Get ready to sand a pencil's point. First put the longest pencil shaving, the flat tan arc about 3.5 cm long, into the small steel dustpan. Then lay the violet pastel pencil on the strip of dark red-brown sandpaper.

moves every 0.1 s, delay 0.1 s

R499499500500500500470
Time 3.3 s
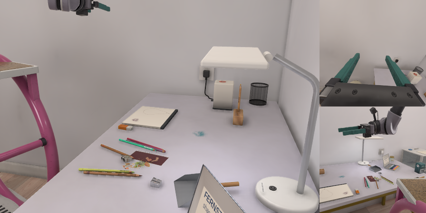C517 R435493565532515594595495469080e369400489

R502503495499501501500
R507510486498504502500
R513519475497507503500
R517526465496509505500
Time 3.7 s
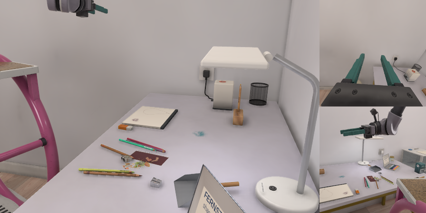C517 R437496561535517592594497465050e370400488

R521530459496511506500
R522531457496512506500
R522532457495512506500
R522532457495512507500
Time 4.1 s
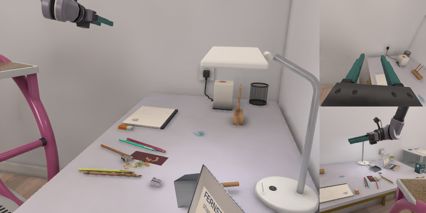C517 R446509544547525585587502452050e376403486

R522532457495512507500
R521532457495511506500
R521532456495511506500
R521532456495512506500
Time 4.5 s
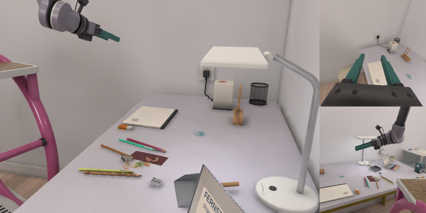C517 R455522526557535575578506438050e384408483

R521531457495512506500
R521531457495512507500e518515499
R521532456495512507500
R521532456494512506500
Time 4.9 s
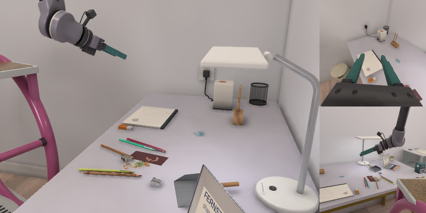C517 R464536508564546562566508426050e392414480

R520532456494512506500
R520531456495512506500
R520531456495512506500
R520532456495512507500
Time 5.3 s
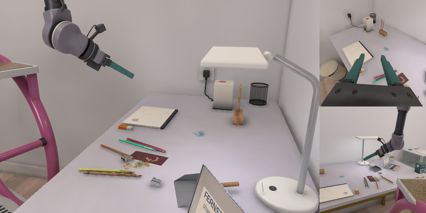C517 R473549490569555547552508415050e400422478

R519532457495512507500
R519531455495512506500
R519530456495512506500
R520531455495512506500
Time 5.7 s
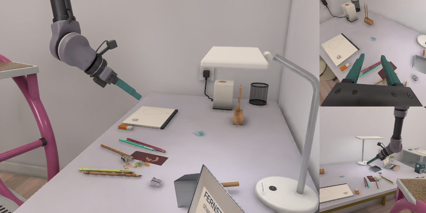C517 R481563472570564532537506407050e408431476

R519531457495512506500
R518531457495511506500
R517530464495510505500
R515531472496508504500
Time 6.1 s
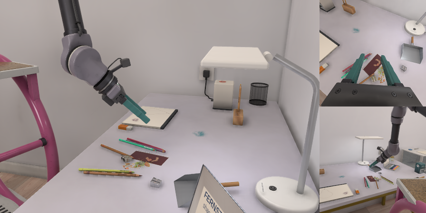C517 R490576454568572517522502402050e415441474

R511532485
R509532492499502501500
R507528498
R505521501
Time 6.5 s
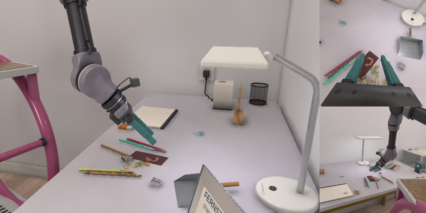C517 R494589447566574511516500401050e421454472

R502512501
hold
R500499501
hold
hold
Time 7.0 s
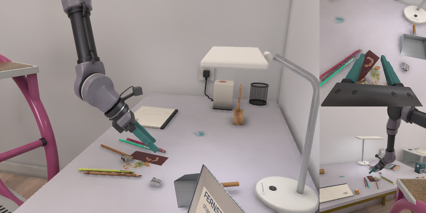C517 R496594448566574511516500401050e424460473

hold
hold
R498497501
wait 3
R499507500500501500466
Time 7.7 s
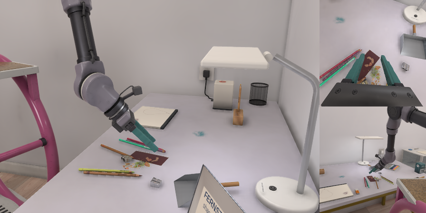C517 R495594448566574511516500401050e423460473

R498515500500502500500
R498518500500502500500
R499514500
R500511500
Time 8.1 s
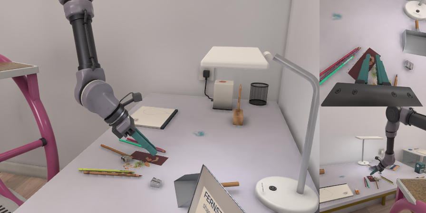C517 R495600448566574509514500401016e425464474

R501509500
R501505500
hold
hold
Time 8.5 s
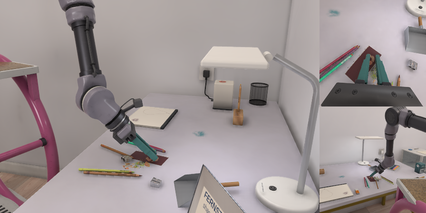C517 R496603448566574509514500401016e426468474

hold
hold
R500499500
R500500500
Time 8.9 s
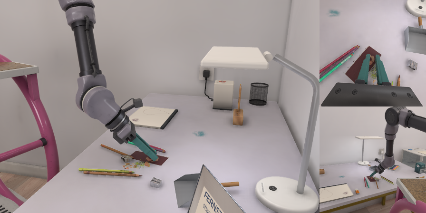C517 R496603448566574509514500401016e426468474

R500501500
hold
R500500500
R500500501
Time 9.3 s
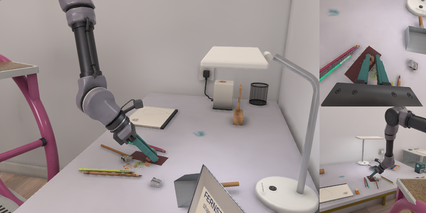C517 R496604447566574509514500401016e426469474

R500501501
hold
R500500500
R500500500
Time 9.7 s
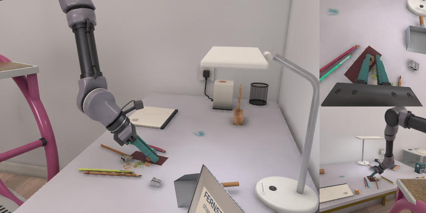C517 R496605448566574509514500401016e427470474

R500501500
hold
R499501500
R499502500
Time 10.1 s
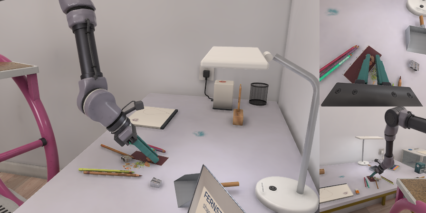C517 R496605447566574509514500401016e427470473

R499499500
hold
hold
hold
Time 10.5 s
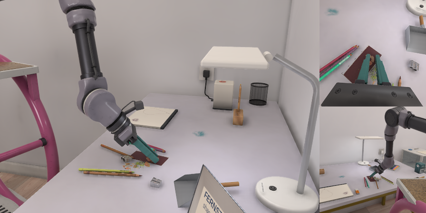C517 R496605447566574509514500401016e427470473

hold
hold
hold
R501500499
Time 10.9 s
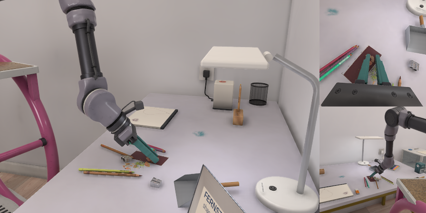C517 R496605447566574509514500401016e427470473

R504501498
R506501497
R507501497
R508501496
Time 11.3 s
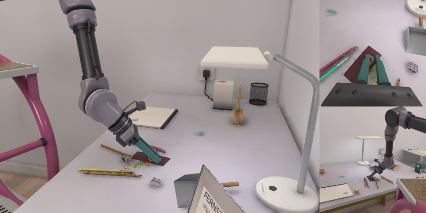C517 R498605446566574509514500401016e427471472

R508501496
R507501496
R507501496
hold
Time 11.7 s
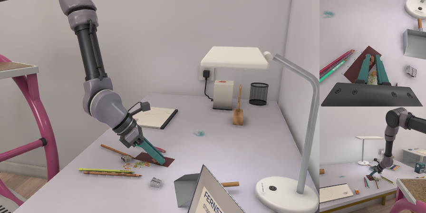C517 R502605445566574509514500401016e427472470

hold
R500501500
hold
hold
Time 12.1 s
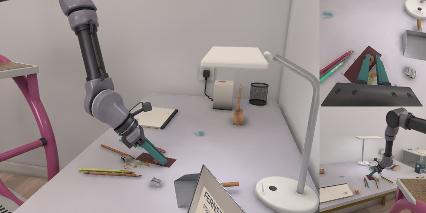C517 R502605444566574509514500401016e427472470

R500500500
R500499500
R500498500
hold
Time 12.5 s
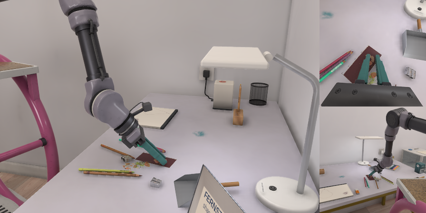C517 R502605444566574509514500401016e427472470

hold
R499498501
hold
hold
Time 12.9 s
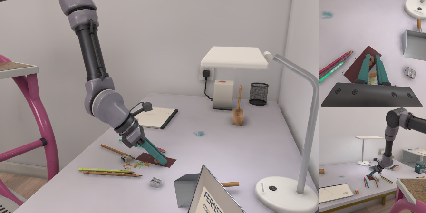C517 R502605444566574509514500401016e427472470

hold
R500498500
hold
hold
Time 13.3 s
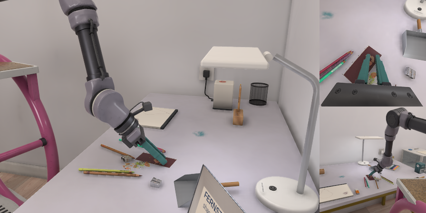C517 R503605444566574509514500401016e427472470

R499498501
hold
hold
R499499502501502500500
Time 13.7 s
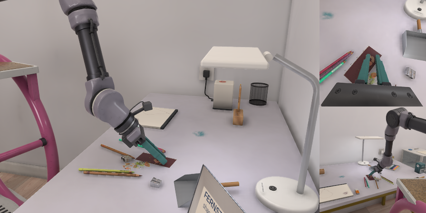C517 R503605444566574509514500401016e427471470

R498499504501505500500
R498499505501510500500
R498499505500513500500
R498499505500516500500
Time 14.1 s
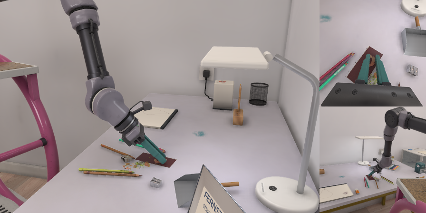C517 R502605446567574504504502400016e427471473

R498499505500517500500
R499499505500516500500
R499499504499513500500e498506535
R499498503499510500500e498507532
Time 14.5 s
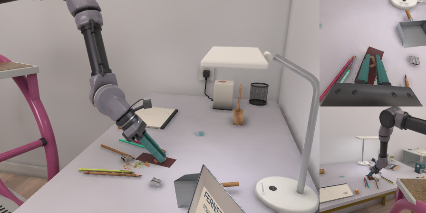C517 R502605448566575490482502402016e427472485

R499498503500507500500e498506524
R499499501500504500500e499504513
Re500502505
hold
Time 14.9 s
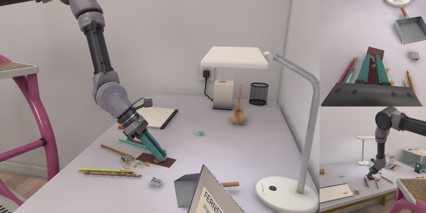C517 R502605448565575484474502403016e426474495

hold
R500498500500496499500e500502500
R500498501500493499500e501503500
R499499502500493500500e501502499
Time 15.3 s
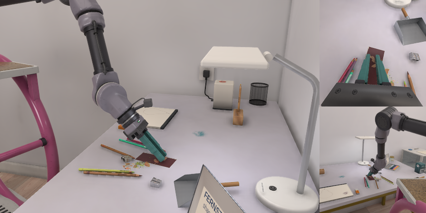C517 R502605448566574486477502403016e426474495

R500498503e500501502
R500498504500505500500e498505517
R500498506500513500500e494509534
R500499507500517500500e492513542
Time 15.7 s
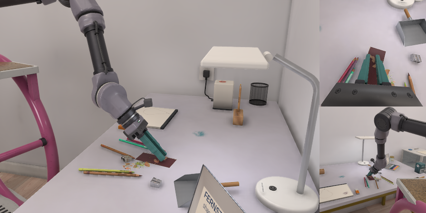C517 R502605450565574486477502403016e426476497

R500499505500518500500e491514540
R500498504500517500500e491514535
R501498504499515500500e491514530
R500499503499511500500e493513523
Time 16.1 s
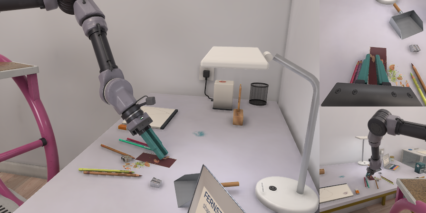C517 R503605451560575471454502411016e422481512

R500498502499507499500e495509516
Re497505508
hold
R499499500500500500500
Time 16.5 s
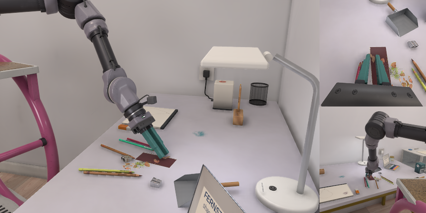C517 R503605452557574465446501416016e420484519

R499499501
hold
hold
hold
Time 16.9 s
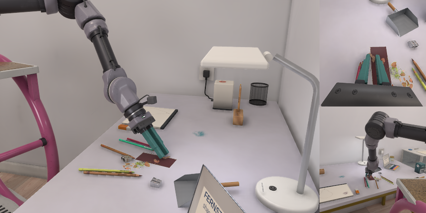C517 R503605453557574465446501416016e420484519

hold
hold
hold
hold
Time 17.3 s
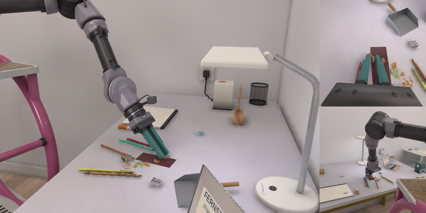C517 R503605452557574465446501416016e420484519

R501499501500504500500
R502499501500509499500
R503499503499514499500
R502499503499517499500
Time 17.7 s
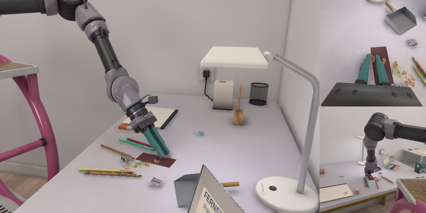C517 R504605453555574461440502420016e419486521

R502499505499518499500
R501499503498519499500
R502499504498519499500
R503499504498519499500
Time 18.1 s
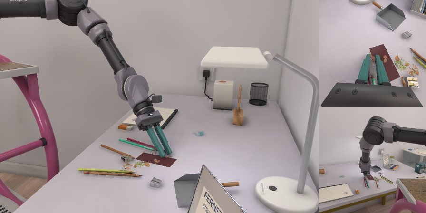C517 R505605454543572446421501438016e418491525

R502499503499519499500
R502499503499519499500
R502499502498517499500
R502499501498514499500
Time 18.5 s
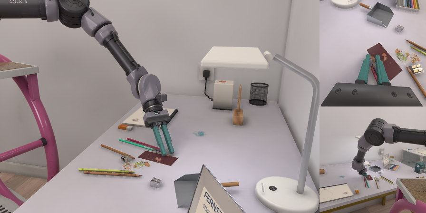C517 R506605456528571435408502461016e420493520

R501499501499510500500
R501499501500507500500
hold
hold
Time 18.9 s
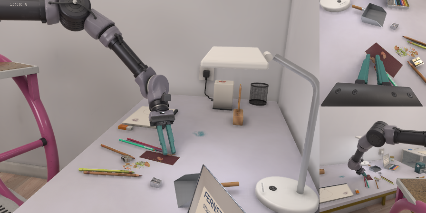C517 R507605456520569431403501474016e423495514

hold
hold
hold
hold
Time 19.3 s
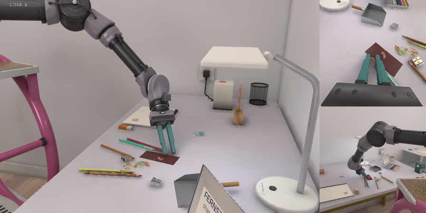C517 R507605456520569431403501474016e423495513

hold
hold
hold
hold
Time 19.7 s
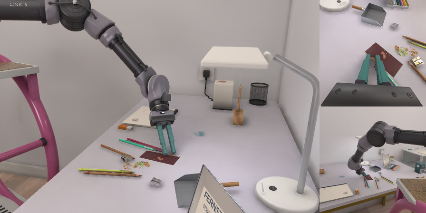C517 R507605456520569431403501474016e423495513

hold
hold
hold
hold
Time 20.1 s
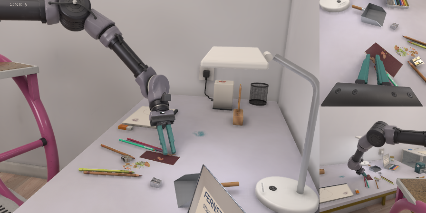C517 R507605456520569431403501474016e423495513

hold
hold
hold
hold
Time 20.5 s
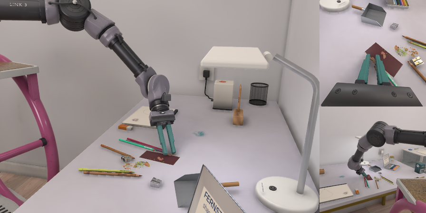C517 R507605456520569431403501474016e423495513

hold
hold
hold
hold
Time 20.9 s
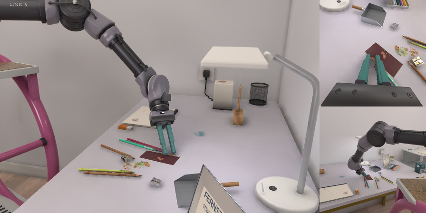C517 R507605456520569431403501474016e423495513

hold
hold
hold
hold
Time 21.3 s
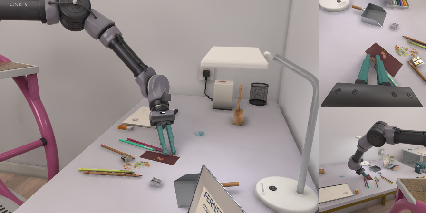C517 R507605456520569431403501474016e423495513

hold
hold
hold
hold
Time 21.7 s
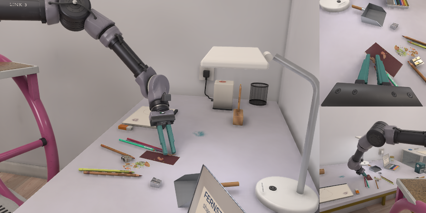C517 R507605456520569431403501474016e423495513

hold
hold
hold
hold
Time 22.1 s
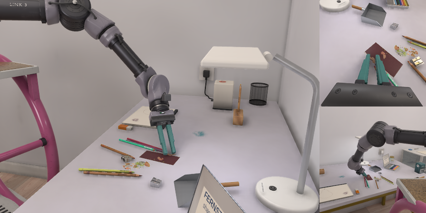C517 R507605456520569431403501474016e423495513

hold
hold
hold
hold
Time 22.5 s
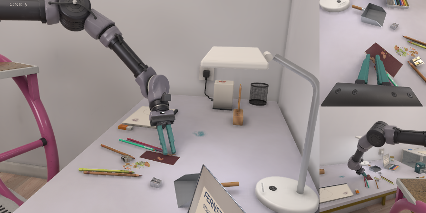C517 R507605456520569431403501474016e423495513

hold
hold
hold
hold
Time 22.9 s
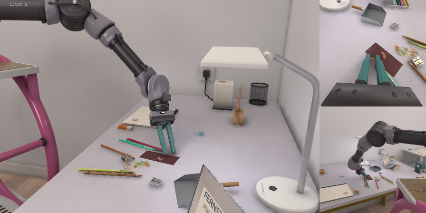C517 R507605456520569431403501474016e423495513

hold
hold
R499499500500500505500e505499486
R500499500499498509500e508499476
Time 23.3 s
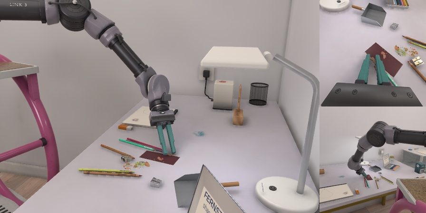C517 R507605456519570431404501474016e423495513

R501499500499495507500e506496482
R501499503500492503500e501493496
R501500505500490501500e499489501
R501501505500491500500e500490498
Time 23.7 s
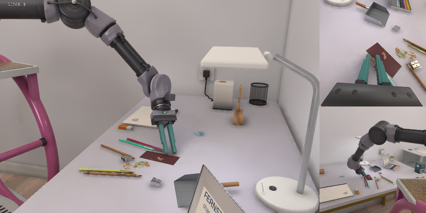C517 R508605457519570432406492466016e425494507

R502500505500500500500e503500489
R503500505501510500500e506514481
R504500504501514500500e506521477
R504500502501513499500e505523478
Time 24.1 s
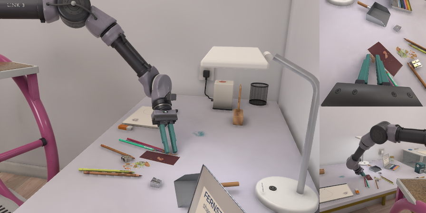C517 R509605458516570430405492470016e426494504

R502500501501510499500e503520483
R501500500500507500500e502516488
R500500499500504500500
hold
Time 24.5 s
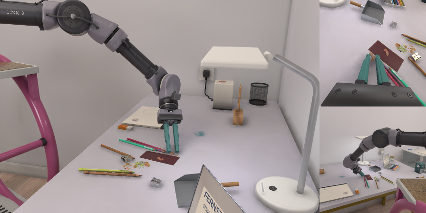C517 R510605459507570429402492482016e428501497

hold
hold
hold
hold
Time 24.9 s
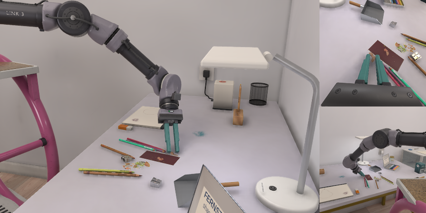C517 R510605459507570429402492483016e428502496

hold
hold
hold
hold
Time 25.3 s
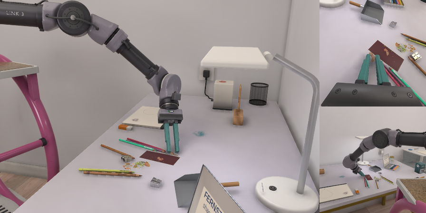C517 R510605459507570429402492483016e428502496

hold
hold
hold
hold
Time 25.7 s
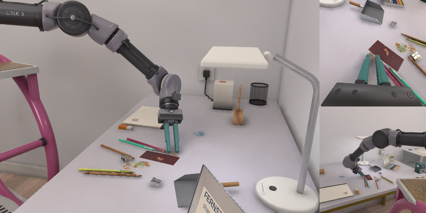C517 R510605459507570429402492483016e428502496

hold
hold
hold
hold
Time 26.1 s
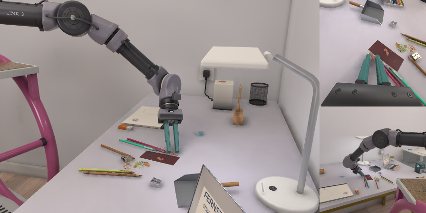C517 R510605459507570429402492483016e428502496

hold
hold
hold
hold
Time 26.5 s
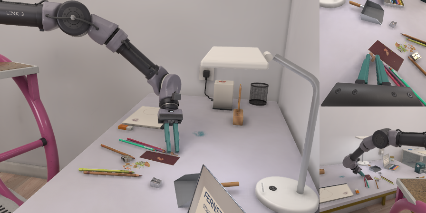C517 R510605459507570429402492483016e428502496

hold
hold
hold
hold
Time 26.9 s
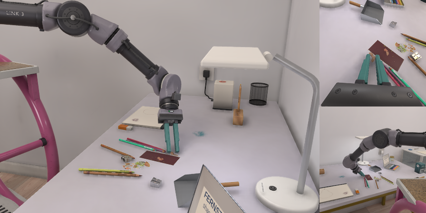C517 R510605459507570429402492483016e428502496

hold
hold
hold
hold
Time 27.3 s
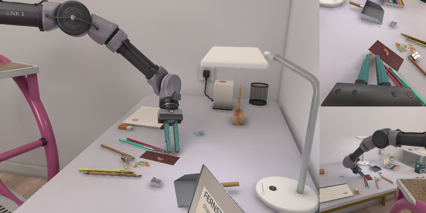C517 R510605459507570429402492483016e428502496

hold
hold
hold
hold
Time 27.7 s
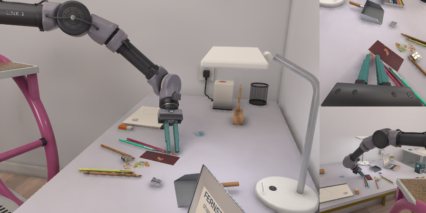C517 R510605459507570429402492483016e428502496

hold
hold
hold
hold
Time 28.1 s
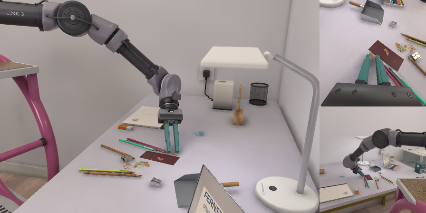C517 R510605459507570429402492483016e428502496

hold
hold
hold
hold
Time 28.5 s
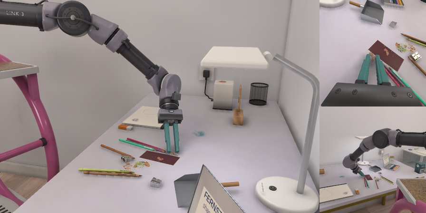C517 R510605459507570429402492483016e428502496

hold
hold
hold
hold
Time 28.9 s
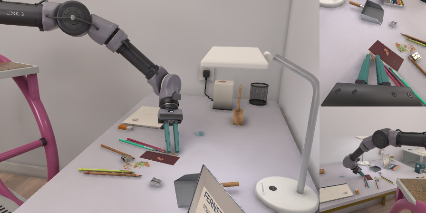C517 R510605459507570429402492483016e428502496

hold
hold
hold
hold
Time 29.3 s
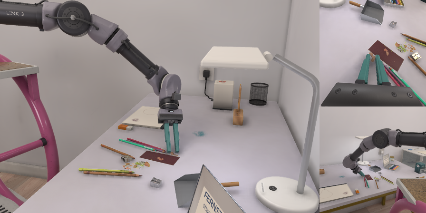C517 R510605459507570429402492483016e428502496

hold
hold
hold
hold
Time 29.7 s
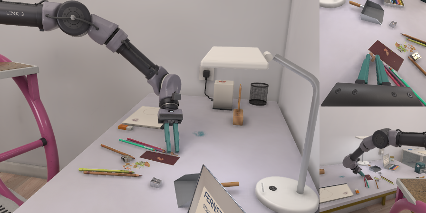C517 R510605459507570429402492483016e428502496

hold
hold
hold
R499498499501502500500
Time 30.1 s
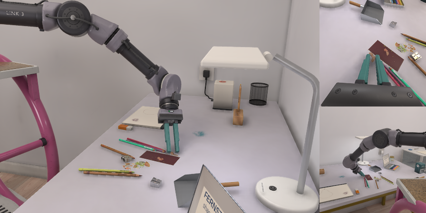C517 R510605459507570429402492483016e428502496

R499496498502504499500
R498496499505508498500e503499485
R498496501507511497500e503502479
R498498500509514497500e503506476
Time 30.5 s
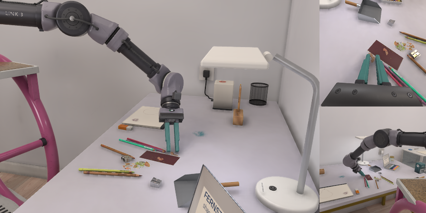C517 R510604459502574432401495491016e428502494

R497499500509515497500e502510478
R497499500508514497500e501510480
R498498500507512498500e501509483
R498498500505509498500e500507487
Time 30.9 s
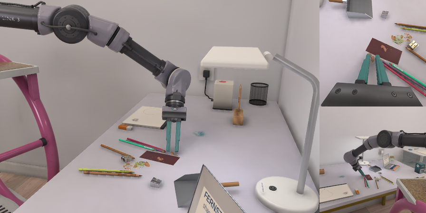C517 R509604459493581442401499510016e429505484

R498499500504506499500
R499499501502503499500
hold
hold
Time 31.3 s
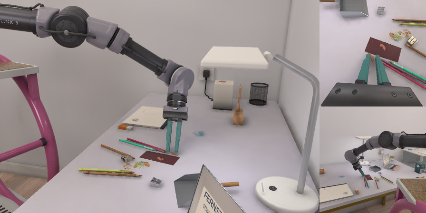C517 R509604459490584447402499518016e429507481

R499498500
hold
R499500500
R499502500
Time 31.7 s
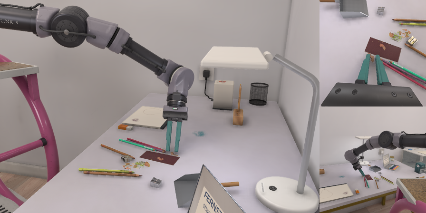C517 R509604459490584446402499518016e429507481

R499503500e499507496
Re499507495
R499501499
hold
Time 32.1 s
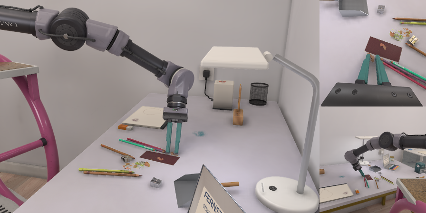C517 R509605459490584446402499518016e429509480

R499501500
hold
hold
hold
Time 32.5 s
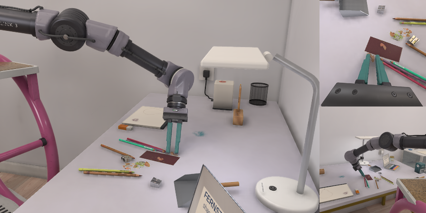C517 R509606459490584446402499518016e429509480

hold
hold
hold
hold
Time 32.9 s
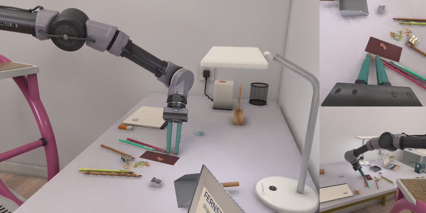C517 R509606459490584446402499518016e429509480

hold
hold
hold
hold
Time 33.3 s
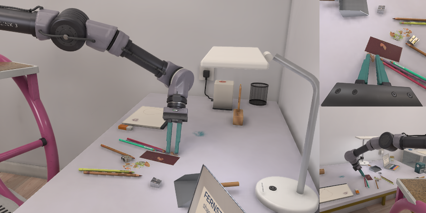C517 R509606459490584446402499518016e429509480

hold
hold
hold
hold
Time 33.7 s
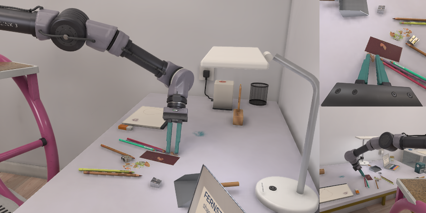C517 R509606459490584446402499518016e429509480

hold
hold
hold
hold
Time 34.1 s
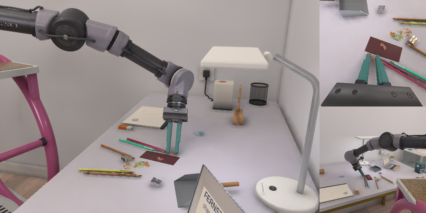C517 R509606459490584446402499518016e429509480

hold
hold
hold
hold
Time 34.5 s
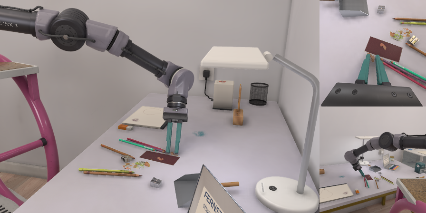C517 R509606459490584446402499518016e429509480

hold
hold
hold
hold
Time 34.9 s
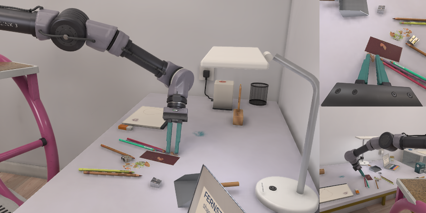C517 R509606459490584446402499518016e429509480

hold
hold
hold
hold
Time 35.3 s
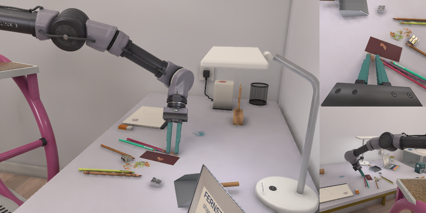C517 R509606459490584446402499518016e429509480

hold
hold
hold
hold
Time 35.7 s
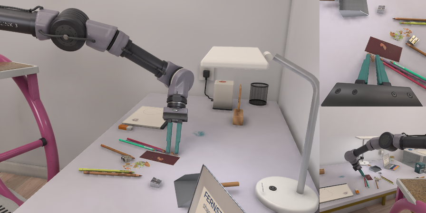C517 R509606459490584446402499518016e429509480

hold
hold
hold
hold
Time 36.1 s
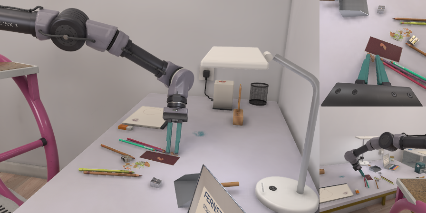C517 R509606459490584446402499518016e429509480

hold
hold
hold
R499501500500500500497
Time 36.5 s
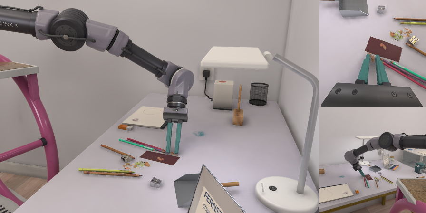C517 R509606459490584446402499518016e429509480

hold
hold
R498501500501500500496
hold
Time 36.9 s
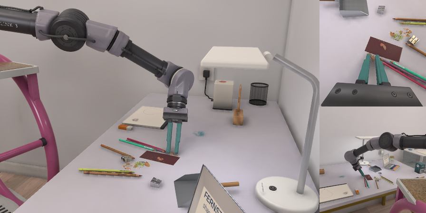C517 R509606459490584446402500518012e429510480

R498501500500500500497
hold
hold
R498498500e500501495
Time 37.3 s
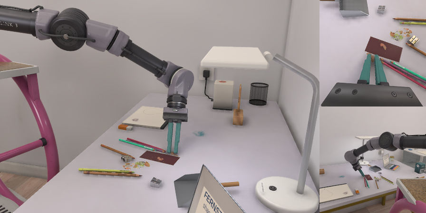C517 R509606459490584446402500517010e429509480

R498495500e500498493
R499492499501500500496e501495493
R499491500e501494495
R499494500500500500507
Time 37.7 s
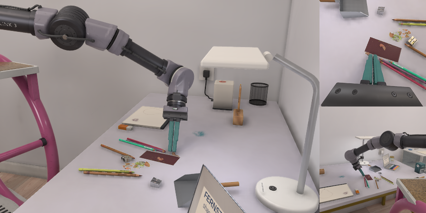C517 R509604459490584447402499518003e429508478

hold
hold
R499498500
hold
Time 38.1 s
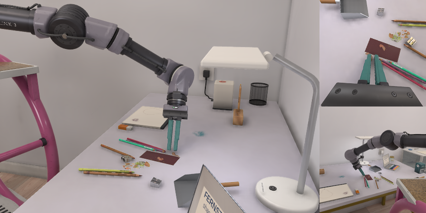C517 R509603459490584446402499517009e430507477

R499498500500500500540
R499499500500500500540
R499499501500500500517
hold
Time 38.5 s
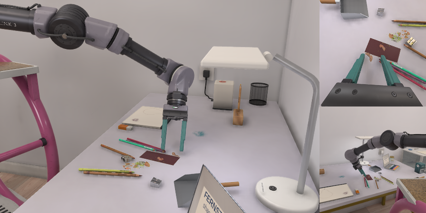C517 R509603459490584446402499517049e430507477

hold
hold
hold
hold
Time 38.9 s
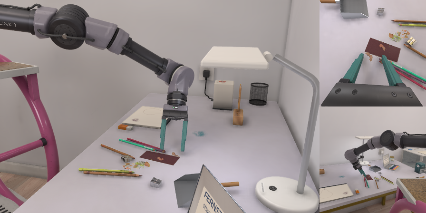C517 R509603459490584446402499517056e430507477

R496497495500500499460
R493496490
R491497486
R491501488
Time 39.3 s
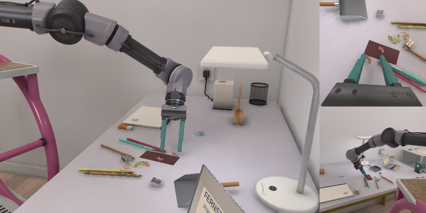C517 R507603456490584446402500517029e430503475

R494502491
R496504495
R498505497
R498505499
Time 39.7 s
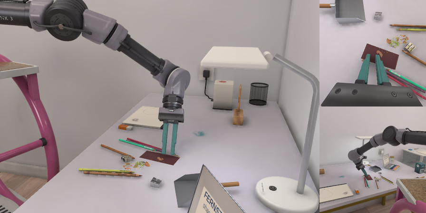C517 R505604453490584446402500517016e430500471

hold
R497500500
R494500498
R492500495
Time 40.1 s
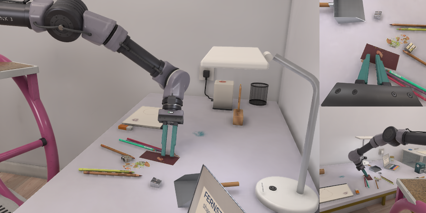C517 R505605453490584446402500517016e430501471

R490500494
R491500495
R493500497
hold
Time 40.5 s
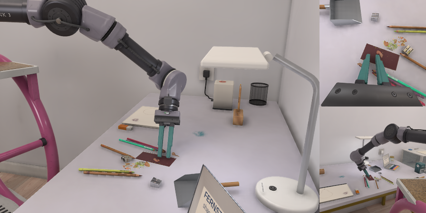C517 R502605451490584446402500517016e430497469

hold
hold
R500495501
R502491502
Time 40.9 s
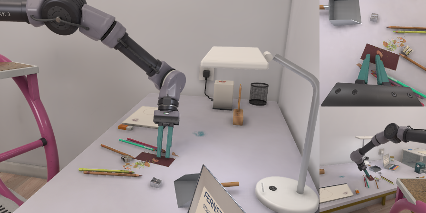C517 R501605450490584446402500517016e430496468

R508491507500502499500
R513495512501503500500
R516498516501504500500
R516499516501504500500
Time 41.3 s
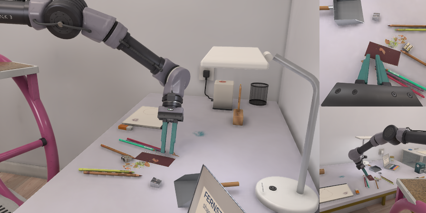C517 R505603454489584447402499520016e430499471

R512501512501503500500
R506502506501502500500
R502501502500501500500
hold
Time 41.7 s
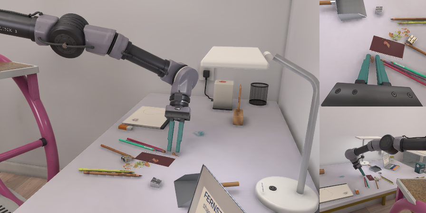C517 R510604458486585449403499524016e429514478

hold
hold
R499501500
R499502501
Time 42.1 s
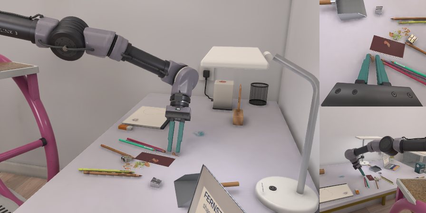C517 R510604458486585449403499524016e428516479

R499503501e498508498
hold
R499501499
hold
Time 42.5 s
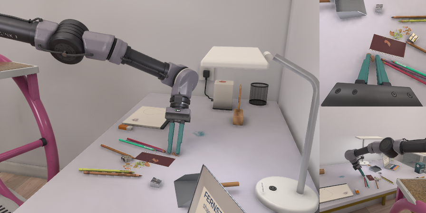C517 R510605458486585449403499524016e428519479

R499500500
hold
hold
hold
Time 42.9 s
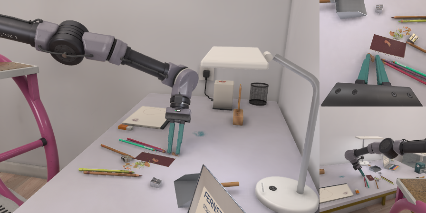C517 R510606458486585449403499525016e428520480

hold
R499500500500500500494
hold
hold
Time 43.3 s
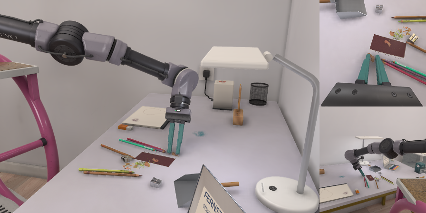C517 R510606458486585449403499524016e427520480

hold
R499500500500500500497
hold
hold
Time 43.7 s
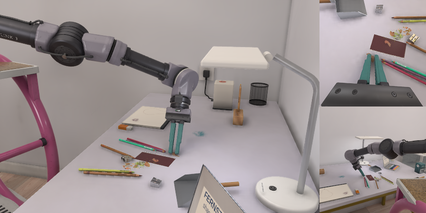C517 R510606458486585448403499524010e427521480

R498500501500500500495
hold
hold
hold
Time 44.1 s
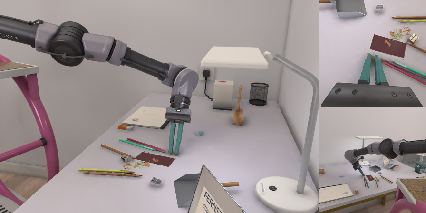C517 R510606458486584448403499524009e427520480

hold
hold
hold
hold
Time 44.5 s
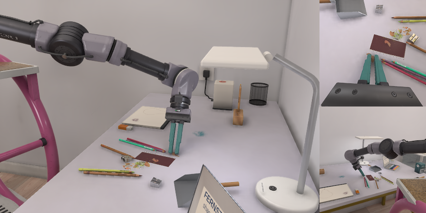C517 R510606458486584448403499524009e427520480

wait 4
R499498500
hold
hold
hold
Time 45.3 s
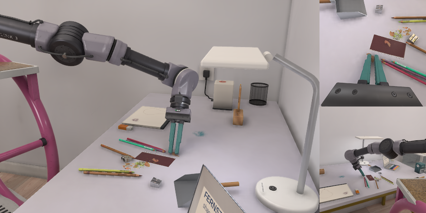C517 R510605458486585448403499524009e427520480

hold
R499497500500500500490
R499495500
R499493500
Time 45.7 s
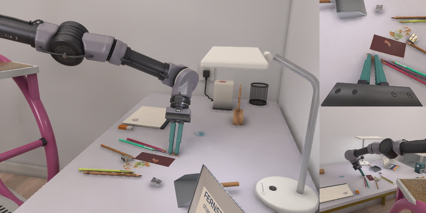C517 R510605458486585448403499524009e427520480

R499493500
R499493500
R499494500
hold
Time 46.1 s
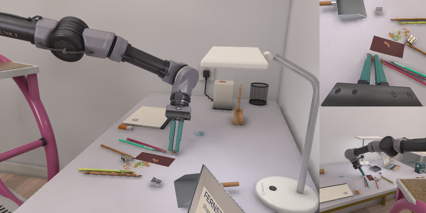C517 R510603458486585449403499524009e428516478

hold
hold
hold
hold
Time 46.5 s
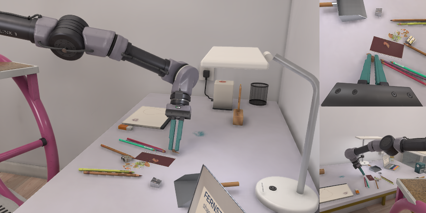C517 R510603458486585449403499524009e428515478

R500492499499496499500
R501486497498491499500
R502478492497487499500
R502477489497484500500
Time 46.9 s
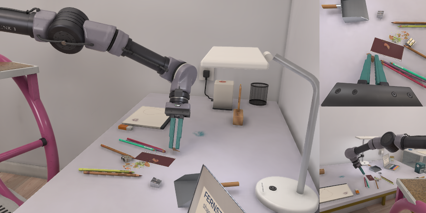C517 R510600457490584446402500519010e429508474

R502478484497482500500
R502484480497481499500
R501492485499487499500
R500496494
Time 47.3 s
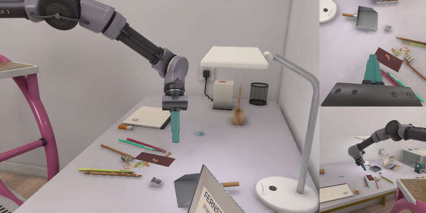C517 R512593451504581442400501494000e429490465

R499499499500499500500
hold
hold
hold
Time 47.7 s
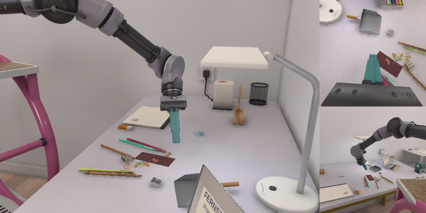C517 R512592449507581442401501489000e429487463

R499499500500500500540
R499499500500500500540
R499498500500500500540
R499498501500500500540
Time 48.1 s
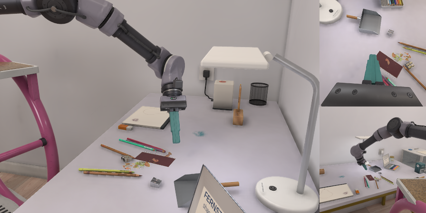C517 R512592449507581442401501489006e429488463

R499498501500500500519
hold
hold
hold
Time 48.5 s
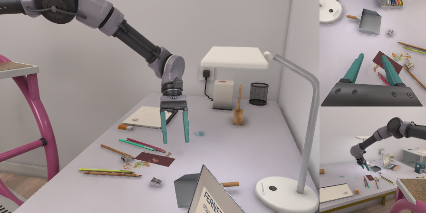C517 R512592449507581442401501489056e429487463

hold
hold
hold
hold
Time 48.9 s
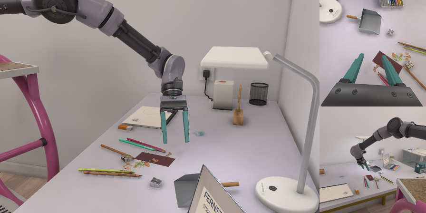C517 R512592449507581442401501489056e429487463

hold
hold
hold
hold
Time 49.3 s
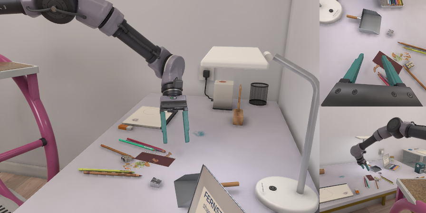C517 R512592449507581442401501489056e429487463

hold
hold
hold
hold
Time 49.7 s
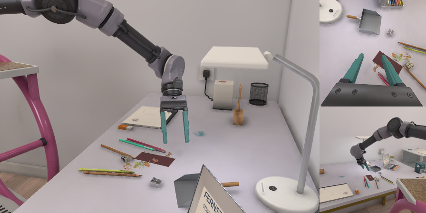C517 R512592449507581442401501489056e429487463

hold
hold
hold
hold
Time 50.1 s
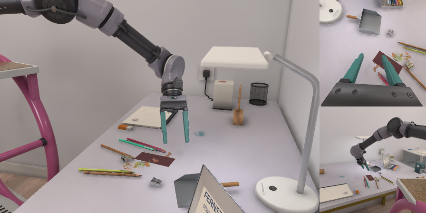C517 R512592449507581442401501489056e429487463

hold
hold
hold
hold
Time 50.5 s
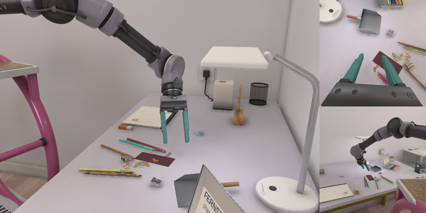C517 R512592449507581442401501489056e429487463

hold
hold
R499499500501496498500
R499500500503492497500
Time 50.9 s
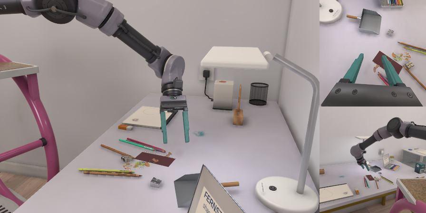C517 R512592449507581442401501489056e429487463

R499500500505488496500
R499500501506485495500
R498501502506482494500
R498501502506481494500
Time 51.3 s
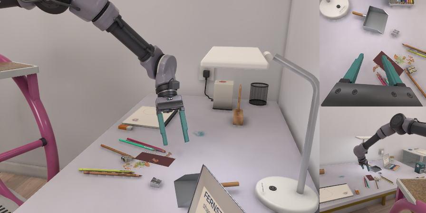C517 R512593449520584449404507474056e427479457

R498500502506481494500
R499500502505482494500e490486474
R498500502504482494500
R498500502504481494500
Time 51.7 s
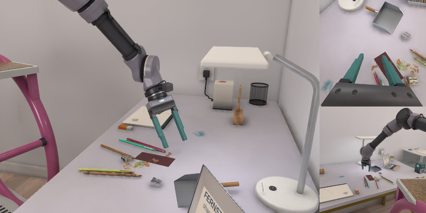C517 R511594450539585463415518451056e423471447

R498499503504481494500
R498500503503481494500
R498500503503481494500e487504466
R498500503503481494500e485510461
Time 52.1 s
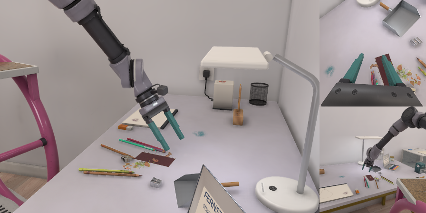C517 R511594451553582480432527431056e419469437

R497499502503481494500
R498499503503481493500
R497499503503481493500
R497499503503481493500
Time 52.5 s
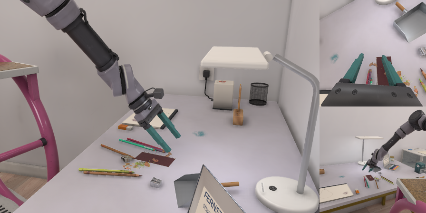C517 R510594452563578498455534417056e412473421

R497498504502481493500
R497499504502481492500
R497499504503481492500
R496499502504482492500
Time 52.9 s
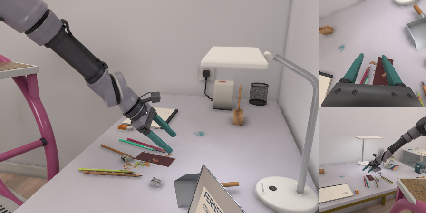C517 R509595453568571518482540410056e404483407

R496499504504482492500
R496500504504482492500
R497500505504482491500
R497501504503482491500
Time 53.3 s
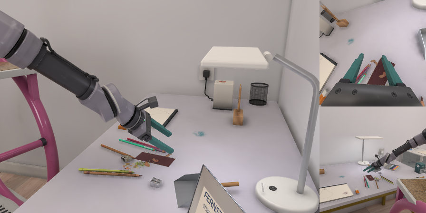C517 R508595454568562539510545411056e395496396

R497501503498483492500
R498500503493484493500
R499500504491484494500
R499501503490484494500
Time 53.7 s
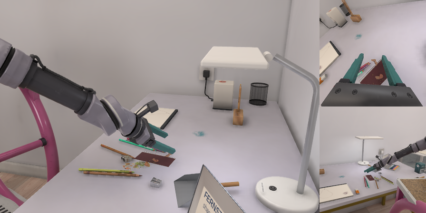C517 R507596455563556554536541416056e392505393

R498500502490484494500
R498500502490484493500
R498501502490484493500
R499501502490484493500
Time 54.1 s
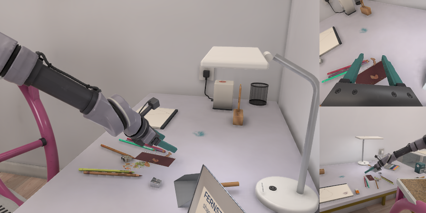C517 R506596456555559559558525422056e394504395

R498501502490484494500e506500506
R498501501490485494500e506500506
R498501501491486494500e506499505
R499501502492488495500e506499505
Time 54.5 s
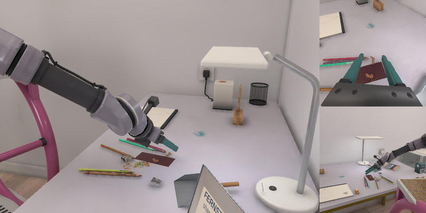C517 R506597456547563562575508435056e397505398

R500503502495492497500
R501505503497496498500
hold
hold
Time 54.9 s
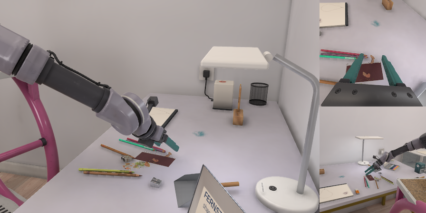C517 R506599457542565563583500444056e399505400

hold
hold
R500501500500500500460
R501503500500501500460
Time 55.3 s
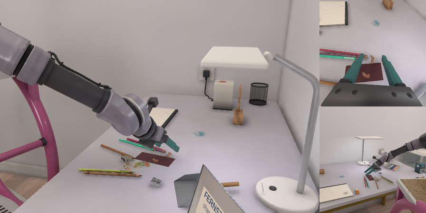C517 R506599457543565563583499445056e399506400

R501504500500501500460
R501504501500501500469
R501506502
R501507503
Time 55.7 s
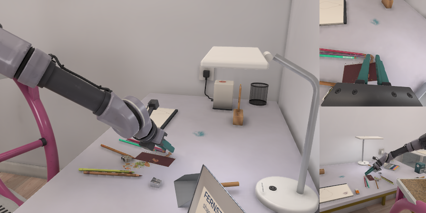C517 R506601457543565562583499444016e399507400

R501505502
hold
hold
hold
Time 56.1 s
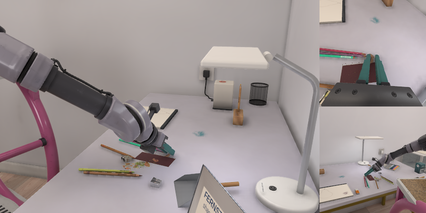C517 R507604457543565562583499444013e400509401

hold
hold
R500500502
R501502504
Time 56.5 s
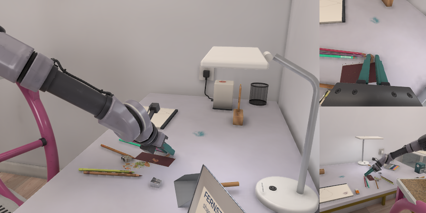C517 R507604457543565562583499444013e400509401

R501502503
R501501502
R500501501
hold
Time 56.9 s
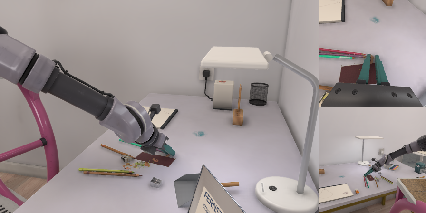C517 R508605458543565562582499443013e400510402

hold
hold
hold
hold
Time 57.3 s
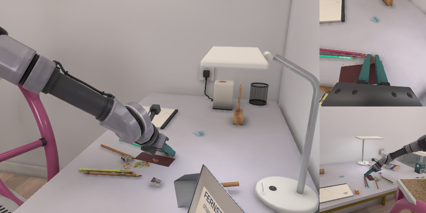C517 R508605458543565562583499444013e400511402

hold
hold
hold
hold
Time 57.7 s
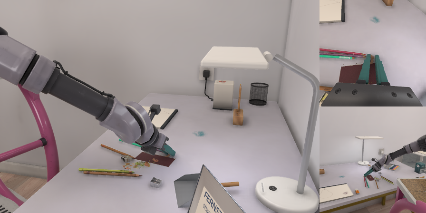C517 R508605458543565562583499443013e400511402

hold
hold
hold
hold
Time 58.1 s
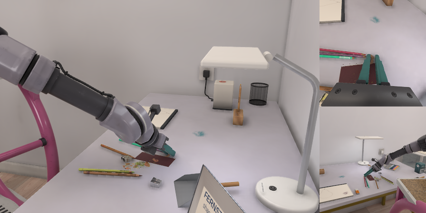C517 R508605458543565562582499443013e400511402

hold
hold
hold
hold
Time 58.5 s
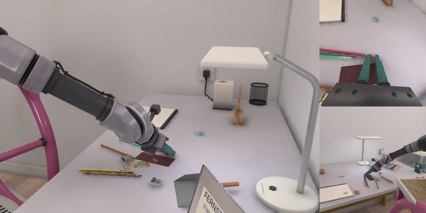C517 R508605458543565562582499443013e400511402

hold
hold
hold
hold
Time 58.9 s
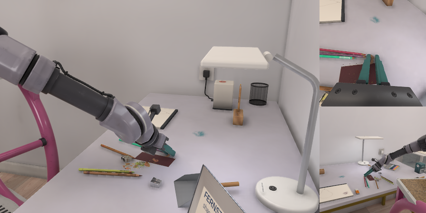C517 R508605458543565562582499443013e400511402

hold
hold
hold
hold
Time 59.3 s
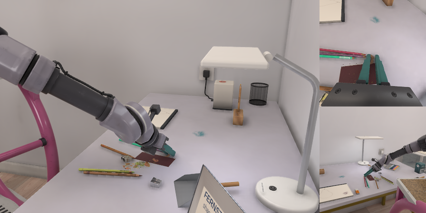C517 R508605458543565562582499443013e400511402

hold
hold
hold
hold
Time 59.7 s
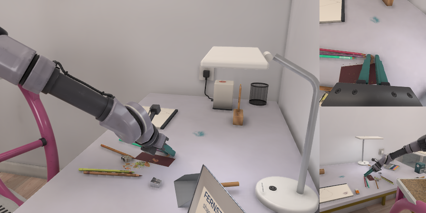C517 R508605458543565562582499443013e400511402

hold
hold
hold
hold
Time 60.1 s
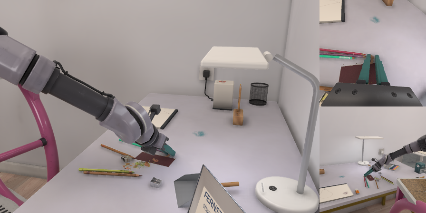C517 R508605458543565562582499443013e400511402

hold
hold
hold
hold
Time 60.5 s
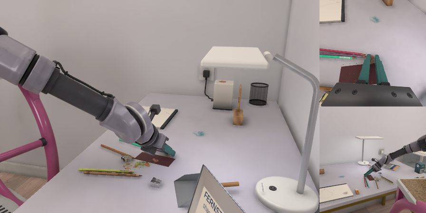C517 R508605458543565562582499443013e400511402

hold
hold
hold
hold
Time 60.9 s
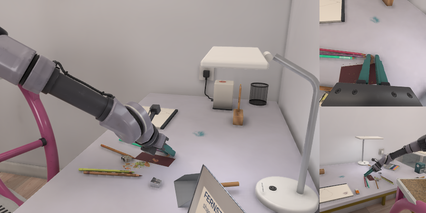C517 R508605458543565562582499443013e400511402

hold
R499500500
R499500500499500500497
hold
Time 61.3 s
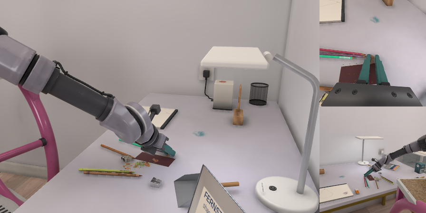C517 R508605458543565562582499443013e400511402

hold
hold
hold
R500500501500499500497
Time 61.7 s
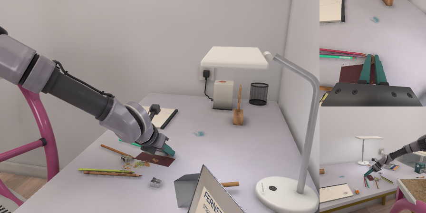C517 R507605458543565562582499443010e400510402

hold
hold
hold
hold
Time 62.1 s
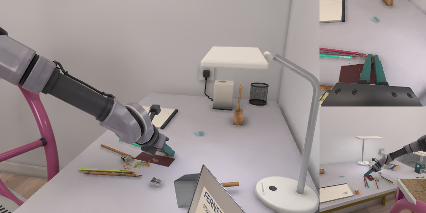C517 R507605458543565563583499444009e400511402

hold
hold
hold
hold
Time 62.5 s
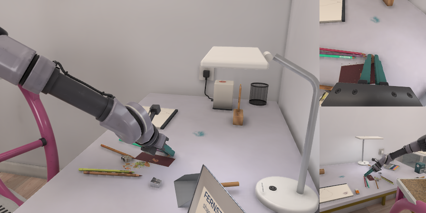C517 R507605458543565563583499444009e400511402

R500499501
hold
hold
R500501502499500500497
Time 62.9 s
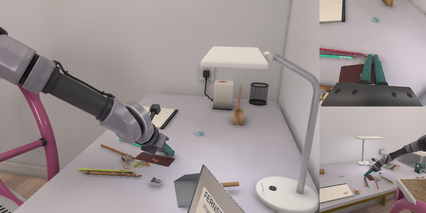C517 R507605458543565563583499444005e400511402

hold
hold
hold
hold
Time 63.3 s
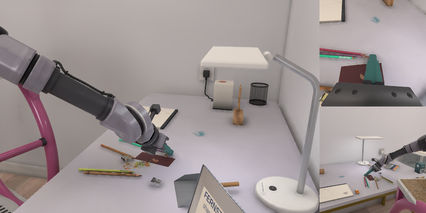C517 R508605458543565562583499444000e400510402

hold
hold
hold
hold
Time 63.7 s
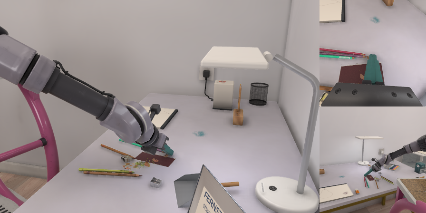C517 R508605458543565562583499444000e400510402

hold
hold
hold
hold
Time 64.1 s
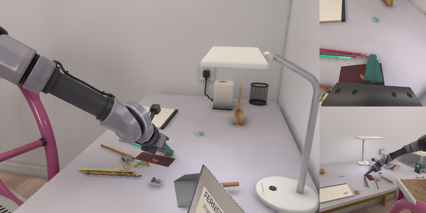C517 R508605458543565562583499444000e400510402

hold
hold
hold
hold
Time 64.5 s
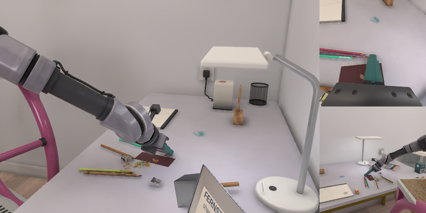C517 R508605458543565562583499444000e400510402

hold
hold
hold
hold
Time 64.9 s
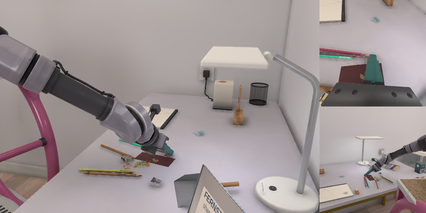C517 R508605458543565562583499444000e400510402

hold
hold
hold
hold
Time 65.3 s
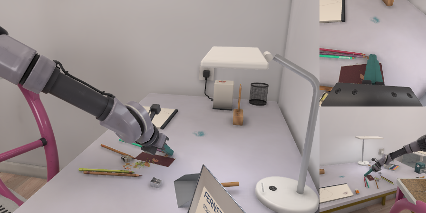C517 R508605458543565562583499444000e400510402

hold
hold
hold
hold
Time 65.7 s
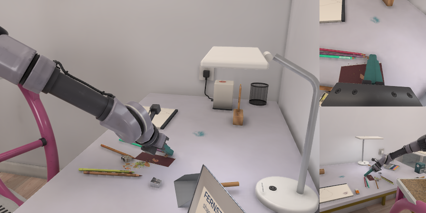C517 R508605458543565562583499444000e400510402

hold
hold
hold
hold
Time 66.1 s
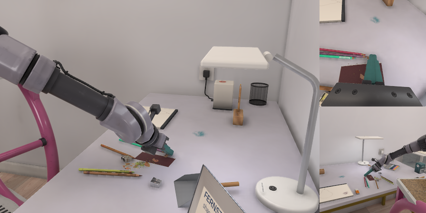C517 R508605458543565562583499444000e400510402

hold
hold
hold
hold
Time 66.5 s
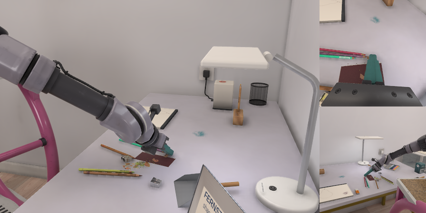C517 R508605458543565562583499444000e400510402

hold
hold
hold
R500497501
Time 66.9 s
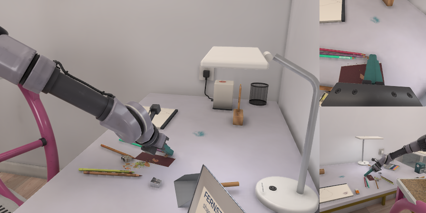C517 R508605458543565562583499444000e400510402

hold
R500497501
hold
R499496501
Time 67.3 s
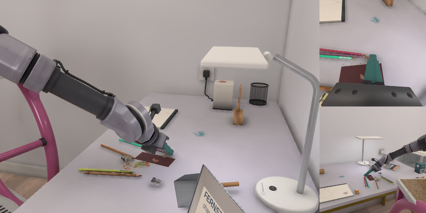C517 R508605458543565562583499444000e401510402

R499493501
R499488499500500500540
R498486498500500500540
R497488498500500500540
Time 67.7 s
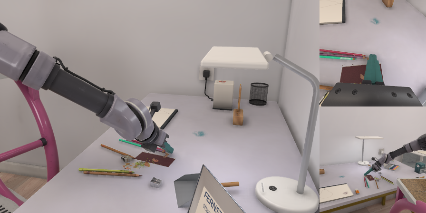C517 R508602458543566562583499444000e400508402

R498494499500500500537
hold
hold
R500498501
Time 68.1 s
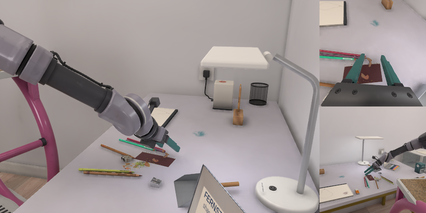C517 R507600457543566562583499444050e400506401

hold
hold
hold
hold
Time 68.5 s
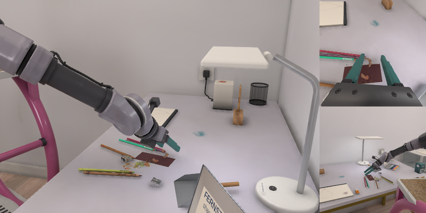C517 R507600457543565562583499444050e400506401

hold
hold
hold
hold
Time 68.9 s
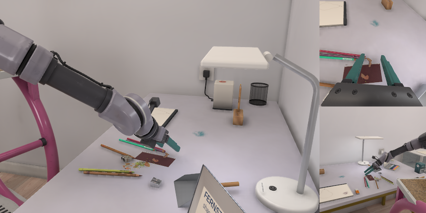C517 R507600457543565562583499444050e400506401

hold
hold
hold
hold
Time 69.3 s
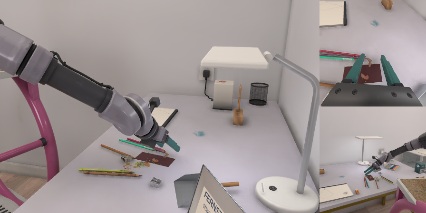C517 R507600457543565562583499444050e400506401

hold
hold
hold
hold
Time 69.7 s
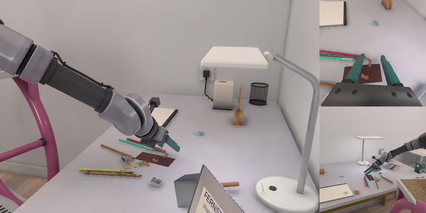C517 R507600457543565562583499444050e400506401

hold
hold
hold
hold
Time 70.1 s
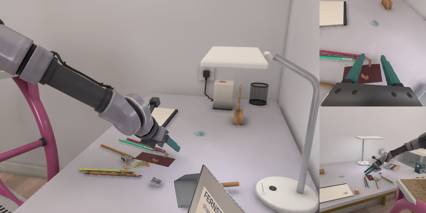C517 R507600457543565562583499444050e400506401

hold
hold
hold
hold
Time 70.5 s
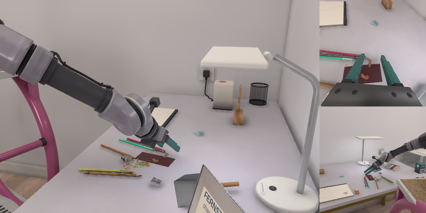C517 R507600457543565562583499444050e400506401

hold
hold
hold
hold
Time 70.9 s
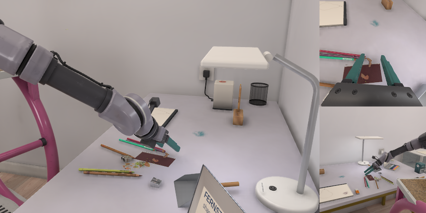C517 R507600457543565562583499444050e400506401

hold
hold
hold
hold
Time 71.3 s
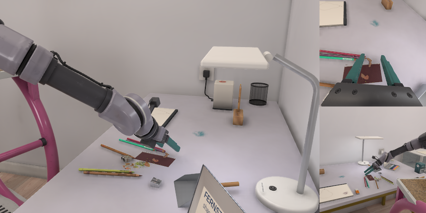C517 R507600457543565562583499444050e400506401

hold
hold
hold
hold
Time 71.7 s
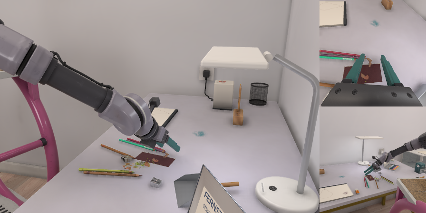C517 R507600457543565562583499444050e400506401

hold
hold
hold
hold
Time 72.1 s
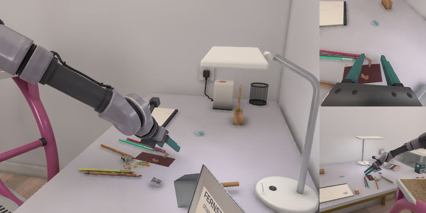C517 R507600457543565562583499444050e400506401

hold
hold
hold
hold
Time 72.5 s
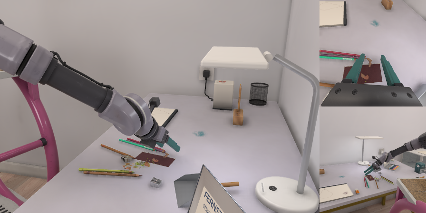C517 R507600457543565562583499444050e400506401

hold
R498500500500496500497
R496502500499493500496
R495503500499490500500
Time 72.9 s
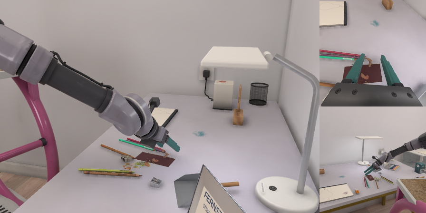C517 R507600457542565563584499446050e400506401

R495503500499489501500
R496503500499490501497
R497503501499493501500
R498504502500496500497
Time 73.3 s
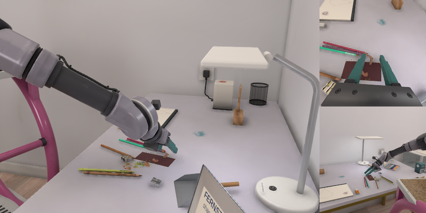C517 R505602457532567567591499458043e403509404

R500505502
R500504502500500500497
hold
R500499501500500500497
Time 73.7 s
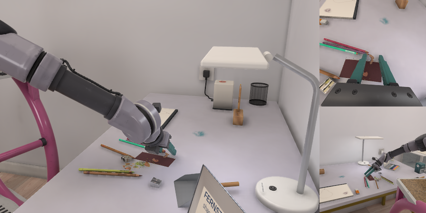C517 R505604457530567568592499461037e404511406

hold
R499499501500500500497
hold
R499499500500500500497
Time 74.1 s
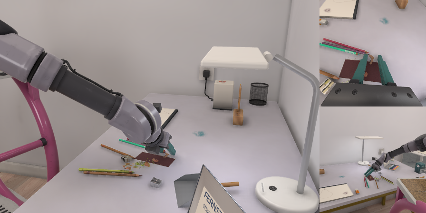C517 R505604457530567568592499461031e404511406

R500500501
R501502502500500500497
R501502503
R500502501499500500497
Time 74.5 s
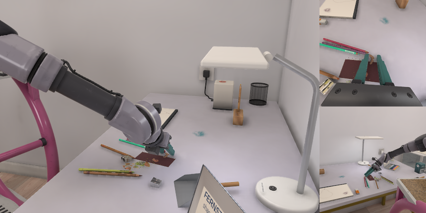C517 R505604458529567569592499461025e404511406

hold
R499500500500500500497
R499500501
R500500501500500500497
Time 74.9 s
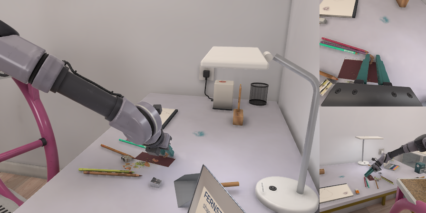C517 R505605458529567568592499461019e404512407

hold
hold
hold
hold
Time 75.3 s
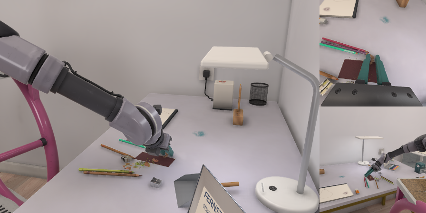C517 R505605458529567568592500461016e404512407

hold
hold
hold
hold
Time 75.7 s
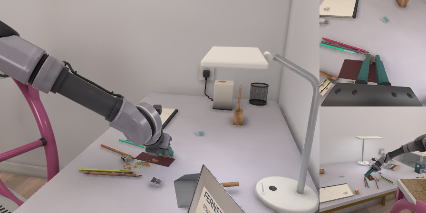C517 R505605458529567568592500461016e404512407

hold
hold
hold
hold
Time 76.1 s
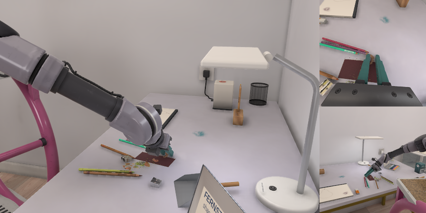C517 R505605458529567569592500461016e404512407

hold
hold
hold
hold
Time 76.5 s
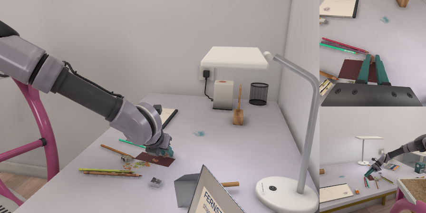C517 R505605458529567569592500461016e404512407

hold
hold
hold
hold
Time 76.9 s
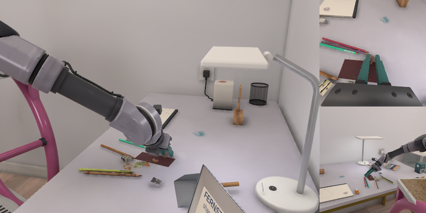C517 R505605458529567569592500461016e404512407

hold
hold
hold
hold
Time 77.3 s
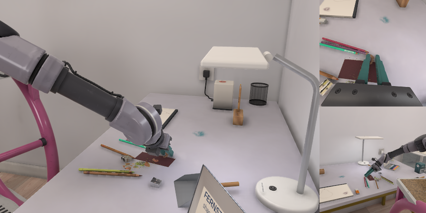C517 R505605458529567569592500461016e404512407

hold
hold
hold
hold
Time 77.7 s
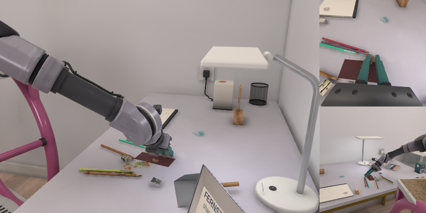C517 R505605458529567569592500461016e404512407

hold
hold
hold
hold
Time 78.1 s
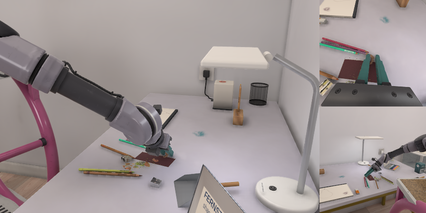C517 R505605458529567569592500461016e404512407

hold
hold
hold
hold
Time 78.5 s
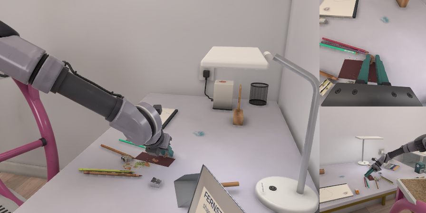C517 R505605458529567569592500461016e404512407

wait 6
R500500501500500499497
hold
R500500501499500500496
R500500501499500500500
R500500501499500500497
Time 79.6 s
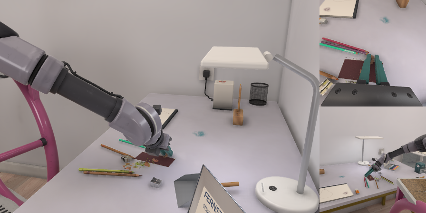C517 R505605458529567569592500461012e404512407

hold
hold
hold
hold
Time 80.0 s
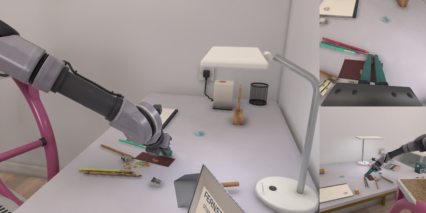C517 R505605458529567568592500461008e404512407

hold
hold
hold
hold
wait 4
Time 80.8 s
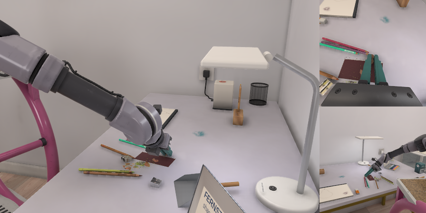C517 R505605458529567568592500461008e404512407

hold
hold
hold
hold
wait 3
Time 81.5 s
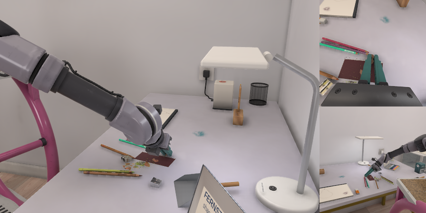C517 R505605458529567568592500461008e404512407

hold
hold
hold
hold
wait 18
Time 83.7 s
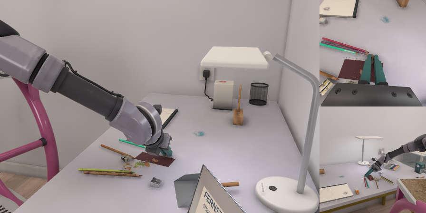C517 R505605458529567568592500461008e404512407

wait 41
R500500500500500499497
hold
hold
hold
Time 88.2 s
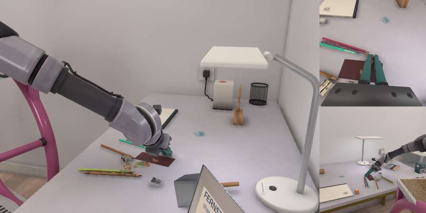C517 R505605458529567569592499461001e404512407

R500500501
hold
hold
R501496501500500500496
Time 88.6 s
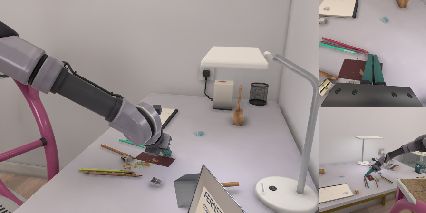C517 R505605458529567569592499461002e404512407

R501493501
R502490501
R502491500499500500509
R501493501
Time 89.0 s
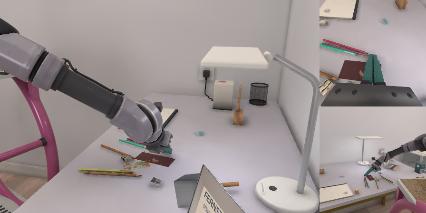C517 R506603458529567569592499461002e404511407

R500496501500500500500
hold
hold
hold
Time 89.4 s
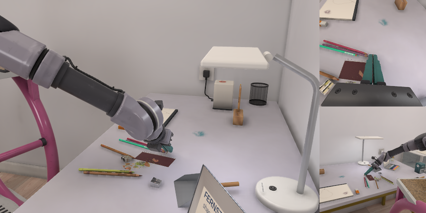C517 R506602458529567568592499461002e405510407

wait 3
R502489496
R505479492500501500500e498490496
R506476486500504500500
R505482483500507500500
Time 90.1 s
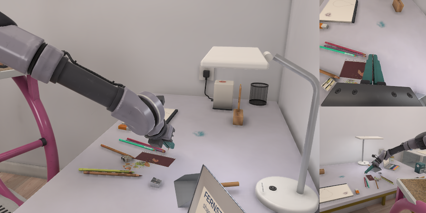C517 R508597455530567568592499460002e404507406

R505488480500512500500
R505494479500517500500
R504498477500519500500
R504498476500519500500
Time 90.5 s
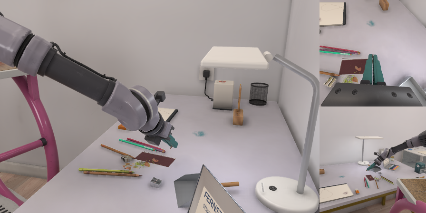C517 R510593447542567561583500444002e400502401

R504499476500519500500
R504499476500519500500
R504498476500519500500
R503499476500519500500
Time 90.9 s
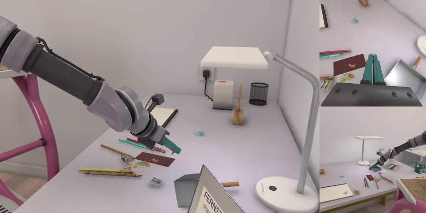C517 R512593437557567548565500424002e396498396

R503499476500519500500
R503499475499519500500
R503499476499519500500
R502498476500519500500
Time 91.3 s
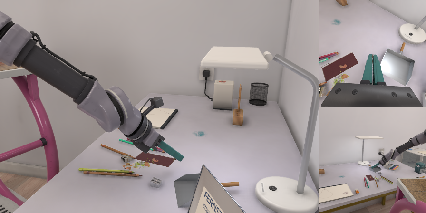C517 R513593426567567531542500409002e394493395

R502499475500518500500
R502498474500519500500
R502499476500519500500
R502499477499519500500
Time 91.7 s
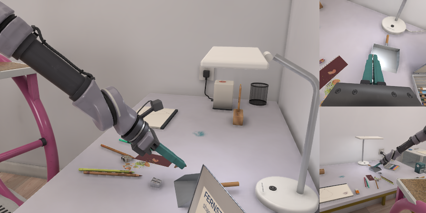C517 R514593416573567513517501401002e395487396

R503501479499517500500e514488516
R505504483499514500500
R510511487500509500500
R515517490
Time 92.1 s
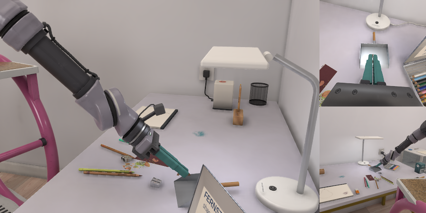C517 R516595407574567496495500400002e400483401

R514518493
R510514497
R505511499
R501509500
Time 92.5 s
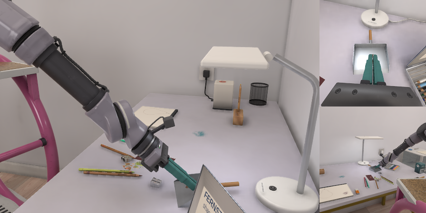C517 R521602404574567495493500400002e404491405

R500504501
hold
hold
hold
R499499501500500500534
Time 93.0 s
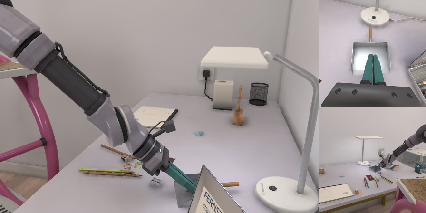C517 R522604405574567495493500400002e404494405

R499500501
hold
hold
hold
hold
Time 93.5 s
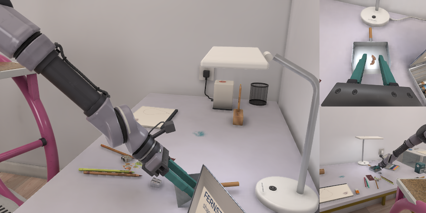C517 R522604405574567495493500400036e404495405

hold
R500488500
R499476502500500500514
R498464507500501500500
R495462516500503501500
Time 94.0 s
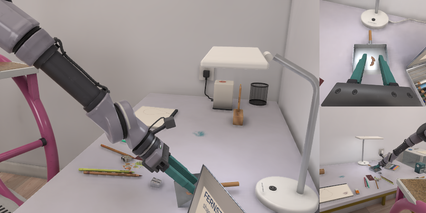C517 R522600405574567495493500400036e404491405

R491471531500507502500
R487485543501511503500e521458541
R485495549501513504500e524466548
R484496549501514504500
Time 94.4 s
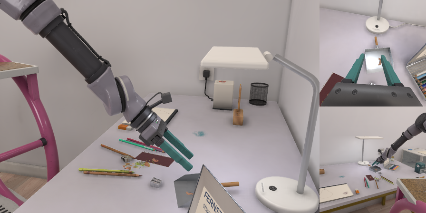C517 R518589416572568489484501401050e408474414

R483498549501514504500
R483497550501513504500
R484497551501513504500
R484497550500513504500
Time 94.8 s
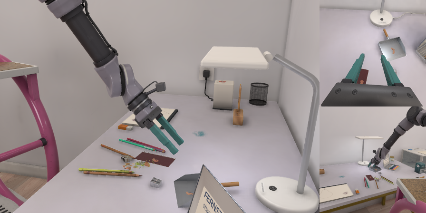C517 R512588435565572478466502406050e416464433

R484498549500513504500
R485499544501512503500
R489506533501509502500
R494513520500506502500
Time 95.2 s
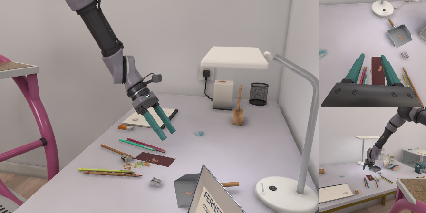C517 R506588455557576468450501414050e421459452

R498517509
R500514502
R500508498
hold
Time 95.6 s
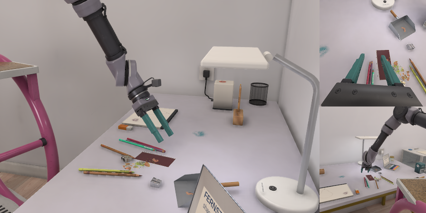C517 R505594460554577465445500416050e423464458

R499499500
hold
R500500500500500500463
R500506500500500499500
R501512499499500498500
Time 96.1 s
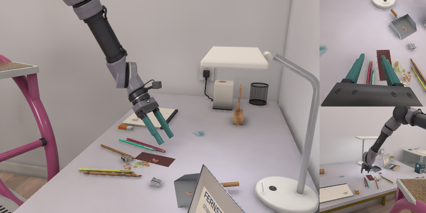C517 R505595460554577465445500416050e424465458

R501514498499500498500
R501514499499500498500
R501511499
R500509499499500499500
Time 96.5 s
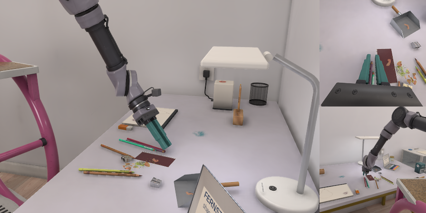C517 R505601459556575464445500416013e425470458

R501506499
R500505499
R500503500
hold
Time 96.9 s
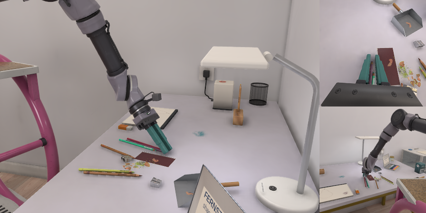C517 R506605459556574463445500416013e426474458

hold
hold
R496499502
R494499503
R493498505
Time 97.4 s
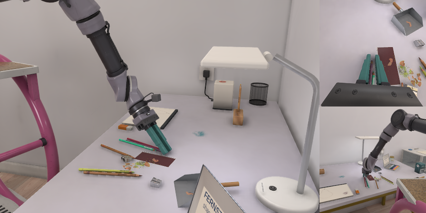C517 R505605459556574463445500416013e426474458

R493498505
R493499505
R493499504
R493498505
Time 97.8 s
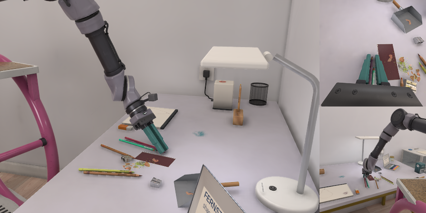C517 R503605461556574463445500416013e426473458

R493498505
hold
R498499501
hold
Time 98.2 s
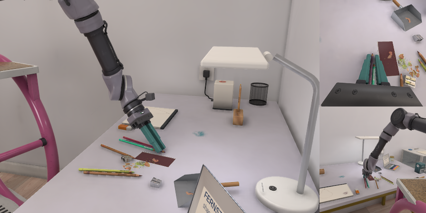C517 R501605462556574463445500416013e426473459

R499499500500500500487
hold
hold
hold
hold
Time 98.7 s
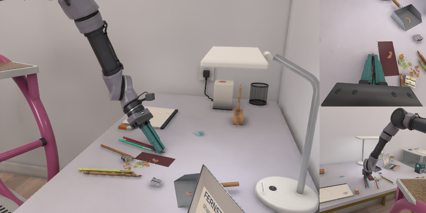C517 R501605462556574463445500416006e426473459

hold
hold
hold
R500491500
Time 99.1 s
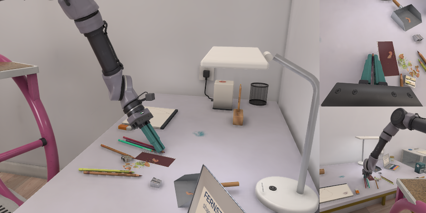C517 R501605462556574463445500416006e426473459

R500485500
R499482501
R498485501
R499490500
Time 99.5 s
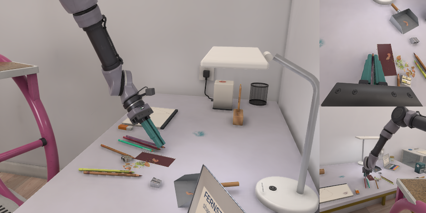C517 R501600462556574463445500416006e425469459

R499495500
hold
hold
R505499492500498500500
R511499483500496500500
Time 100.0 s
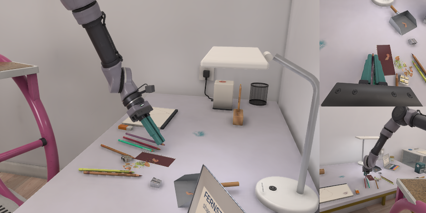C517 R500598462556574463445500416006e424467459

R515499476500495500500
R516498475500494500500
R517498474500494499500
R515500476501494499500
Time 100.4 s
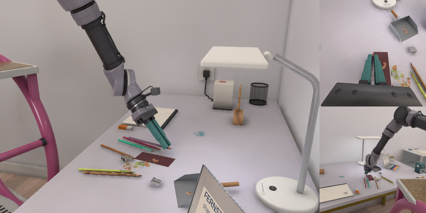C517 R506599454558574467451499413006e424468453

R511505483500496500500
R506510491500497500500
R502512497
R500509498
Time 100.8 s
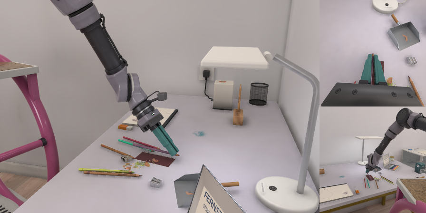C517 R511601447560574471456500410006e423472447

R500506501
R499505501
hold
hold
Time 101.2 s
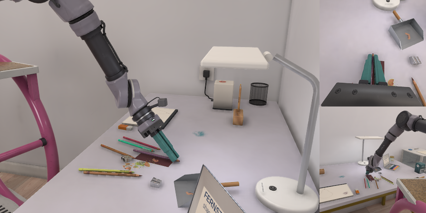C517 R512605446560574471457500410006e424476446

hold
R499498500500500500510
R499498500500500500509
hold
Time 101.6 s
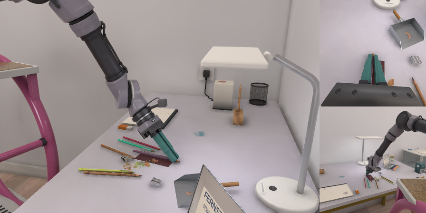C517 R511605446560574471457500410006e424476446

hold
hold
hold
hold
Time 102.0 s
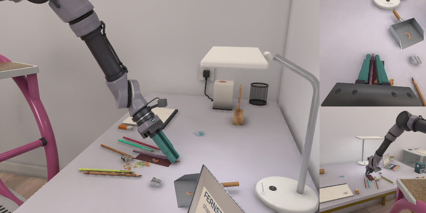C517 R511605446560574471457500410015e424476446

hold
R499493501
R499488501500500500540
R498483501500500500540
R496482502500500500540
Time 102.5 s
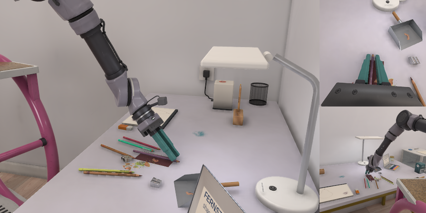C517 R511603446560574471457500410015e423474446

R493474503500500500540
R490469505500500500540
R490467505500500500527
R490472505
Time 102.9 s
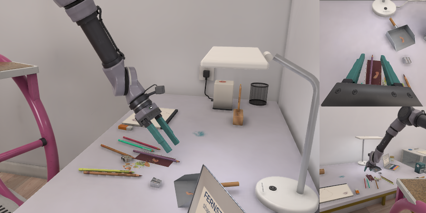C517 R509593447560574471457500410055e421464447

R492478504
R494484503
R497491502
hold
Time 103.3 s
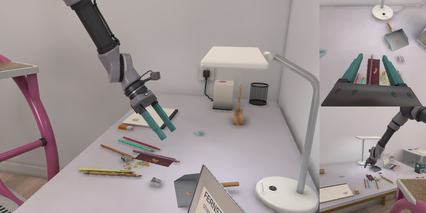C517 R506584448560574471457500410060e418456447

hold
hold
hold
hold
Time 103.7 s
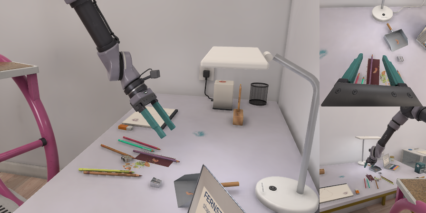C517 R506584449560575471457500410060e418455448

hold
hold
hold
hold
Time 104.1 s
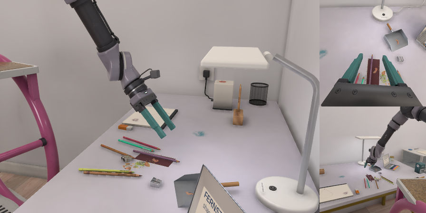C517 R506584449560575471457500410060e418455448

hold
hold
hold
hold
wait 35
done
